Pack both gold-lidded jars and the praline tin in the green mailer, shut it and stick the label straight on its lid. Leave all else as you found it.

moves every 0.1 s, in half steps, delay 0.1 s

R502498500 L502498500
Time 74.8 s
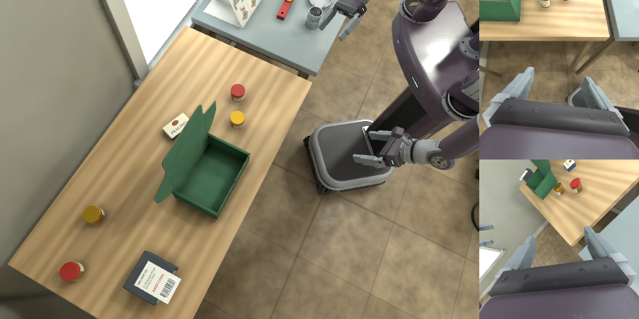C569 R595724456440550438452539578094e637627489 L610728349445573540563505577094e655619341

B501502499
B503506497
L500500500 B506511493
B509517490
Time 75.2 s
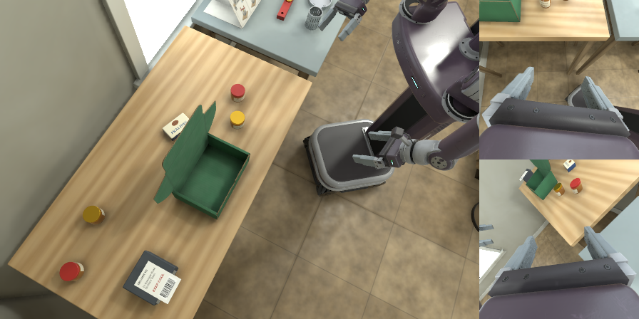C569 R595724456440550438452539578094e637627488 L609728349445573540564505577094e654619340

B511523486
B514529483
B517534480
B520539478
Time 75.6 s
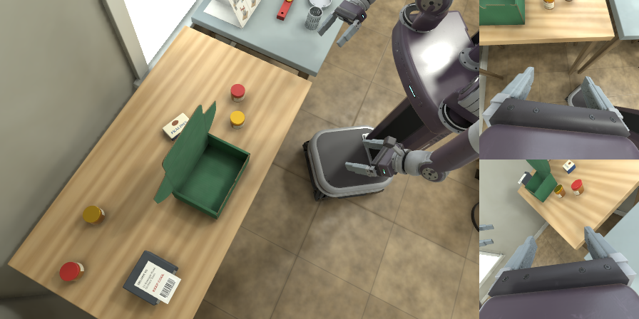C569 R593724448437550441456539581094e637627480 L602728341447573543567505574094e648619331

B523544475
R498500498 B525548472
B527552469
B529555468
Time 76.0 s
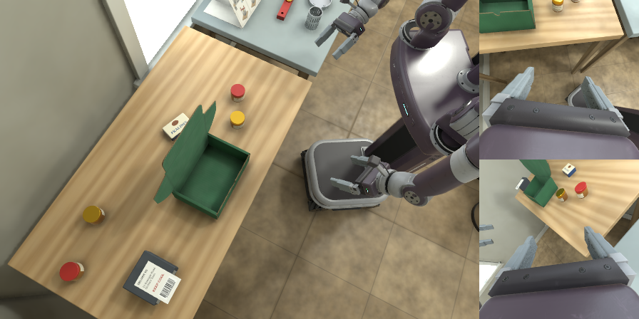C569 R588724435432550446462539584094e634627465 L589728328451573547573505569094e635619315

B530558466
B531560464
B533562463
B534564462
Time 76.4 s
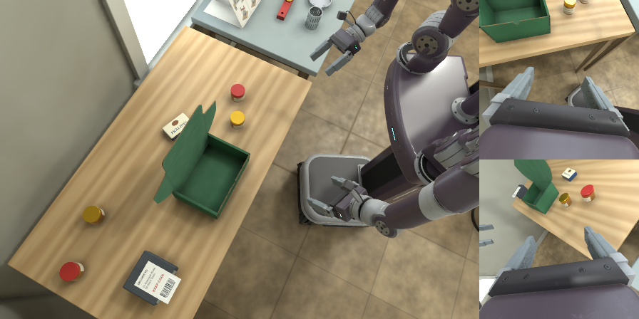C569 R581724419427550453471539587094e629627444 L570728312456573552579505561094e615619295

B535565462
B535566461
B535566461
B534565461
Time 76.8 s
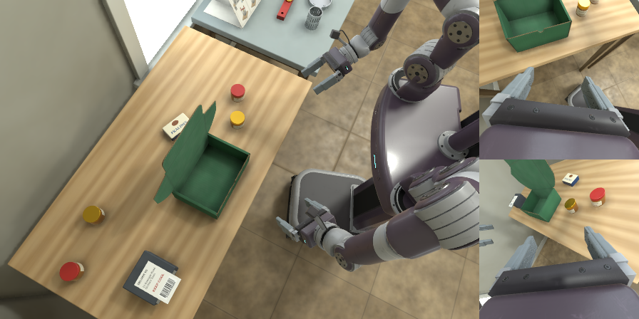C569 R570724402422550462481539590094e621627421 L547728297462573557586505551094e590619275

B534564462
B533563463
B532561465
B530558466
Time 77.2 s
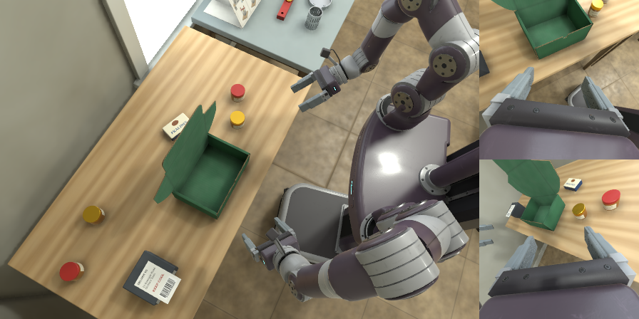C569 R558724386419550471491539592094e611627400 L523728284469573561591505541094e563619258

B529555468
B527551470
B525548472
B522544474
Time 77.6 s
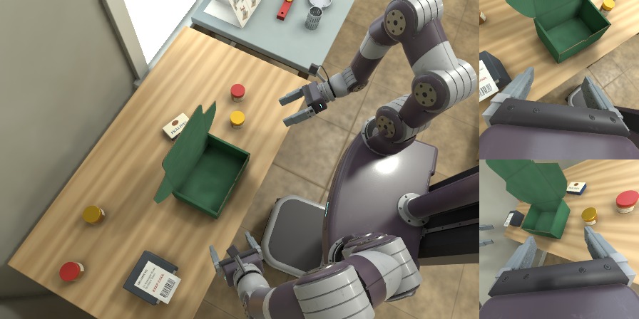C569 R546724374416550479500539592094e600627382 L502728276474573563594505533094e539619246

B520539477
B518534480
B515529483
B512523486
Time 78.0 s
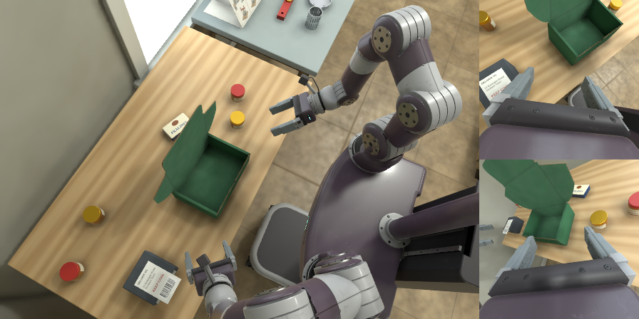C569 R537724367415550484506539592094e591627371 L487728272479573565596505526094e520619239

B509517490
B506512493
B502507496
hold
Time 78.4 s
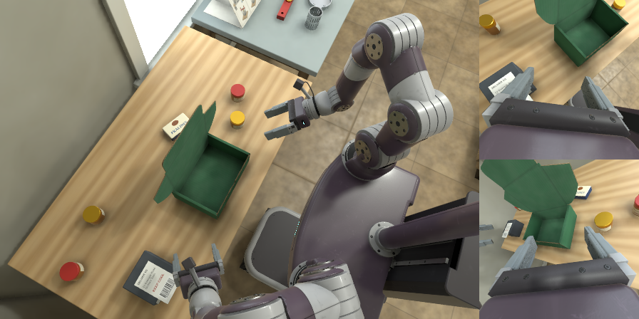C569 R533724364415550487509539592094e587627366 L480728270481573565597505523094e512619236

hold
hold
hold
hold
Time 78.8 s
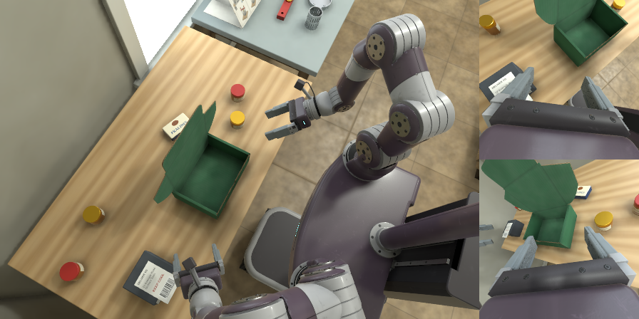C569 R534724364415550487509539592094e587627365 L481728270480573565597505523094e511619236

hold
hold
hold
R490508505502496500500 L487502507500498500500
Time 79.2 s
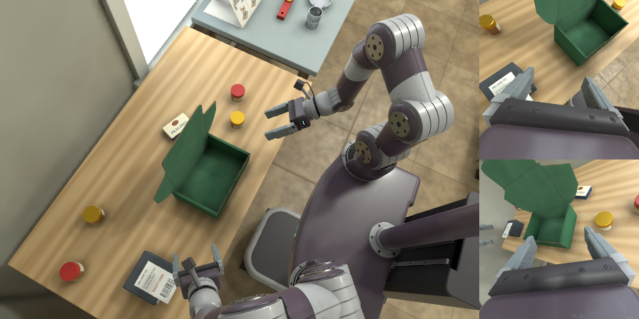C569 R534724364415550487509539592094e587627365 L481728270481573565597505523094e511619236

R473518512506490500500 L467508515502494500500
R450536526512482499500 L438516525502488500500
R433550537516476497500 L414522533502484500500
R425558544518472497500 L401526538504480502500
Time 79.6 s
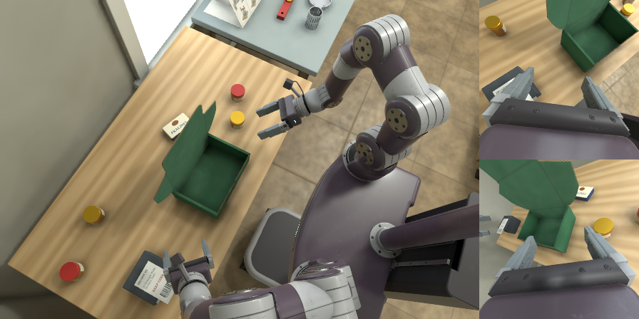C569 R526730368416552481500534594094e582631368 L471731274477573565596504529094e507622238

R423560546520470496500 L395526540504480502497
R424560548522468498500 L395524540504480502500
R424560550522468498500 L395520538504478502500
R424558550522470496500 L397518536504478502500
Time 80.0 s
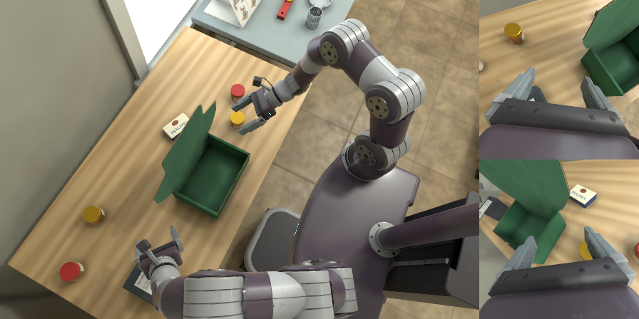C569 R509743378423557470478521595094e569643376 L449737283469571563591503542091e497631245

R422554548520470496500 L395518538504478502497
R418550549520472498500 L395518538504478504500
R413544547518476499500 L393516537502480504500
R405534540516480499500 L395516536502480502500
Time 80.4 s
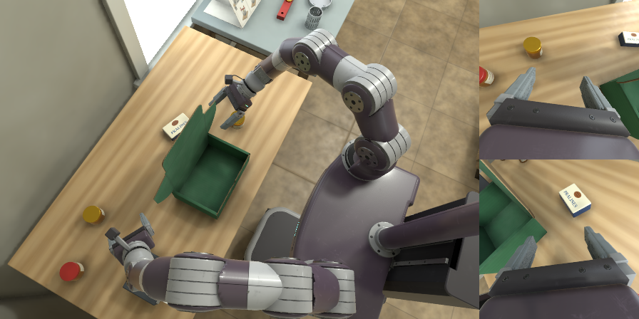C569 R492755389432563462457509590094e557658382 L427742292459569559583502555088e489642252

R400520528514482499500 L397520536504478502500
R400500504512486499500 L401526536504478502500
R408486481508490499500 L408530533504480502500
R434486471506494502500 L434528525502484504500
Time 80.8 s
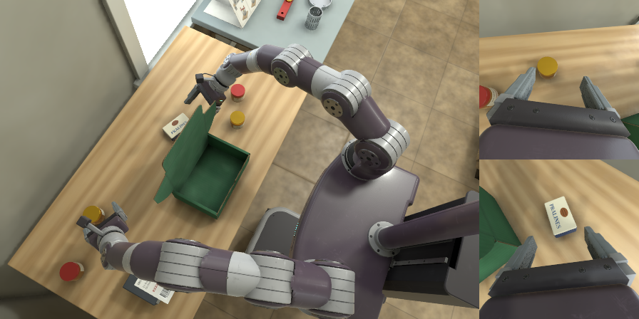C569 R470758393439568459446502584094e546672383 L405748301452568554575500566088e482656259

R460496471504498502500 L461522515502490504500
R483498483 L485510507
R498498494 L498500502500496502500
L502498500
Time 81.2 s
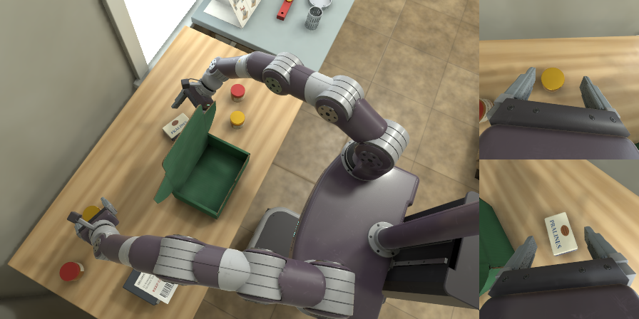C569 R462757388439568459445500583094e540675378 L397752304448567552571500571088e479667262

hold
hold
hold
L504496498
R504496500
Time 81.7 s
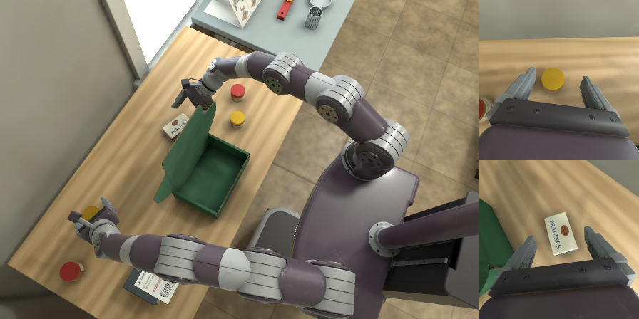C569 R462757388439568459445500583094e540675378 L397752304447567552570500571088e479667262

L506496498
hold
hold
hold
R500502496500494500500 L498506494500502500500
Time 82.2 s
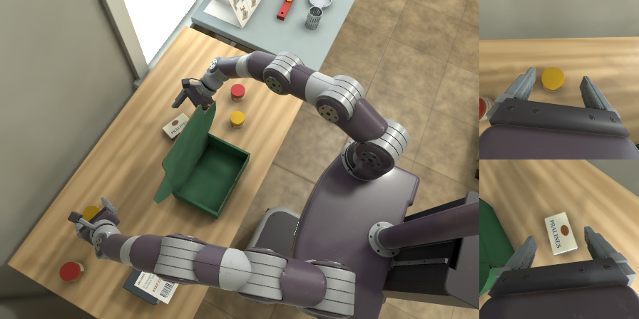C569 R462757389439568459445500583094e540675378 L398752304447567552570500572088e480667262

R493510492500488500500 L493516489
R487520489500482500500 L488532495
R483530485502478500495 L482542505500500500497
R485536483502484500500 L483544513
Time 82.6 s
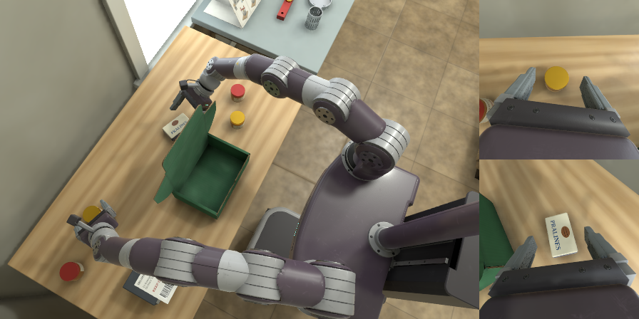C569 R461759387443568455438500579094e539681379 L396756303448567552571500571088e478672261

R487536483500494502491 L483540517500500502492
R491528487 L487530513
R495520488 L493522509
R497508492
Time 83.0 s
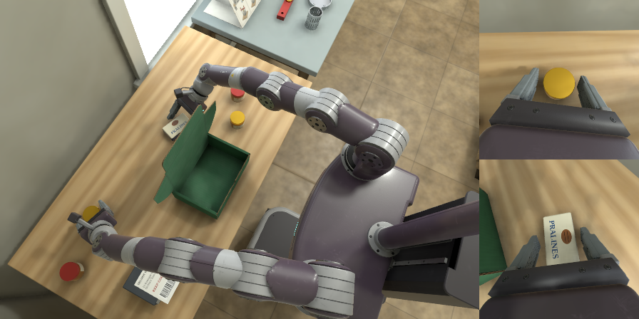C569 R457767385446568451433500574080e538695377 L392765306448567552571500571077e478686263

hold
L504496500
R506498500500500500465 L504498500500500500465
hold
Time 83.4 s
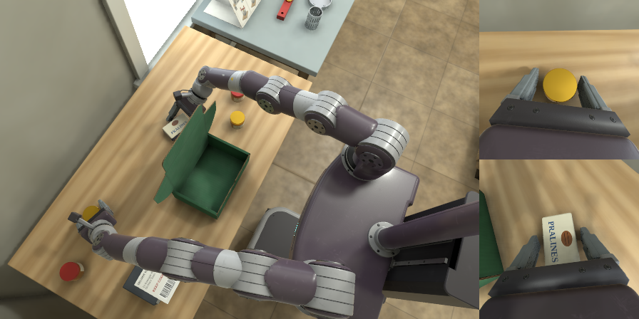C569 R456769384446568451433500574080e538698376 L391767307448567552571500571077e478689263

hold
hold
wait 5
R504496496
hold
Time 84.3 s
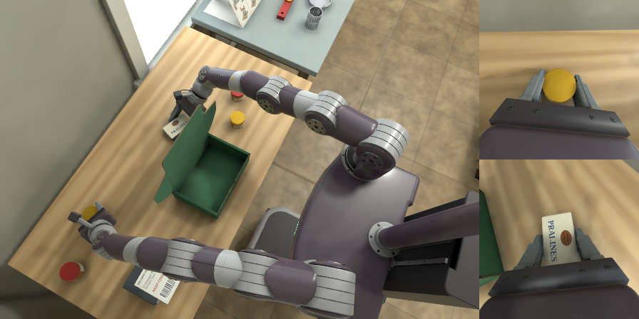C569 R456769384446568451433500574062e538698376 L391767307448567552571500571053e478689263

hold
hold
R504482500 L506484500
R506462500 L508464497
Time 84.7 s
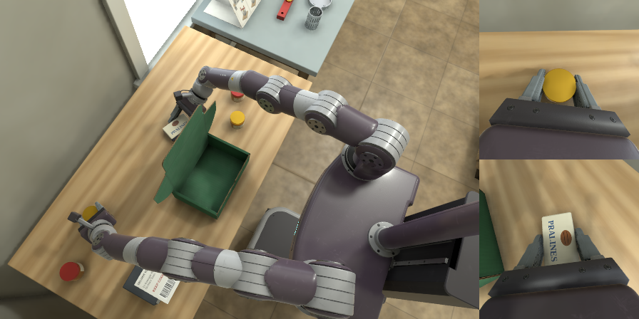C569 R456769384446568451433500574062e538697376 L391767307448567552571500571053e478689263

R517438507 L515436493
R533426513 L531422484500502500500
R560438529 L560430469
R586460541 L585450455500504500500
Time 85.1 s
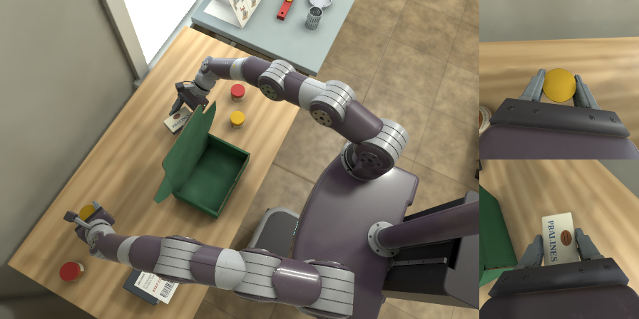C569 R460756386445568451433499574062e538682378 L394754304447567553571500570053e478674262

R598476546 L594466448
R600480546500502498500 L594470446500504498500
R601476540 L594472446500504498500
R601468532 L592472447500504498500
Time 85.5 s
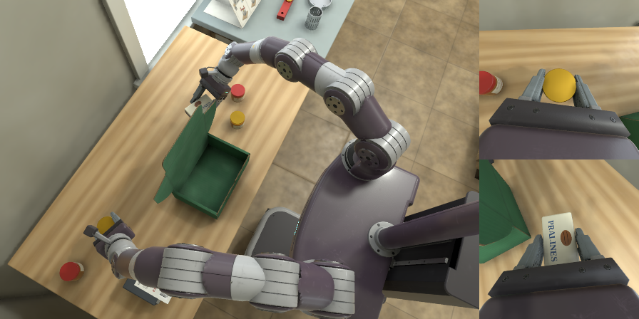C569 R481751395445568452434499575062e548669384 L413747293448567553572500569053e484654257

R602462524 L592470447500506498500
R602460516 L592470447
R601462510 L590476447500504500500
R595466507 L584484451500504500500
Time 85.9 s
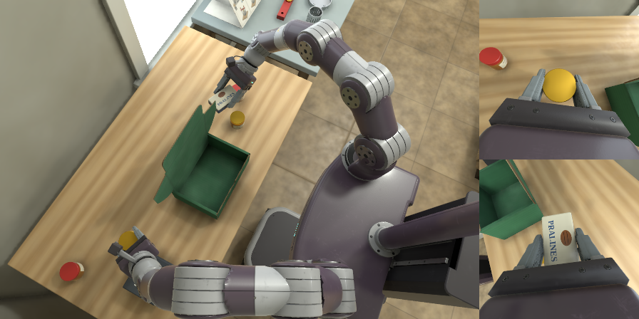C569 R502744400445569452434499575062e560656388 L432741281450567554574500568053e492640249

R574476502498500500500 L565496465
R548486502 L542506479
R522494502 L519506488
hold
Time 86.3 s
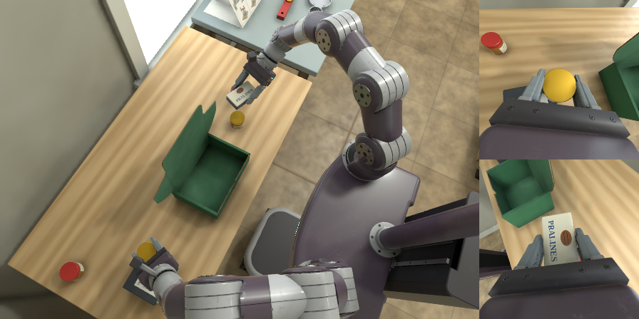C569 R516740400445568452434500575062e569649389 L444740275450567555575500567053e497636243

R502498500
hold
B499500500
B491499498
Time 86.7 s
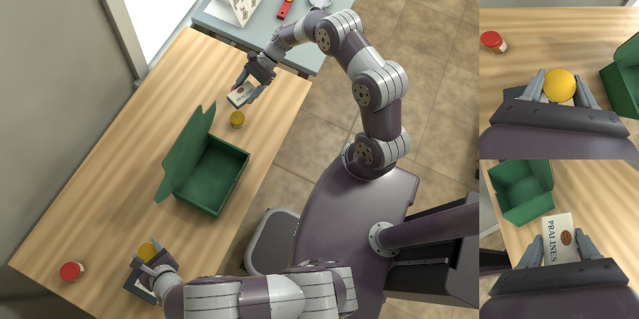C569 R516740401445568452434500575062e569649389 L444740274451567555575500566053e497636243

B479497494
B472496492
B477497494
L506496500 B489498498
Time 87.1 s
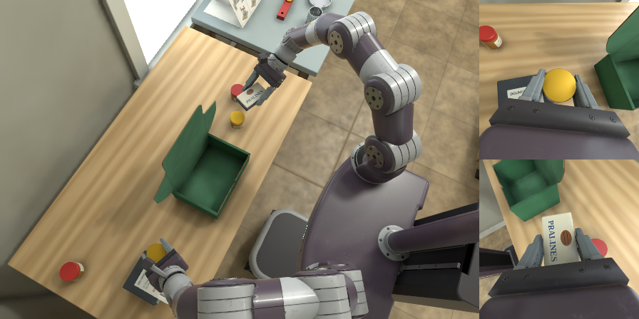C569 R526739399444568453435500576062e578648387 L452740274452567556576500565053e503636241

hold
R484506503
hold
hold
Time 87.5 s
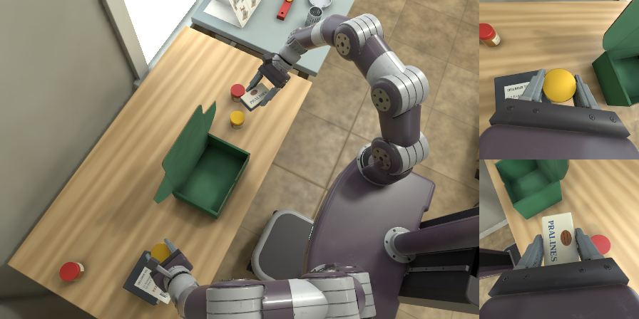C569 R526740399445568453435500576062e581649386 L453741274452568556576500565053e506636241

hold
hold
hold
hold
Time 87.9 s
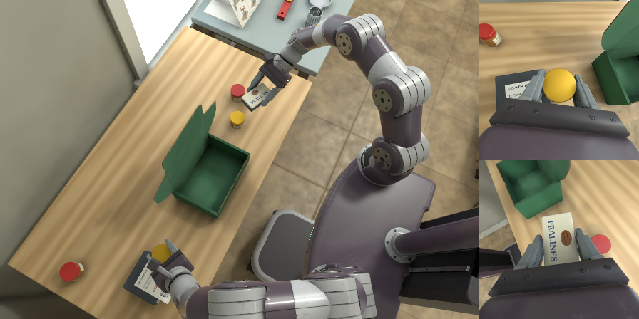C569 R528739398444568453435500576062e581648386 L454740274451567556576500565053e506636241

hold
R497496484500498500500
R491496467500494500500
R477496442500490500500
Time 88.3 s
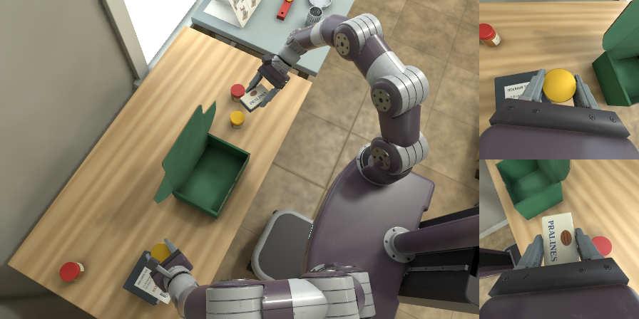C569 R526740397445568452435500576062e580648385 L453740274452567556576500565053e506636241

R466496420500486500500
R457494407500484500500
R456494403500484502500
R458492401500482502500
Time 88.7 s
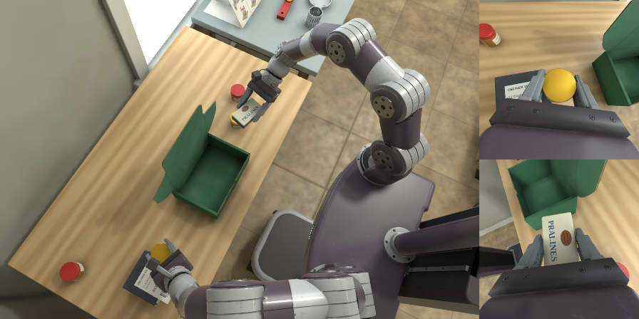C569 R518739380450569447427500569062e574645379 L453740274452567556576500565053e506636241

R458492403498482500500
R456494403498484500500
R454496403498484500500
R454498403500482502500
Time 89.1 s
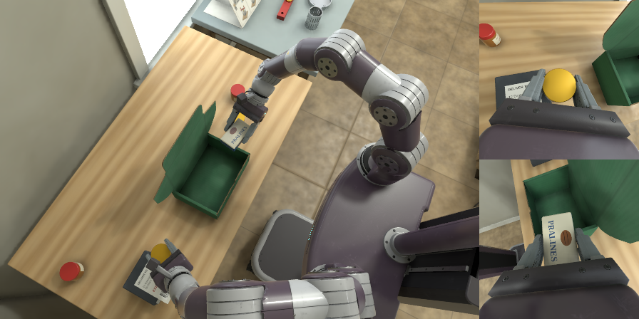C569 R508739359457569441419500559062e565643369 L453740274452567556576500565053e506636241

R454500403500482502500
R454504405498484502500
R455506407498484500500
R455510411500484500500
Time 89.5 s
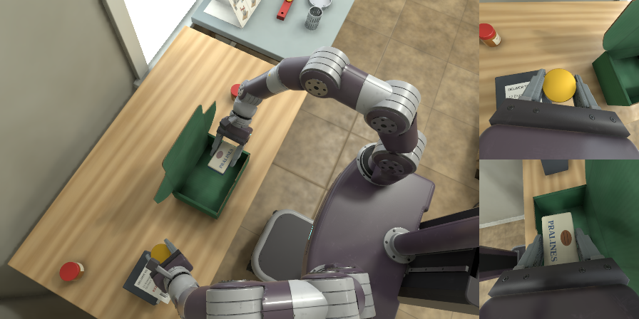C569 R498740339465569436412500548062e556645358 L453740274452567556576500565053e506636241

R457512417500484502500
R469510436498488502500
R481506461498494502500
R493500483
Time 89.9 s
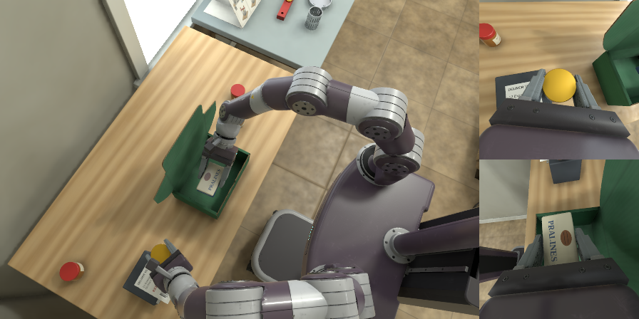C569 R490742324472569433408500539062e548650349 L453740273452567556576500565053e506636241

hold
R504498502500500500500
R502498502
hold
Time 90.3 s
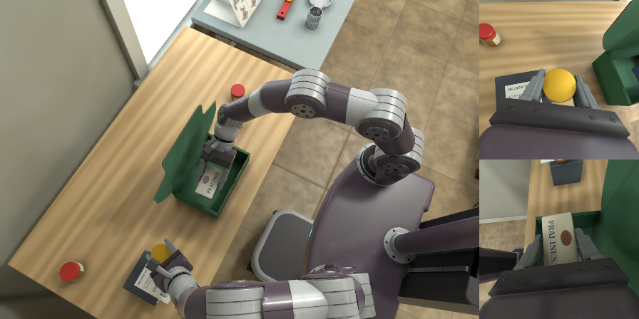C569 R489743322472568433408500538062e547650348 L453740274452567556576500565053e506636241

R502500500
R504510502
R506524502
R506544502
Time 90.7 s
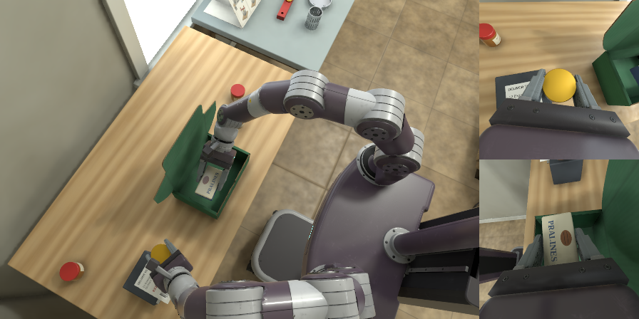C569 R489745322472568433408500538062e547651348 L453740273452567556576500565053e506636241

R506560502
R504566502
R502564502
R502552502
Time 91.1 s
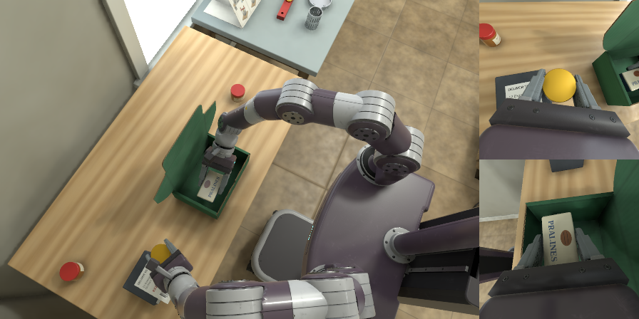C569 R489757322472568432408500538062e544661349 L453740274452567556576500565053e506636241

R502540502
R502528502
R504520500500500500510
R504510500500500500508
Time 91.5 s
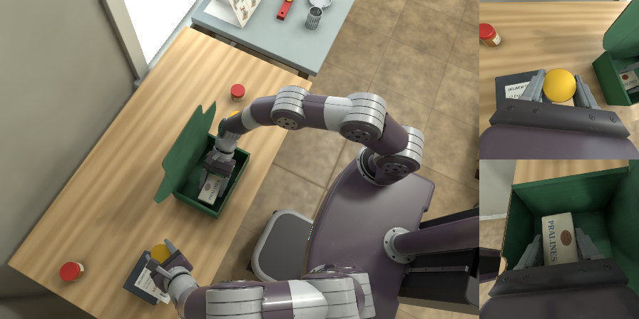C569 R489766323472568432408500538062e542669350 L453740274452567556576500565053e506636241

hold
hold
R502498502
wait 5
R502498502
hold
hold
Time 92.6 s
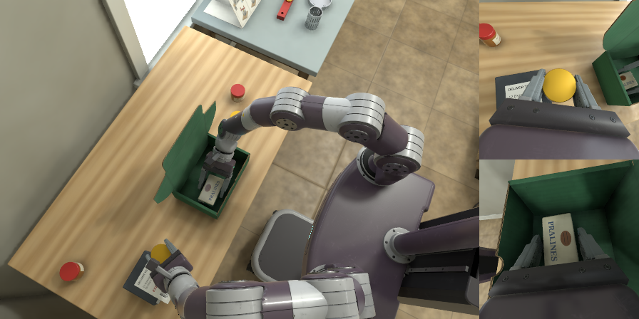C569 R489767323472568433408500538070e542671350 L453740274452567556576500565053e506636241

hold
R502482502 L507494511498498496500
R502460502 L510490527495496490500
R504436502 L516482549491492485500
R504418502500500500500 L523474568486488479500
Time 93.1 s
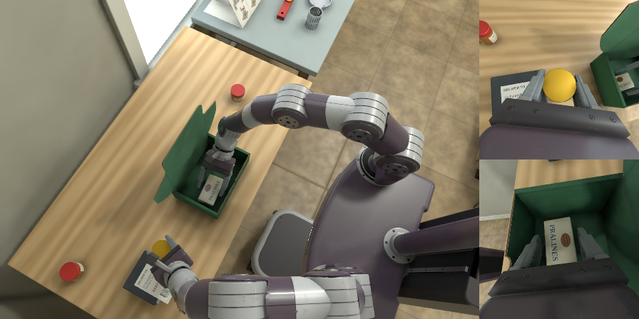C569 R489762323472568433408500539070e543667350 L454740277454571553574498567053e507634244

R503410508504510494500 L530470582480482479500
R505414516507520487504 L532470582477478484500
R508440525511528485500 L531476566481478489500
R511466533511532485500 L528484548486478495500
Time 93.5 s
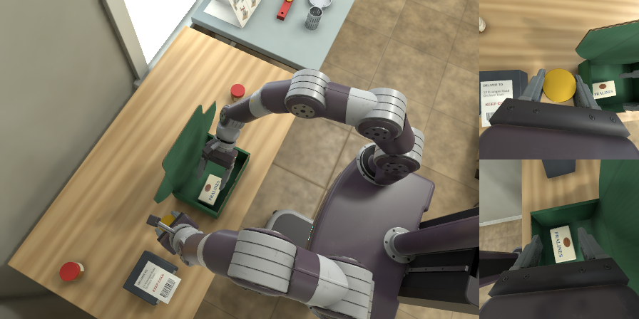C569 R490744325469572438412504548074e548651348 L460734294458583535564500577053e516626259

R511478535511534485500 L525490538488478497500
R511480537511536483503 L527490540490480495500
R518482555515548481500 L540494553488478497500
R526486576520564478504 L548500568486474505500e561554533
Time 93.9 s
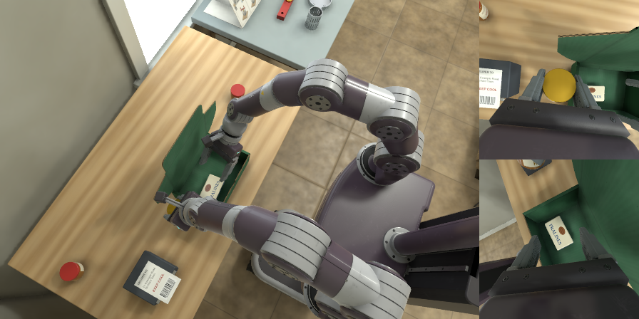C569 R491740332465580451426508567077e553640347 L464732301456587523553505585053e529629265

R533490590523574482500 L542508581493480517500
R533494594523576486504 L535520588504494524500
R535500586521570490500 L522528579516502527500e527562518
R534502576519564492500 L511526563528504526500e519554511
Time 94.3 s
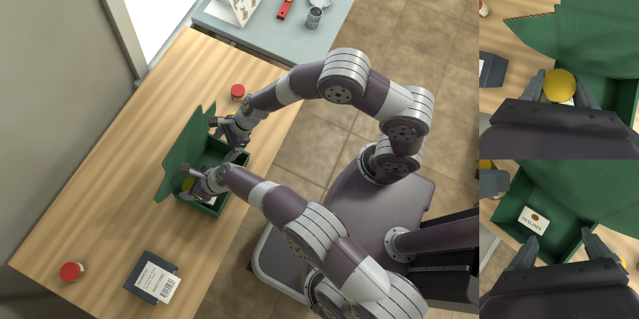C569 R499738353458590488475502597085e560631346 L474735320443581513541514590053e541641271

R538506571520564494503 L506526550532506522500e509540507
R542512579522570496500 L505518536527506514500e501526510
R549520584522574500500e492502499 L508516523519504507500e497518508
R550526580521572510500e488508501 L507508510510502503500e498510504
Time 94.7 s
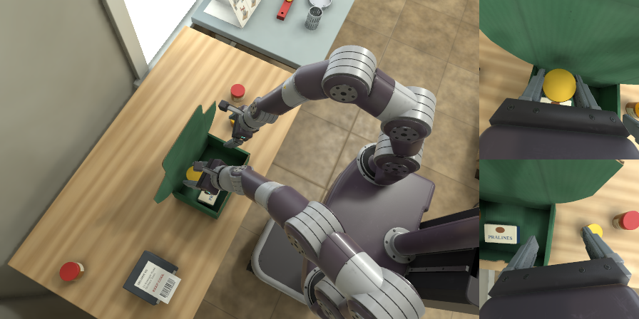C569 R507740369463591520524489596088e561628345 L475739330433568530543502590053e543650274

R544528573520566521500e486514503 L504504500e498504502
R535536565517558533500e484520505 Le498500500
R525542560512548545500
R513540543507534544500
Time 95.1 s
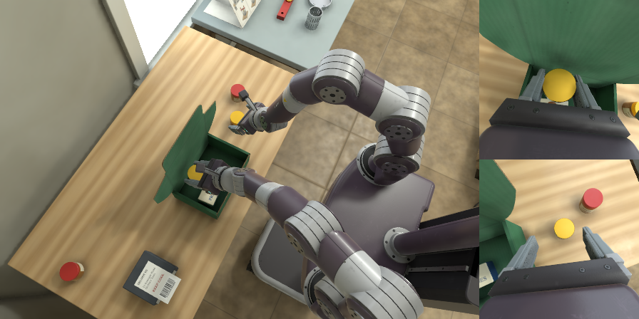C569 R515747384463580547567488574088e558634347 L475740331433567532543500590053e543651274

R506526524504520532500
R501514508503510516500
hold
R502500498500500502500
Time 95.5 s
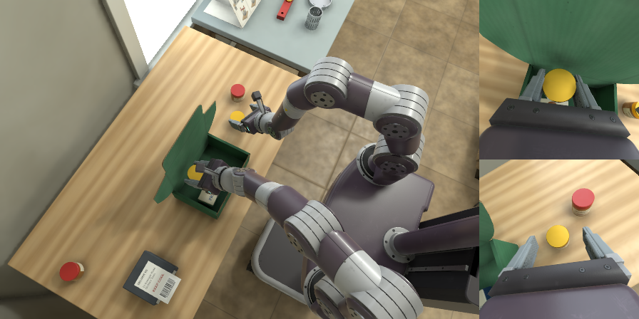C569 R516752389455571555577500564088e557644350 L475740331433567532543500590053e543651274

hold
hold
hold
hold
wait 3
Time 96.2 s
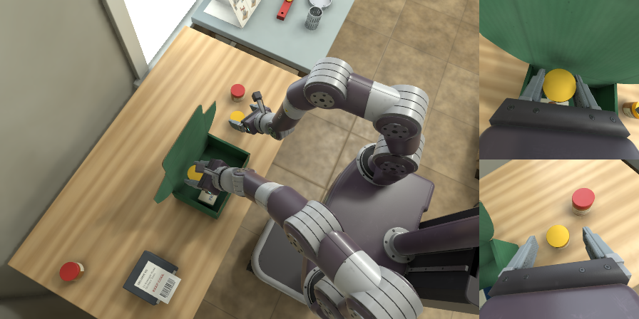C569 R516752389455571554577501564088e557644351 L475741331433567532543500590053e543651274

R500500498
hold
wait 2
L498510500
R502498500 L494526504e483516517
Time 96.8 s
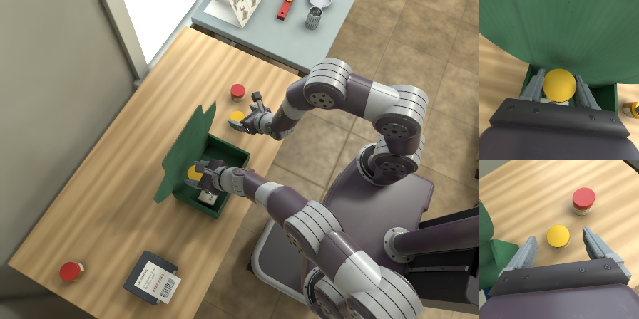C569 R516752389455571554577501564088e557645351 L475741331433567532543500590053e543651274

R498506502 L490546507498500500500e474526530
R490518505 L487562509
R485530507502500498500 L489568507e472548532
R483536511502500498496 L492564505
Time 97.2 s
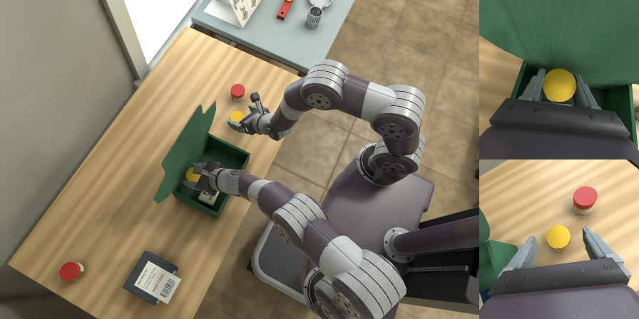C569 R514755390455571554577500564088e556647351 L473752333433568531543501590053e538657279

R485538513 L496554502e480540526
R487534513500500502493 L500544500
R491526511 L502532498
R494518506 L502520498
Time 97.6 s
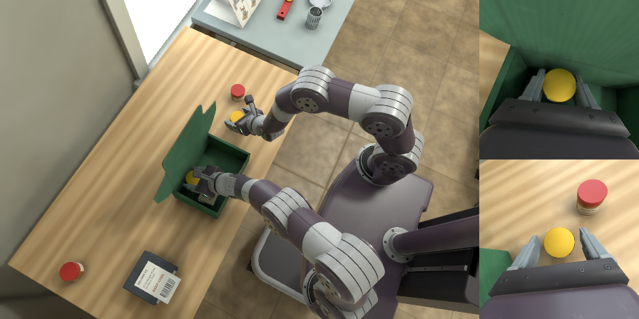C569 R511763393455570555577500564077e552655354 L472764334433567531543501590053e534666284

R498508502 L502510498
R500502500
hold
R500498498500500500465 L502502498500500500513
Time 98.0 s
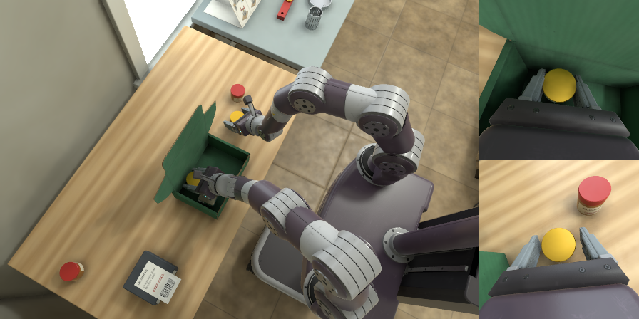C569 R510765394455570555577500564077e551658355 L472766334433567532543501590053e534668285

hold
hold
hold
hold
hold
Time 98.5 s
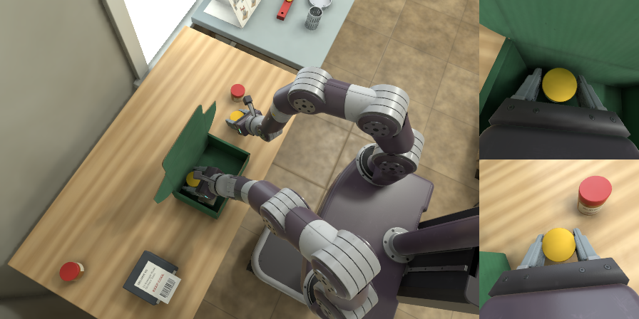C569 R510765394455570555577500564054e551658355 L472766334433567531543501590066e534669285

hold
hold
R502496498
hold
R500496498
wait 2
R502480498 L502482498
R502460496 L502462498
R497434488500496500500 L502436498
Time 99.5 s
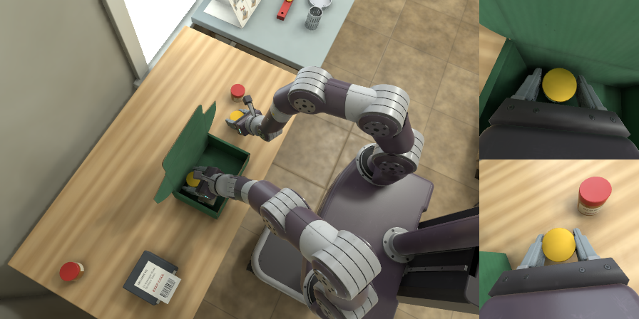C569 R510764394455570555577500564054e552656354 L472765334433567531543501590066e534668285

R490416477500490500500 L502420498500502500500
R478414452500486500500 L502412496494510506500
R468426426500484500500 L503414492485520515496
R463438409500482500500 L508424475466542527500
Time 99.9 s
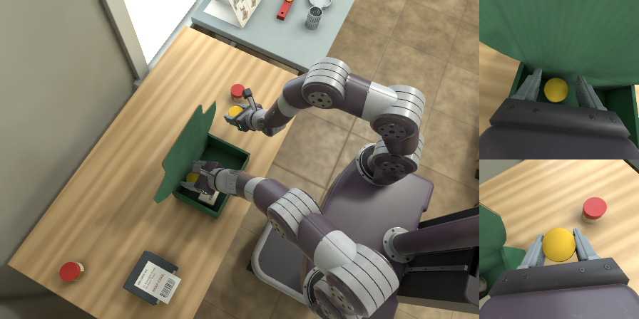C569 R508748389452570552573500568054e557643349 L472750334433566533546503589066e537655281

R460450401500480500500e507474467 L511438459449562534495e513442461
R454466397500480500500 L512450447439574537500
R448482398500482500500 L509458441437580535494
R444502402500482500500 L505466437441582537500
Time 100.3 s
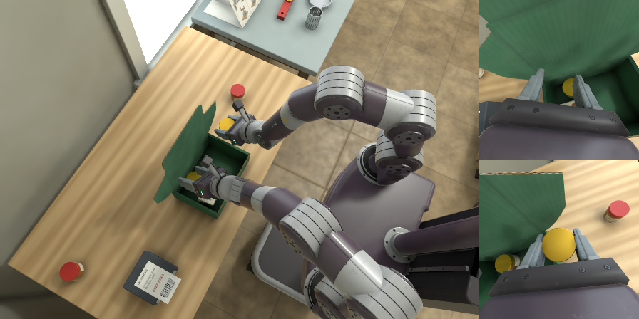C569 R499738369445570545563499577054e557634337 L474735326433563540572540557057e540643272

R443512412498482500500 L497466440449584540495
R455512433498486500500 L490468445459586545500
R470508456498490500500 L486468451472586548496
R486504479 L491476465484570545500
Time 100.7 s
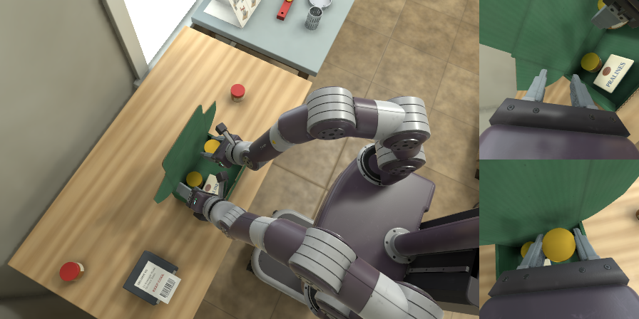C569 R487740352441571539554499584054e552637328 L473728314443561556568573490046e541637259

L494482478491548537500
L497488490496524522500
L500494498499508508500
hold
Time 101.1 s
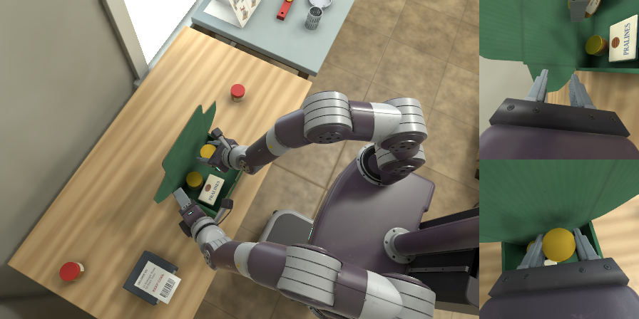C569 R485740349440571537552500585054e552638327 L470724309453552571537585463042e536637254

hold
hold
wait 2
R504500502 L502498502
hold
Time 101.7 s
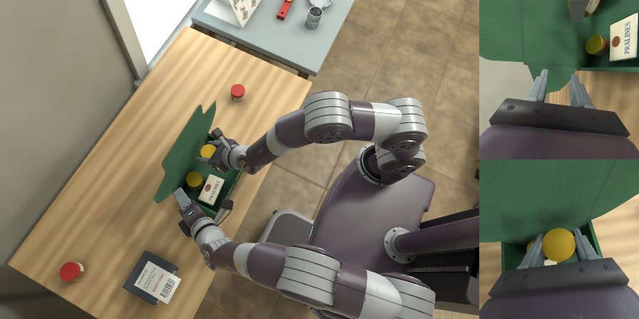C569 R485740349440571537552500585054e552638327 L470724309453552571537585463042e535637254

hold
hold
R498508502
R496522504
R491544509500498502500
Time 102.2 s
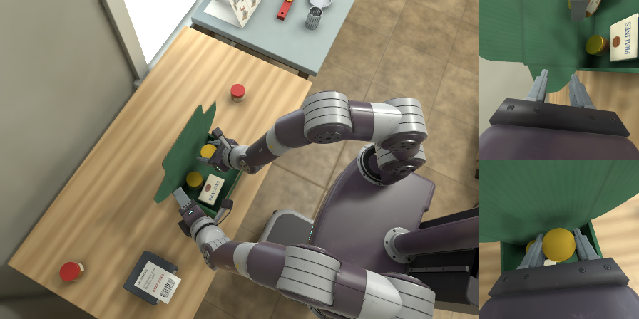C569 R485741349440571537552500585054e551639327 L470724309453552571537585463042e535637254

R489560513
R491564511
R494560506
R498552502
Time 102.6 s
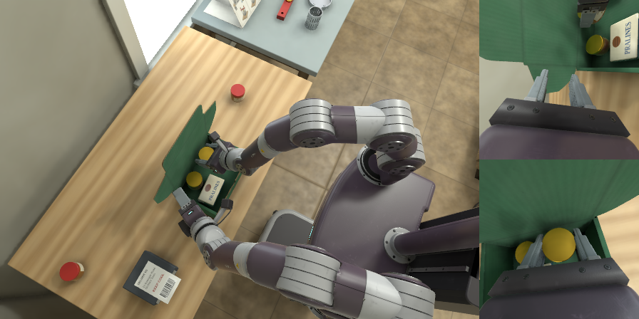C569 R482753352439571537552500585054e546650329 L470724309453552571537585463042e535637254

R502542500
R502530500
R502520500500500500513
R502510500
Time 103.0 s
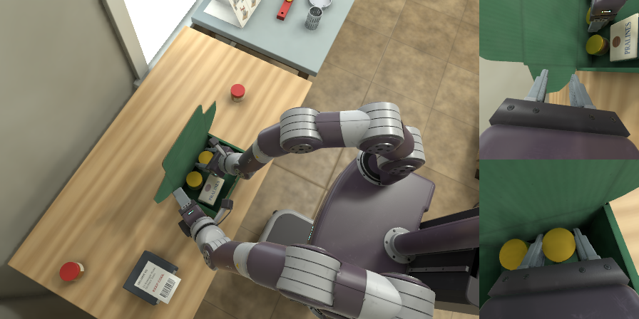C569 R482763352439570537552500586054e543659329 L470724309453552571537585463042e535637254

R504502500
hold
hold
hold
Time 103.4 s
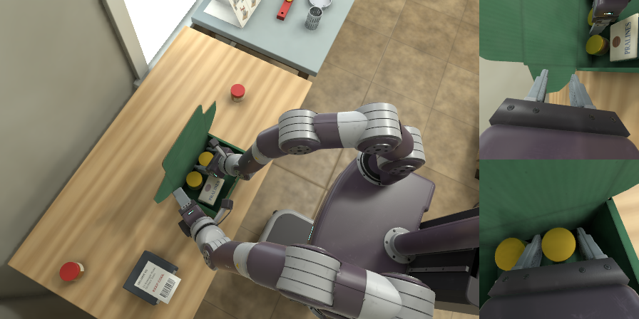C569 R482765352439571537552500586067e543660329 L470724309453552571537585463042e535637254

R502484500 L500492500498510506500
R502464500 L496484500495522516500
R502440500 L490470499492542531500
R502422500 L486460499487560545497
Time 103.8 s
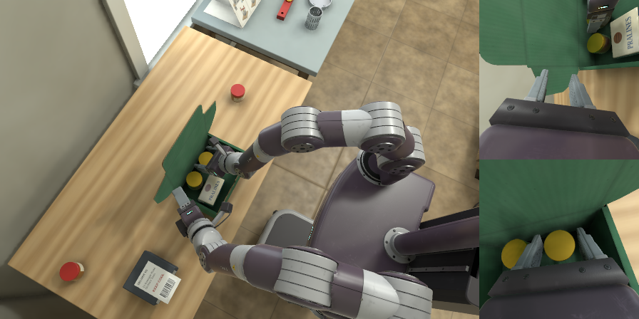C569 R482760352439571537552500586067e544657329 L469722309457550575525587457042e534637253

R502414502494504500500 L482454497486576555500
R510416505486510501493 L480452498485584561500
R529422518466522499500 L475456494483586564500
R549428532444536498492 L473462490483586566497
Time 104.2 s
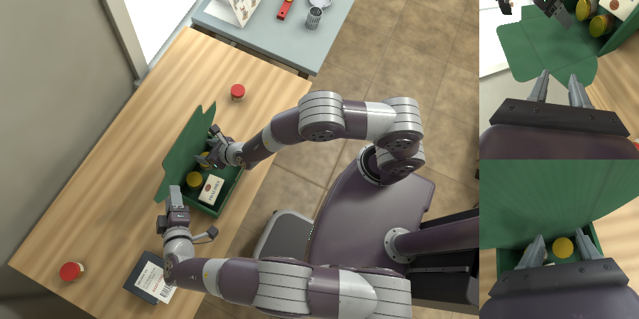C569 R483743352441573534556507583060e550642330 L464713309485545588462579453039e525638250

R564434545430548497500 L469476484483588564500e424522500
R568438551425554496492 L462490481481588564500
R563440557423558494500 L458508479483586564500
R551438562419562492492 L460524479483584564500
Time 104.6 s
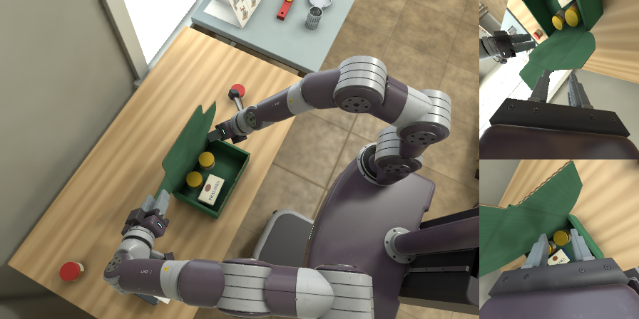C569 R496729361450586513579540546044e566628339 L456709305518556581410543489036e509643250

R536438569417562490500 L469536486485578559500
R520442575419558486500 L478540498486568553500
R500450580420550482500 L492532505491550539500
R484464581424542478500 L502520506494530523500
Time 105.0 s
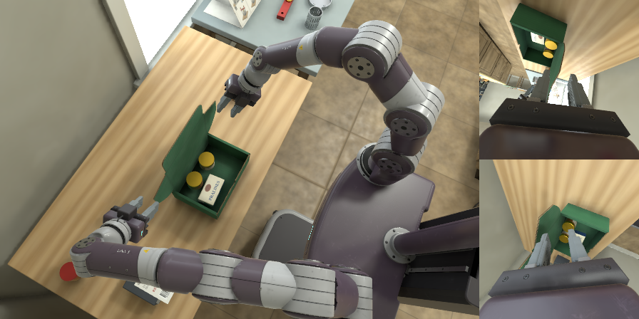C569 R501716376455587481589542482036e571621354 L450716302531573561408506539036e498655254

R475492566432528473500 L504508504497514510500
R473516542444516470500
R483524517460506475500
R494518500477502482500
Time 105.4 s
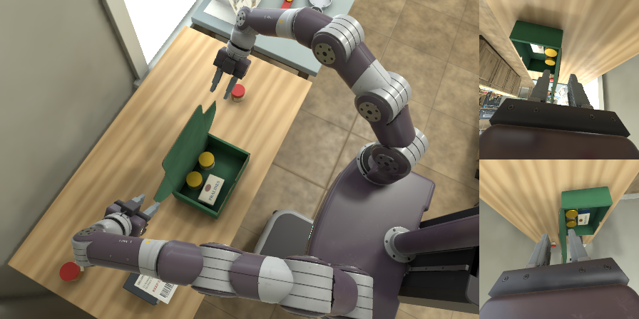C569 R497715387463580453588513454036e563637373 L450718303531577556412500548036e497657257

R500508494489500491500
hold
hold
hold
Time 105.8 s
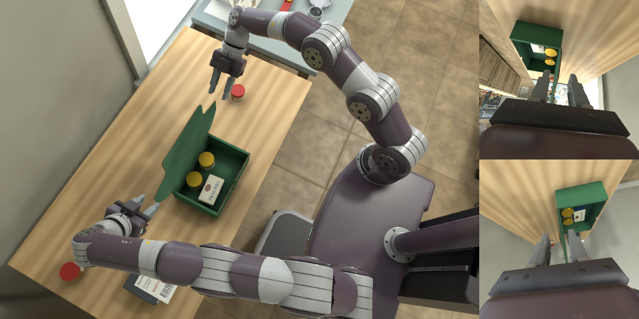C569 R496717387470577444588500453036e559646376 L450718303531577556412500548036e498656257

R502500500
hold
R502502494498500500497 L504502504500500502497
R497510488498502500500 L509510509
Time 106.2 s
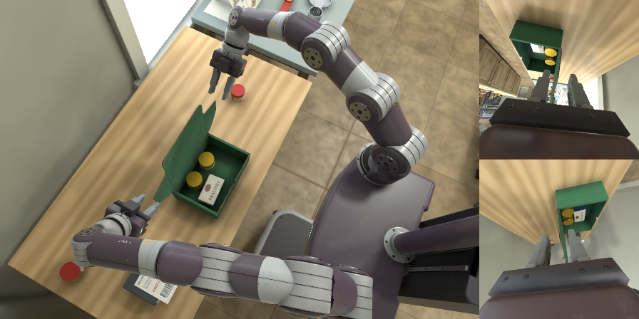C569 R495718388470577444588500453036e559646377 L450718303531577556412500548036e497657257

R492522479498502500492 L511520517500500500492
R488534471 L516530525500500500500
R488536471500500500495 L516532527500500502495
R490528477 L514526521
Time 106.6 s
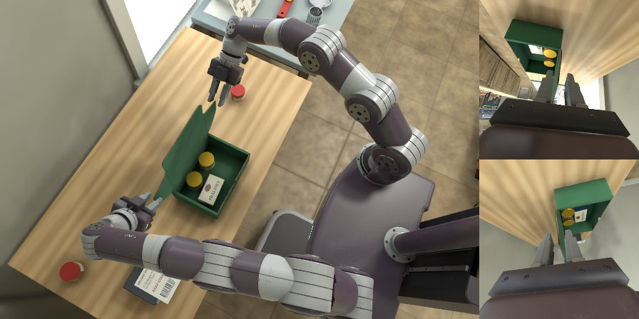C569 R493723383469576443588499452020e557648375 L452724308531577556412500548020e498658259

R495516484 L509514511
hold
hold
hold
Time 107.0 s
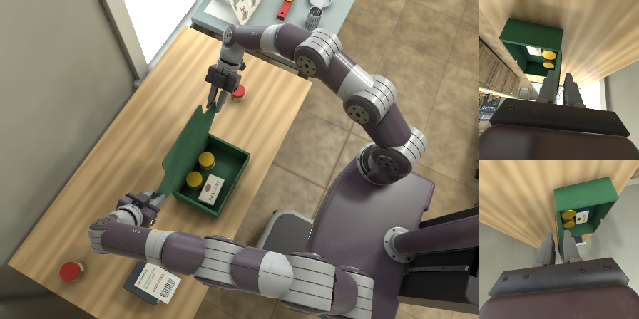C569 R492727380469576443588500452020e555649374 L453727310530577556412499548020e499659260

R502498500500500500480 L502498500500500500480
hold
hold
L504498498
hold
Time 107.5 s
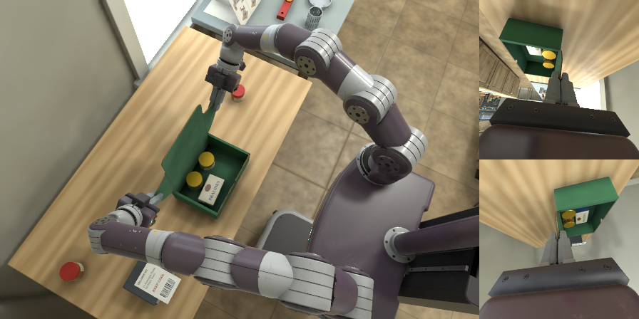C569 R492727380469576443588500452006e555649374 L453727310530577556412499548006e499659260

hold
hold
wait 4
R506498496500512502500 L508498495502488500500
R511498491500526502500 L515498493502474500500
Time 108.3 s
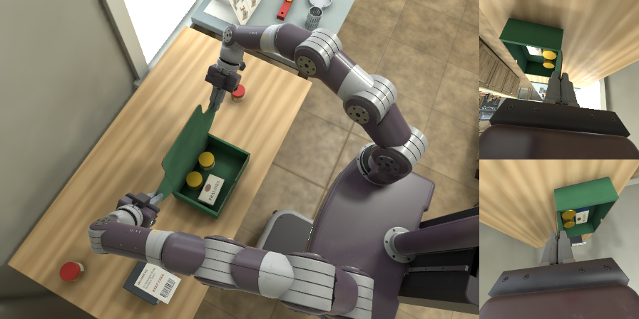C569 R492727380469576444587500451006e555649374 L453727310530577557412499547006e499659260

R519498484500540502500 L523498492502460502500
R523498480500550502500 L529500492502450502500
R522498476500556504500e519464480 L534500495502444502500e575454486
R520498472500556504500e535450455 L536500497502444502500e546476494
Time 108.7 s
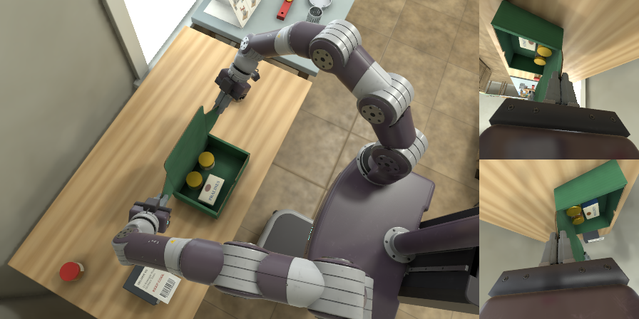C569 R495727378451576456568501427006e561639370 L458727308509576564401498517006e509649257

R520498470502556506500e518474471 L536500501504444504500e580466494
R518498469503556508500 L536502503506442506500
R516500469503558508500 L537502505507444508500
R516502469501556510500 L537504505509446507500
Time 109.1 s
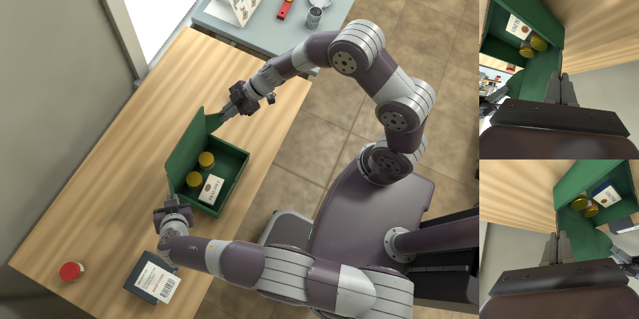C569 R499727372434573481532505405006e568629361 L464727308479573565403495475006e526641254

R512502473501546510500 L531506506508454505500e555488506
R508502477501538510500e512502471 L525506506508462505500e531484510
R504502480501534510500 L521506508508466503500e517482515
R502502480501536510500 L519506511508466503500e511484517
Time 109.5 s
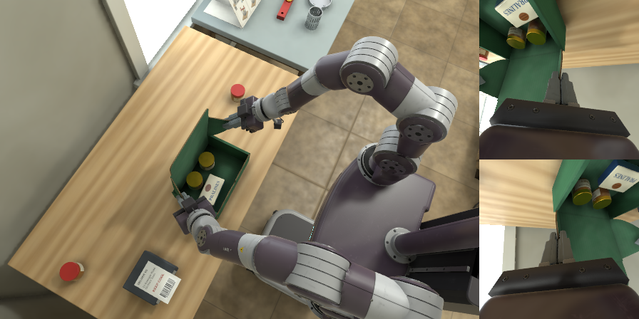C569 R502728367427568504499505400006e571628350 L470728309456568559417494444006e539639255

R504504476499536512500 L521508510508466505500e510488523
R502504476499538514500 L521508510508464505500e510496525
R500506474499542516500 L521510514513458507500e507500538
R500510472497548518500 L523512518517452509500e498504556
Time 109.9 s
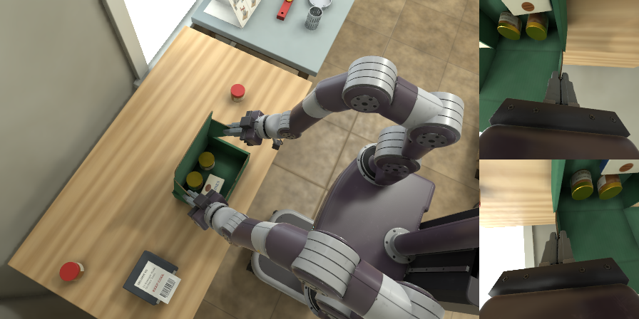C569 R503730362425562525471504404006e571630341 L475729311439562549435496424006e542636259

R500512470498550522500e475514466 L523516516521448510500e494512573
R502518470498548528500 L523522514523450512500e496526583
R510528475507536538500 L525532506524466524500
R519536480518518545500 L522540498525484538500
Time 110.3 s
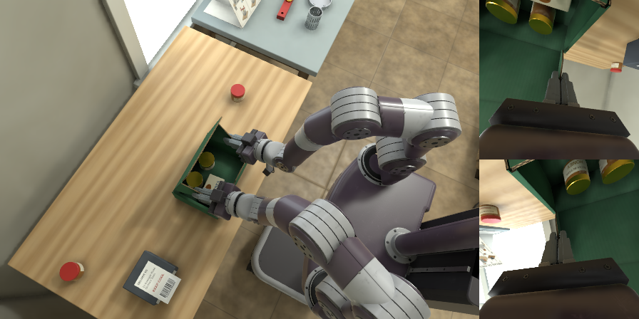C569 R503733356428549550440494420006e565637329 L480733313419550532466506406006e542638272

R521540488528498544500 L517544491522502548500
R522542496533484542500 L513546487514516551500
R520536498531482532500 L511538487509518541500e450612548
R514524499522486520500 L507528491506514530500
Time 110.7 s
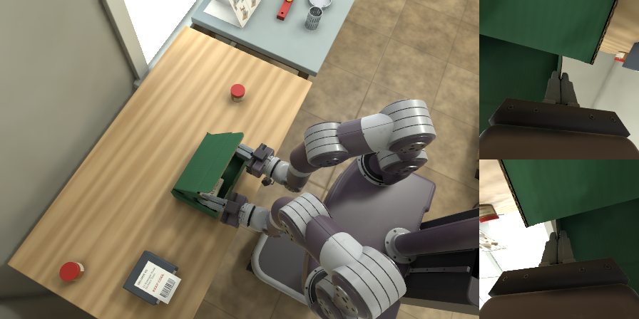C569 R508742355417515554445493417006e557662323 L484742310409516539461506408006e541661281

R508512499513492511500 L504514498503508518500
L502502500501504508500e487520509
R504498498
R502498498
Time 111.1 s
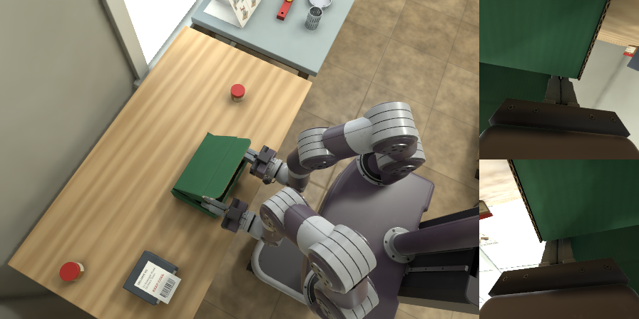C569 R509744355414505551449496414006e557674325 L484744309410506544456503410006e535672286

L502500500500500500514
hold
hold
L512496497498500494500
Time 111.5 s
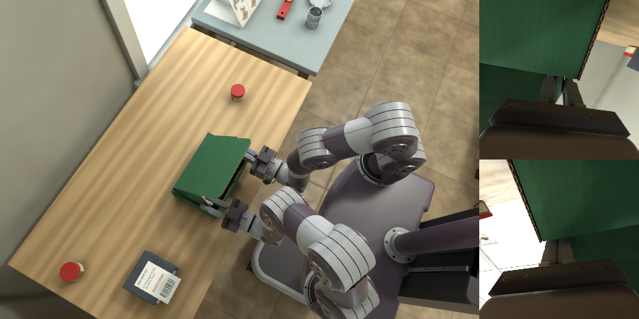C569 R509744355414505551449496414006e556674325 L484745309410506544456503410020e534672287

L523492490495500486500
L539482483486506473500
L552474476479512460500
L539474461474522456500
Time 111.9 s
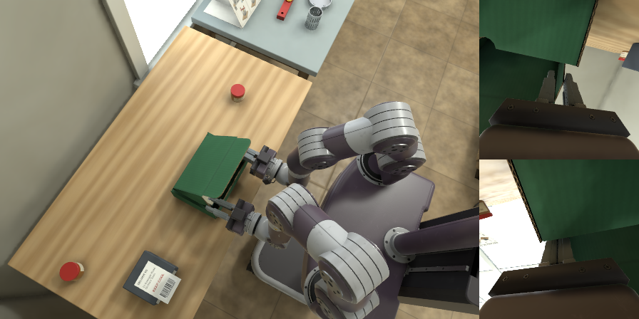C569 R509744355414505551449496414006e556674325 L490742307414523545454503411020e537664286

L514476447475534460496
L507460459480534470500
L517438487482526479490
L538426519485518487500
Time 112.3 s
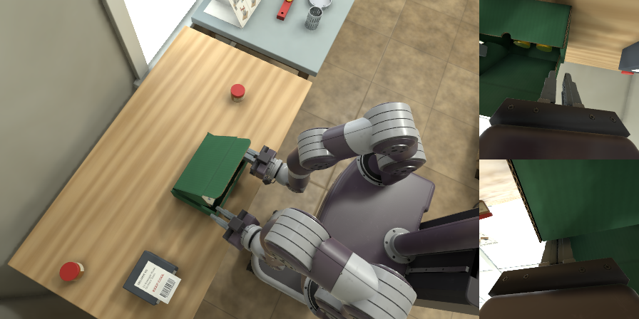C569 R509744354414505551449496414006e556674325 L495735298434551555437503422010e532639269

L556422544487514489497
L563420555487512489500
L557418558487512489495
L535420563487512489500
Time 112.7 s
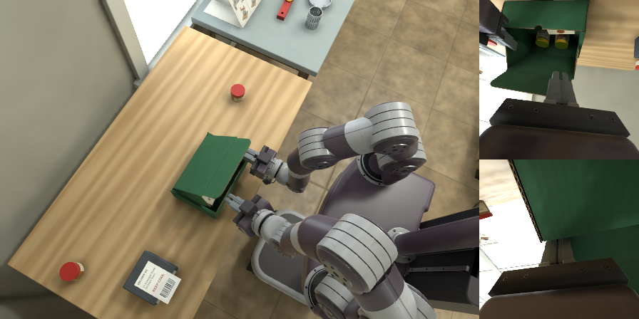C569 R509744355414505551449496414006e556674325 L506719307444562555430500428000e548618262

L508426574487512489500
L481442586489514489500
L459464589489514489500
L465496571489510491500
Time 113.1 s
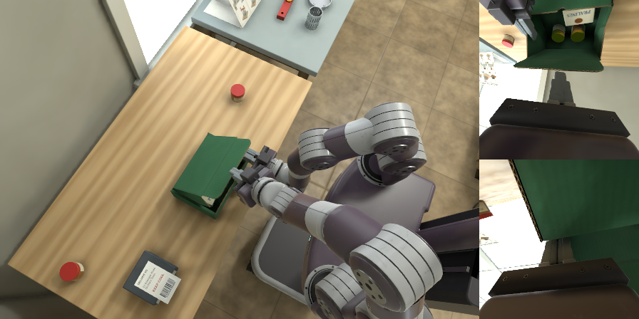C569 R509744354414505551449496414006e556674325 L506706323454571553424500435000e556609257

L487524543492508495500
L511534515498506498500
L524534496504502502500
L529536490508500505500
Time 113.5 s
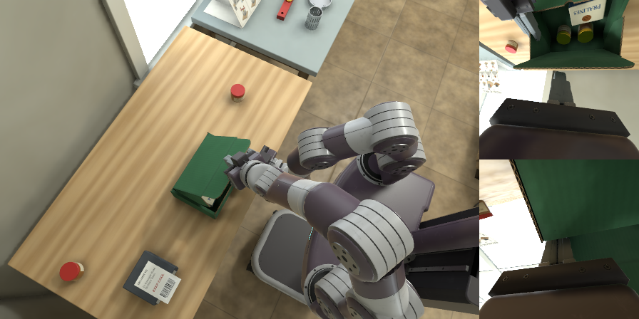C569 R509744355414505551449496414006e557674325 L503710331459576551421499439000e551611265

L527538490511500507500
L524540494511500509500
L522546498511500509500
L516550501509500507500
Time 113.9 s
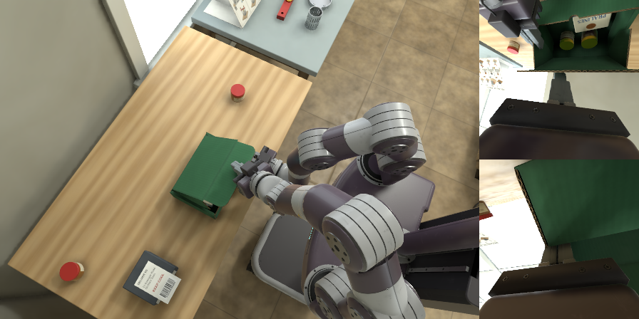C569 R509745354414505550449496414006e556674325 L509718329455568557421499438000e550615269

L508550503506500504500
L498546506
L493538509
L494526504500500500500
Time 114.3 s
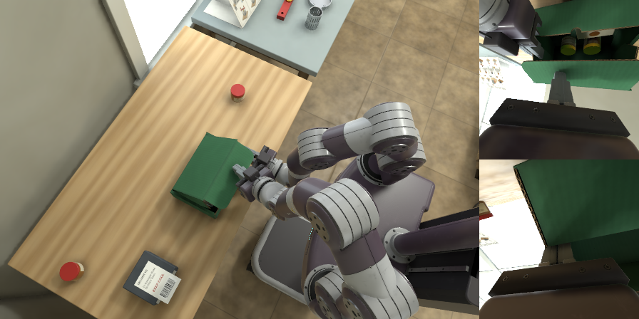C569 R509745355414505551449496414006e556674325 L509728330453564560421500438000e547623277

hold
hold
hold
R502496500500500500514
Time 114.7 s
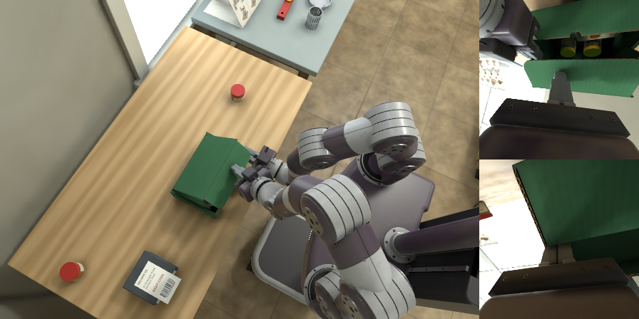C569 R509745355414505551449496414006e556674325 L509730331452564560421500438000e545626279

hold
L500500500
R510500493498500494500
R521500486493500487500
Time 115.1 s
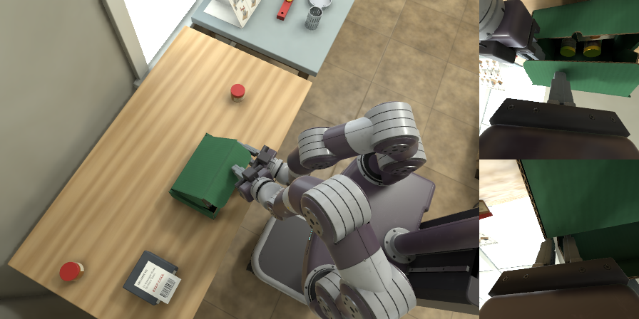C569 R509744355414506550449496414020e556673325 L509730331453564560421500438000e545626279

R536498477484496471500
R550498470477490458500
R554494492478478454500
R550492524483466457497
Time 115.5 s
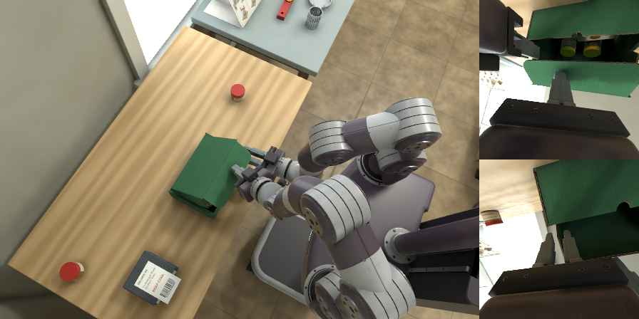C569 R517744349416532543453497412020e560661323 L509730331453564560421500438000e545626279

R522492550491452465500
R487490565500442472495
R453490566508436475500
R426492556512434475496
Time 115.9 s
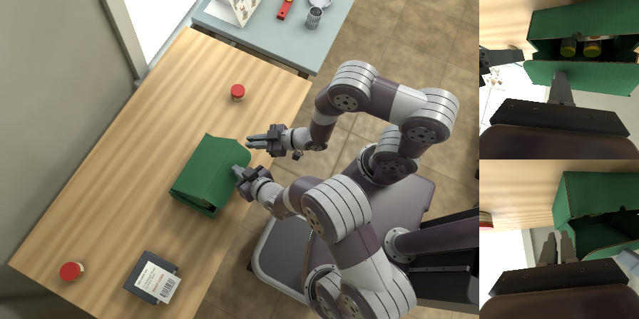C569 R519742360416554511487500401012e570644349 L509730331453565560421500438000e545626279

R411494547514434477500
R409494543514436477493
R406496535514436477500
R406498523514434477500
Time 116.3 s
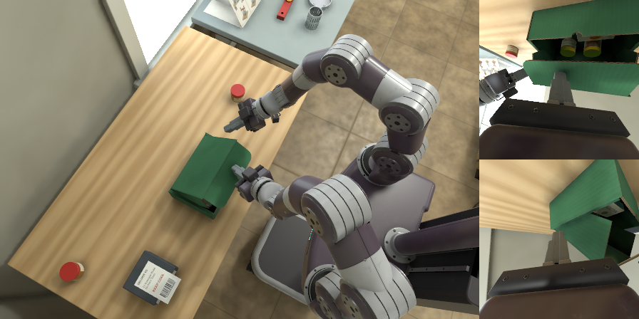C569 R500741370429568479535508407000e567640362 L509730331453565560421500438000e545626279

R406504501514434477500
R406510481514434477500
R419522460512436477500
R436536447512440479500
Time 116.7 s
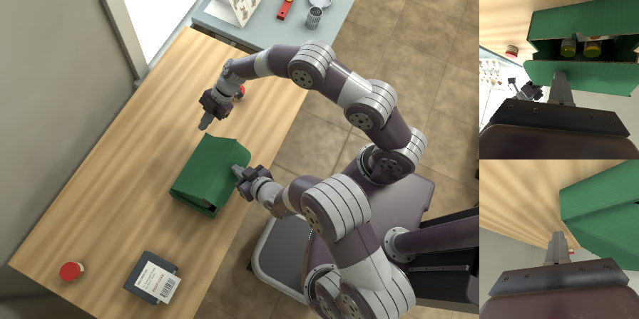C569 R482742371454579460572507431000e551650367 L509730331453565560421500438000e545626279

R462546447509456485500
R482550455505474492500
R501538466
R512522473500496500500
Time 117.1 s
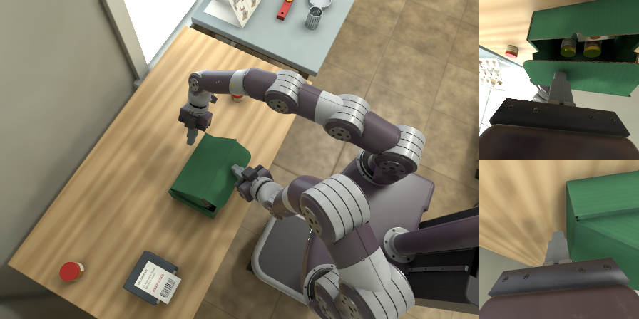C569 R472753361480586454591500459000e539671362 L509730331453565560421500438000e546626279

R513508485
R508502493
hold
hold
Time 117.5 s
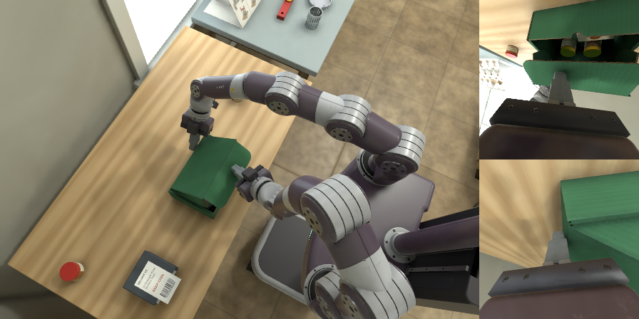C569 R473755358480586454592500460000e539670360 L509730331453564560421500438000e545626279

R500498498
hold
R502498498 L500504500
R506498498 L496512502
R506498498 L492520503
R504498498 L486524503
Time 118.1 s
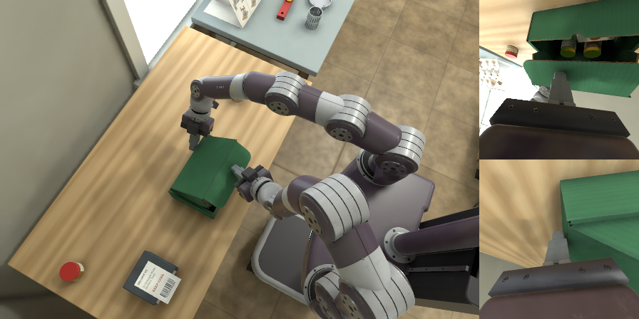C569 R474755358480586454592500460000e539670360 L509731331453564560421500438000e545627280

L482524503
L482520503
L484514501
L490508501
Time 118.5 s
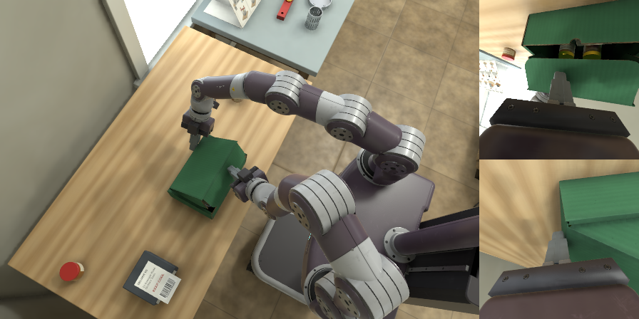C569 R474755358479586454591500459000e539670360 L506736332453564560421500438000e541631283

hold
hold
L500512500498504500500
L504522500
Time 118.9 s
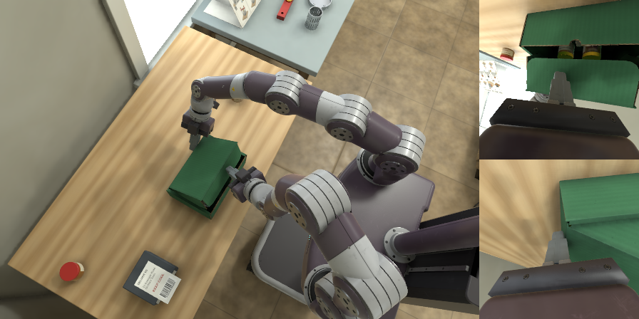C569 R474755358479586454591500459000e539669360 L505737332453564560421500438000e540632283

L506528498500504500500
L508532497
L508536497
L508534497
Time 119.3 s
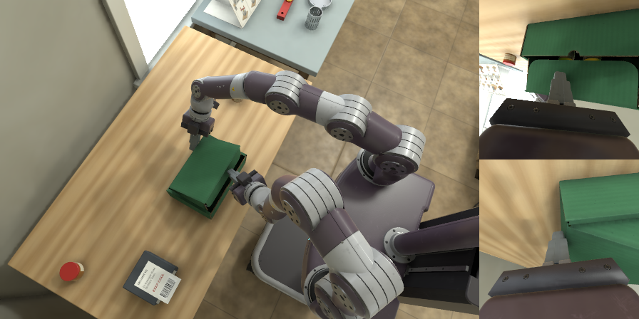C569 R474755358479586454591500459000e539669360 L506741331454564561419500441000e539636286

L506530498
L506526498
hold
L500504500
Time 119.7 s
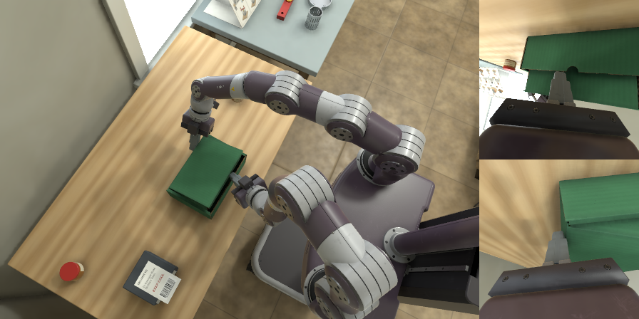C569 R474755358479586454591500459000e539669360 L508749330455564561419500441000e538642289

hold
hold
L511496493
R504496498 L525494480500500502500
R502484500 L533492457495510510500
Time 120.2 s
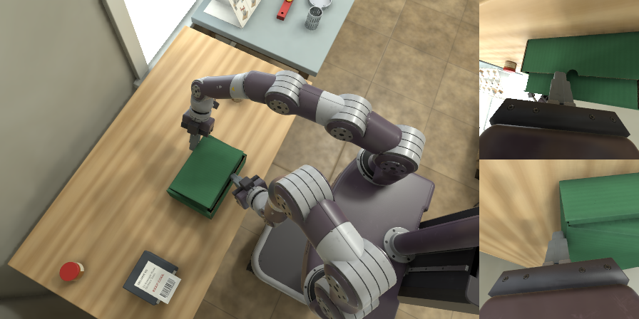C569 R474755358479586454591500459000e539669360 L509749329455565561419500441000e538643289

R498468504500502500500 L531492433489522519510
R502448502498512502500 L503492413482526529508
R511434493494524506500 L468496402479524538511
R532438469491536509500 L448498398475520542500
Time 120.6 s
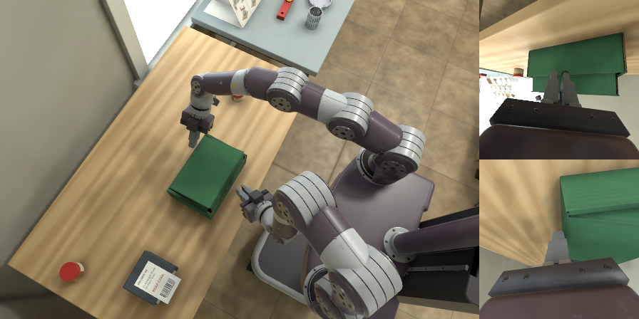C569 R474749359477586454590500456000e540664360 L513748317454563562414485452007e537642284

R554452446487544511500 L440498400475516544512
R567454437487548511500 L436500401475512542500
R569452438487548509500 L434500399475510542506
R564466445487544509500 L434498399473508542500
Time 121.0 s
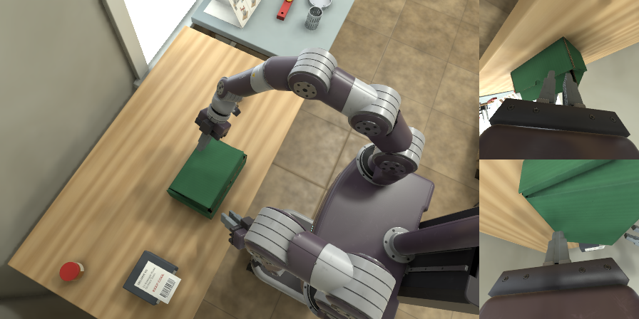C569 R481739351459580456575503434000e551641355 L502748299445559560417456467019e522647268

R557488453489540509500 L436498399471506542505
R542518471492526505500 L436496401471504542500
R525540484496512502500 L438496399471504542500
R515550491 L442496398471504540500
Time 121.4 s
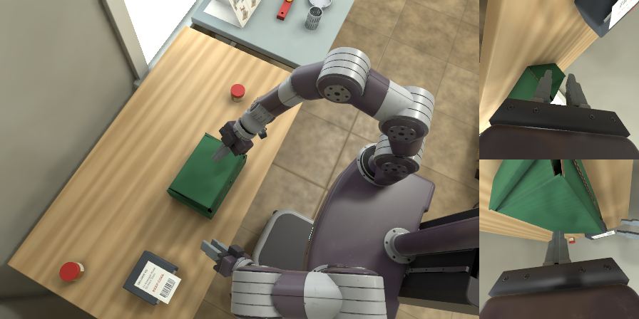C569 R495735340441574467550501413000e560632347 L486748275430549553436425485030e515651244

R513546491 L446496398471504538500
R511538491 L450496404471504536500
R511532491 L455494411473504534500
R508526493 L467494432480502526500
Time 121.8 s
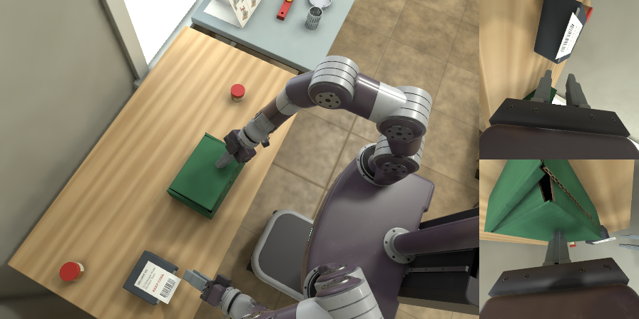C569 R497745338440573467549500413000e557639348 L474747254420537547461408505030e517657225

R504520498 L481496457489500515500
L492498481494500506500
hold
hold
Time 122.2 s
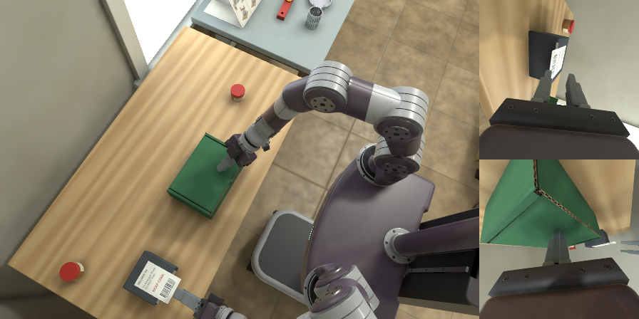C569 R498749337440573467549500413000e556643348 L468747244416530545473405515030e518660217

hold
L502498502
hold
L502498504
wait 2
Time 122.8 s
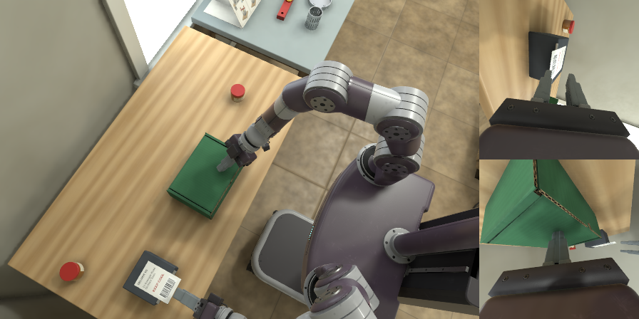C569 R498749337440573467549500413000e556643348 L468747244416531545473405515030e518660218

L502496502
hold
L502500500500500502497
R502486502 L500510498504500506500
R499470508 L496522498507500511493
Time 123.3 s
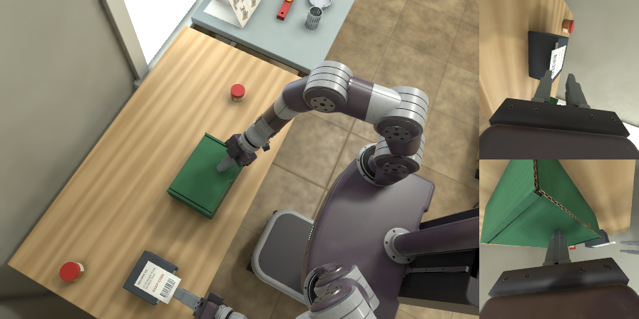C569 R498749337441573467549500413000e556643348 L468747244416530545474404514027e518660218

R488462527 L486526503507500515500
R478464548 L477524508507500515496
R471468562 L473512512505500510500
R469470563 L477500516502500504482
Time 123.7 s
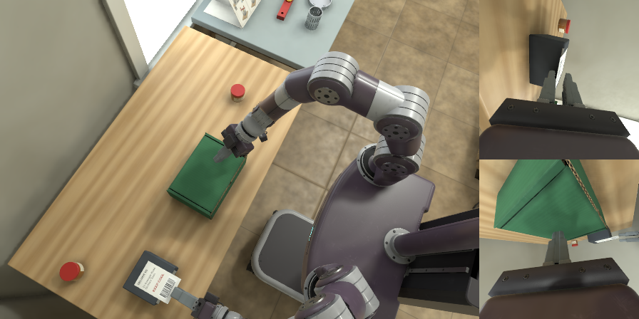C569 R494742344440573467549500413000e557638350 L464753245414519547484402509018e515672217

R476474552500502500500 L489494511
R485480537
R490488521
hold
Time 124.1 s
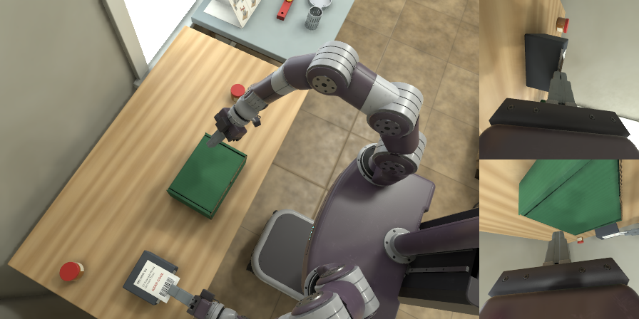C569 R489737353440573467548500412000e557637355 L461752247413517547485402508000e513673220

hold
hold
hold
L502486500
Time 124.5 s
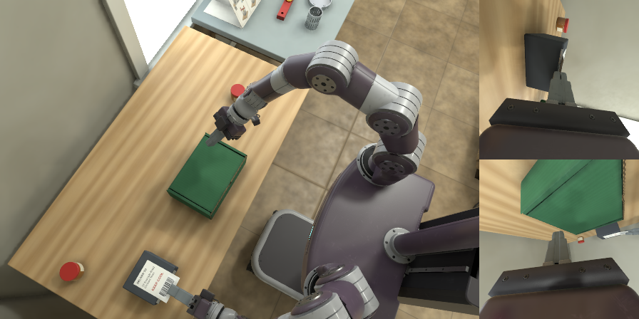C569 R489737354440573467548500412000e557637356 L461752247413517547485402508000e513673220

L502472500
L502458500
L506450498
L508440497
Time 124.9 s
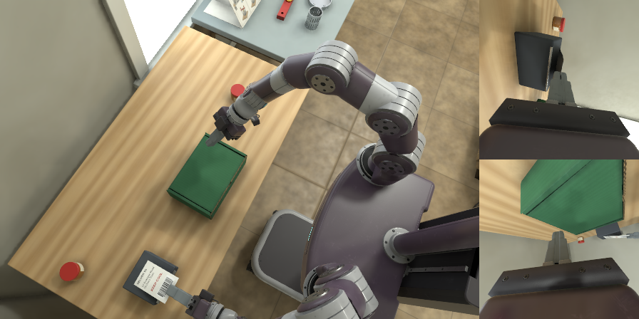C569 R489737354440573467548500412000e557637356 L461748247414518547484402508000e514668220

L510434503500500502500
L516434521
L526440544
L534462572
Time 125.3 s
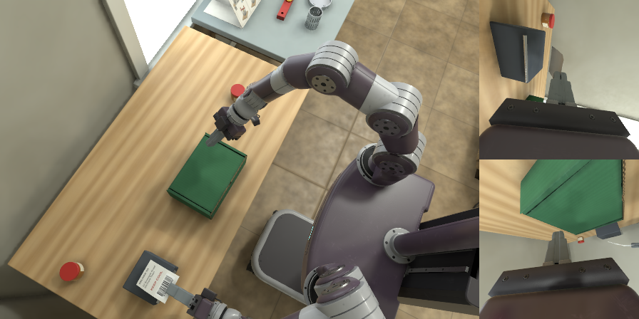C569 R489737354440573467548500412000e557637356 L464733249413518546484402508000e518656222

L537486593502502502500
L540502601502504502500
L540508601
L540510601
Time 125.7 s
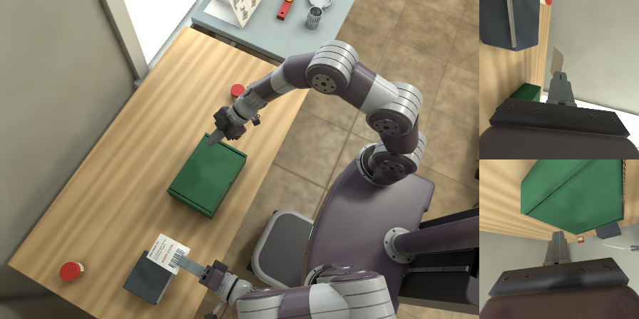C569 R489737354440573468548500412000e557637356 L471731268414517548485402508000e518652237

L542510601500502500500
L542508601
L542508601500504500500
L542506603
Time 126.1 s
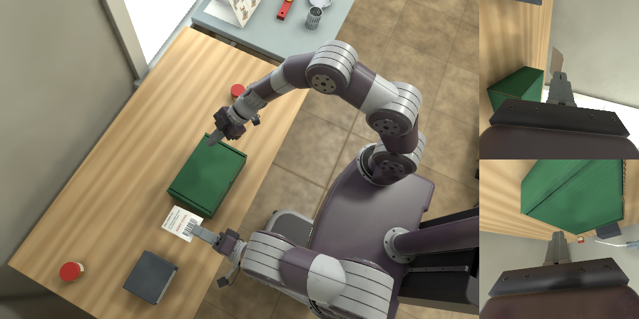C569 R489737354440573468548500412000e557637356 L480733290414517548485402509000e522654262

L540504601502502500500
L542504601
L542502601500502500500
L542500597
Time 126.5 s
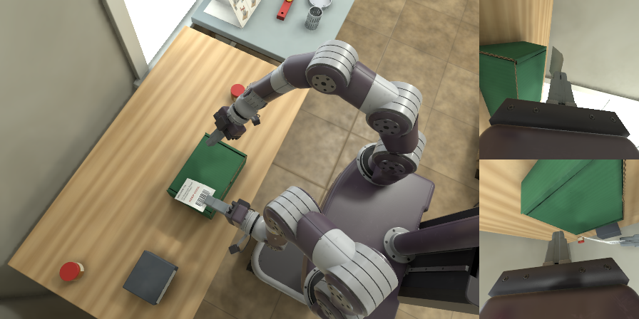C569 R489737354440573467548500412000e557637356 L489735311415517549485401508000e535656282

L537498589
L529498568500504498500
L519500543
L509498517
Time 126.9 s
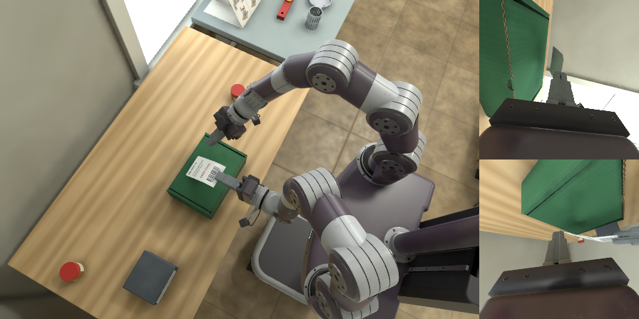C569 R489737355440573467548500412000e557637356 L495735327415517550485401509000e547656293

L502498504
hold
hold
L502498498
hold
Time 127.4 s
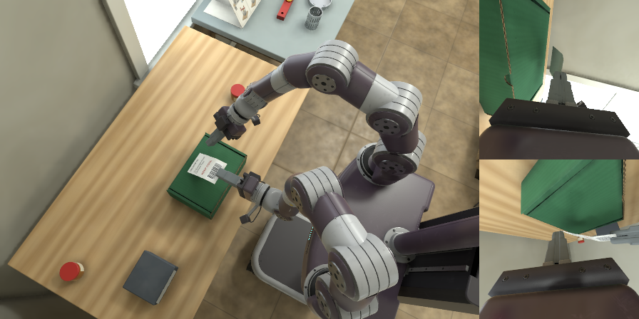C569 R489737354440573467548500412000e557637356 L496735330416518551485402509000e548656293

L502498496
L502498494
hold
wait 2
R500504496 L498512500
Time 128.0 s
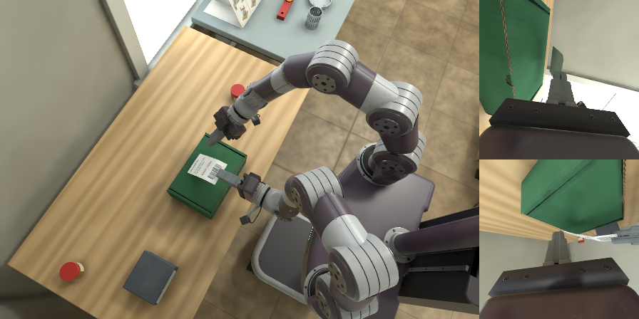C569 R489737354440573467548500412000e557637356 L496735329416518551485402509000e548656293

R497512492 L496526504
R493516490 L496536504
R493516490 L496538502498500496500
R495516490 L500536500491500487500
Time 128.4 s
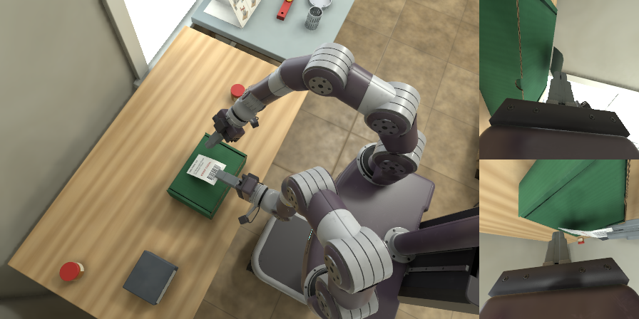C569 R488740353440573467548500412000e556639355 L495741330416518551485402509000e547661295

R497514490 L506532498486500477500
R499508492 L508526495486500475500
L506518496488500479500
L504508496493500487500
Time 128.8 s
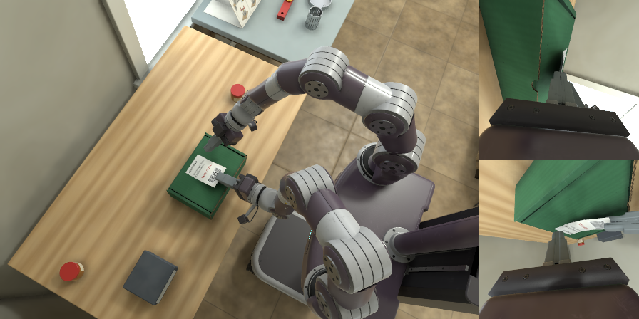C569 R487742352440573467548500412000e554641355 L496747330420534548471406518000e546659295

hold
hold
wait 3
R500496496
hold
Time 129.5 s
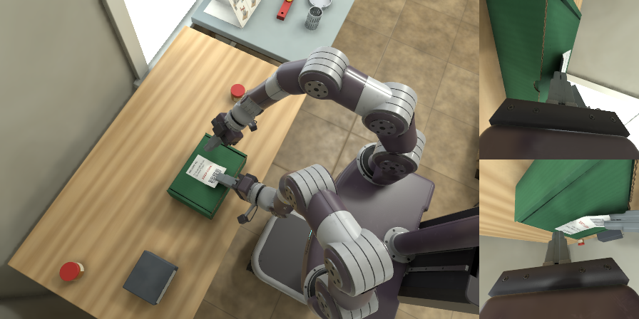C569 R487742352440573467548500412000e554641355 L496748330421539548467408520000e545657295

hold
hold
R493502487
R482508471
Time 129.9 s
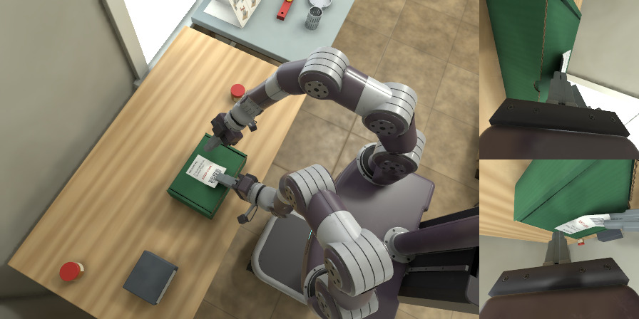C569 R487742352440573467548500412000e554641355 L496748330421539548467408520000e545657295

R468514452
R459518441
R464516447
R475510462
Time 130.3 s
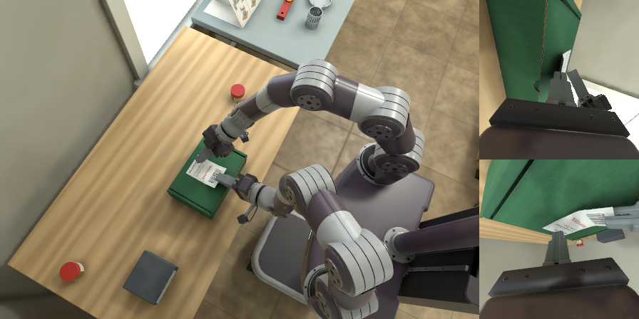C569 R479746342440573467548500412000e549645349 L496748330421539548467408520000e545657295

R488510481
R498510494
R502512498 L502500498
R502512500 L502500498500500500512
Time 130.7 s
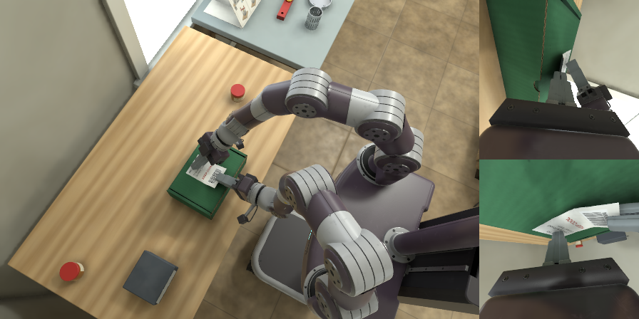C569 R476748339440573467548500412000e547648347 L496748330421539548467408520000e545657295

hold
R502512498500500498500
hold
L502498498
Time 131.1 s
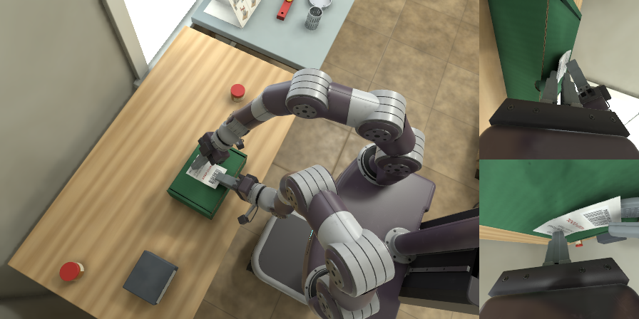C569 R476748339440573467548500412000e547649347 L496748330421539548467408520012e545657295

L515492491
R502510498 L530484480500500500504
R502500498 L533476463
R508490495 L526474454500500500504
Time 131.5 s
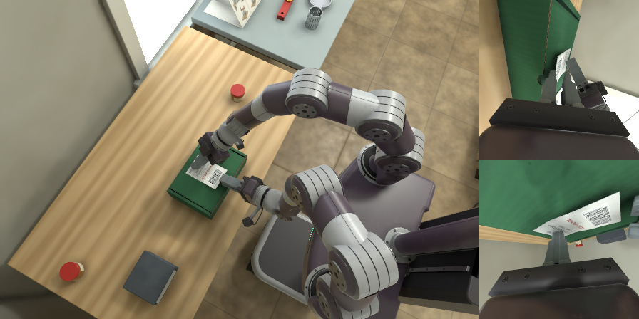C569 R476748339440573467548500412000e547648347 L501746326421539548467408520016e547655294

R532488479 L509476457500502498500
R557492465 L489478463498504496522
R546502472 L470474450494508494500
R519510488 L455468435491512491525
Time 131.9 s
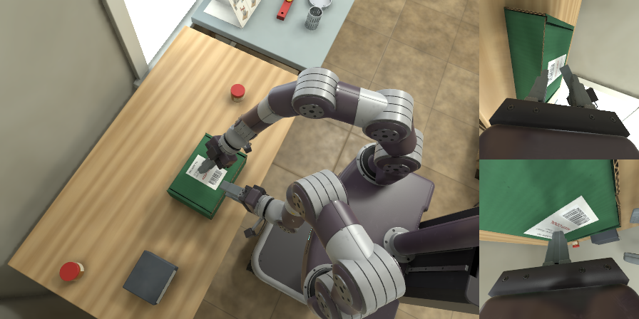C569 R484747334440573467548500412000e550645345 L500741318423541549465409522041e547649289

R502514498 L444464424491514489500
R498514498 L442462420491516489504
L446462422491516489500
R502508498 L450464428491514489500
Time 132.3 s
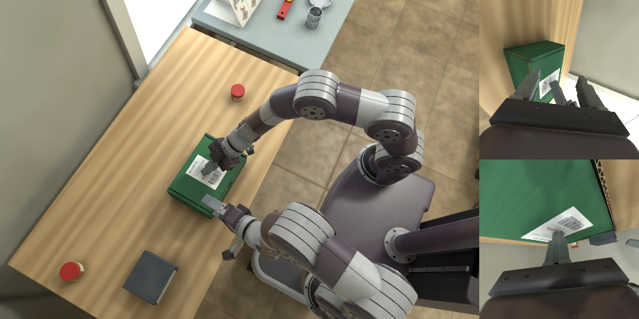C569 R485749334440573467548500412000e550645344 L489734302433551554461414532070e533637270

R502498498 L461472443493510490500
R508490495 L475482464496506494500
R532488479 L489490483
R558492467
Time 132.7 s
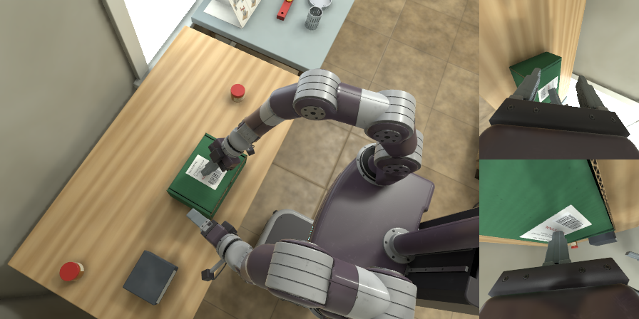C569 R485748333440573467548500412000e550645344 L481729292440557556458418539070e530628255

R546502474e523496486 Le498500500
R519510490
R502514500
R500512502
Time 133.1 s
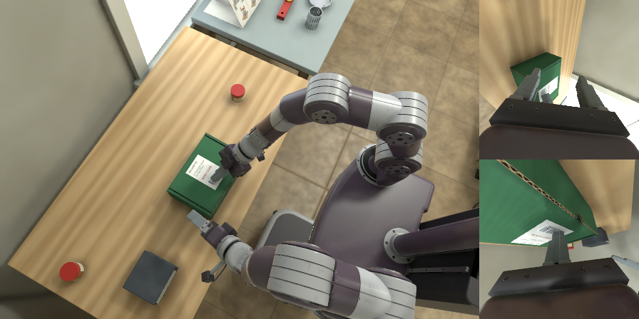C569 R493749328440573467548500412000e554643341 L481728292440557556458418539070e530628254

R504510500
R504508500
R504494500
R504480500
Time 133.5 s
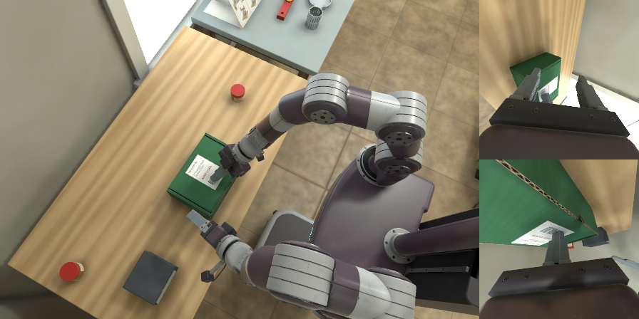C569 R493749329440573467548500412000e554644341 L481729292440557556458418539070e530628255

R504466502
R511464507500502502515
R530464524498506502500
R549462542498512504532
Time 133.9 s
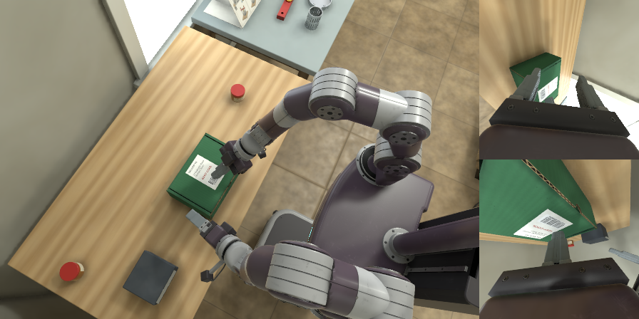C569 R494743330440573468547500412013e557639341 L481729292440557556458418539070e530628255

R563462557498514504500
R569466563498516504517
R571468565498518506500
R571468565498518506515
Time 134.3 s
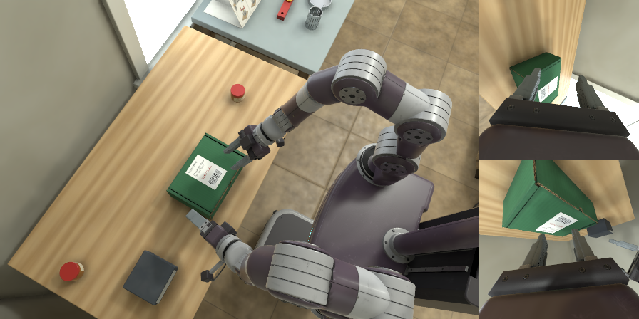C569 R508735342434570474537500407049e568631346 L481729292440557556458418539070e530628255

R569468563498516504500
R563472555498514504506
R547480540498510502500
R530488526500508502500
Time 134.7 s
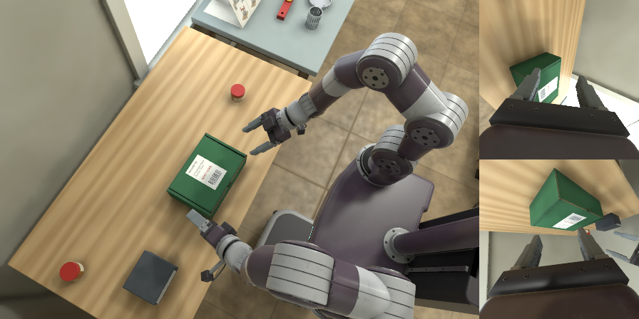C569 R521729354429567480526500404070e580626351 L481729292440557556458418539070e530628255

R515494513
hold
hold
hold
hold
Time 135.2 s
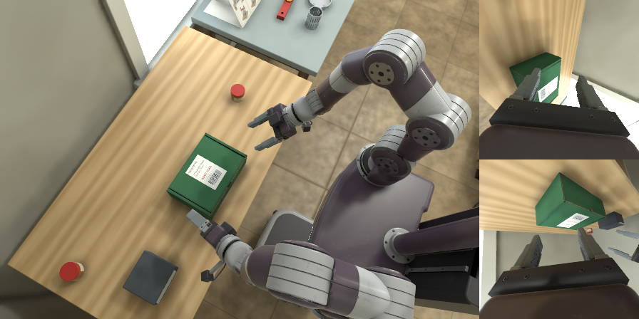C569 R524728356428567482524500403070e583624352 L481729292440557556458418539070e530628255

R502498500
R502498502 L502498502
hold
hold
hold
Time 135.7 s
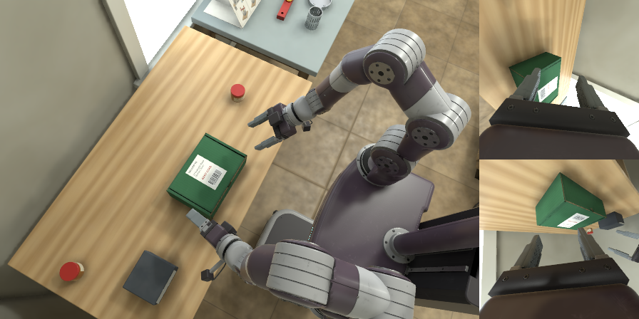C569 R524728356428567482524500403070e583624352 L481729292440557556458418539070e530628255

hold
hold
hold
hold
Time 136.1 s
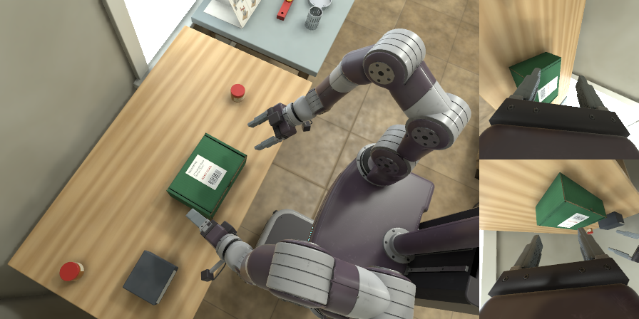C569 R524728356428567482524500403070e583624352 L481729292440557556458418539070e530628255

hold
hold
hold
hold
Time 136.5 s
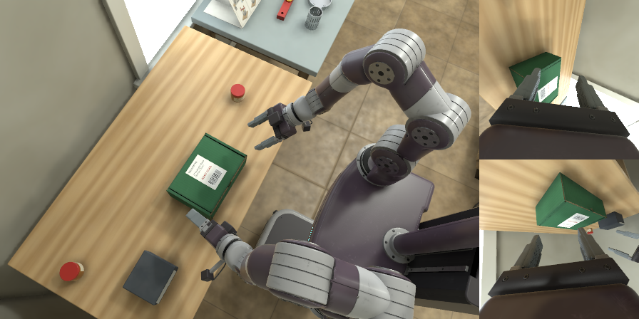C569 R524728356428567482524500403070e583624352 L481729292440557556458418539070e530628255

done
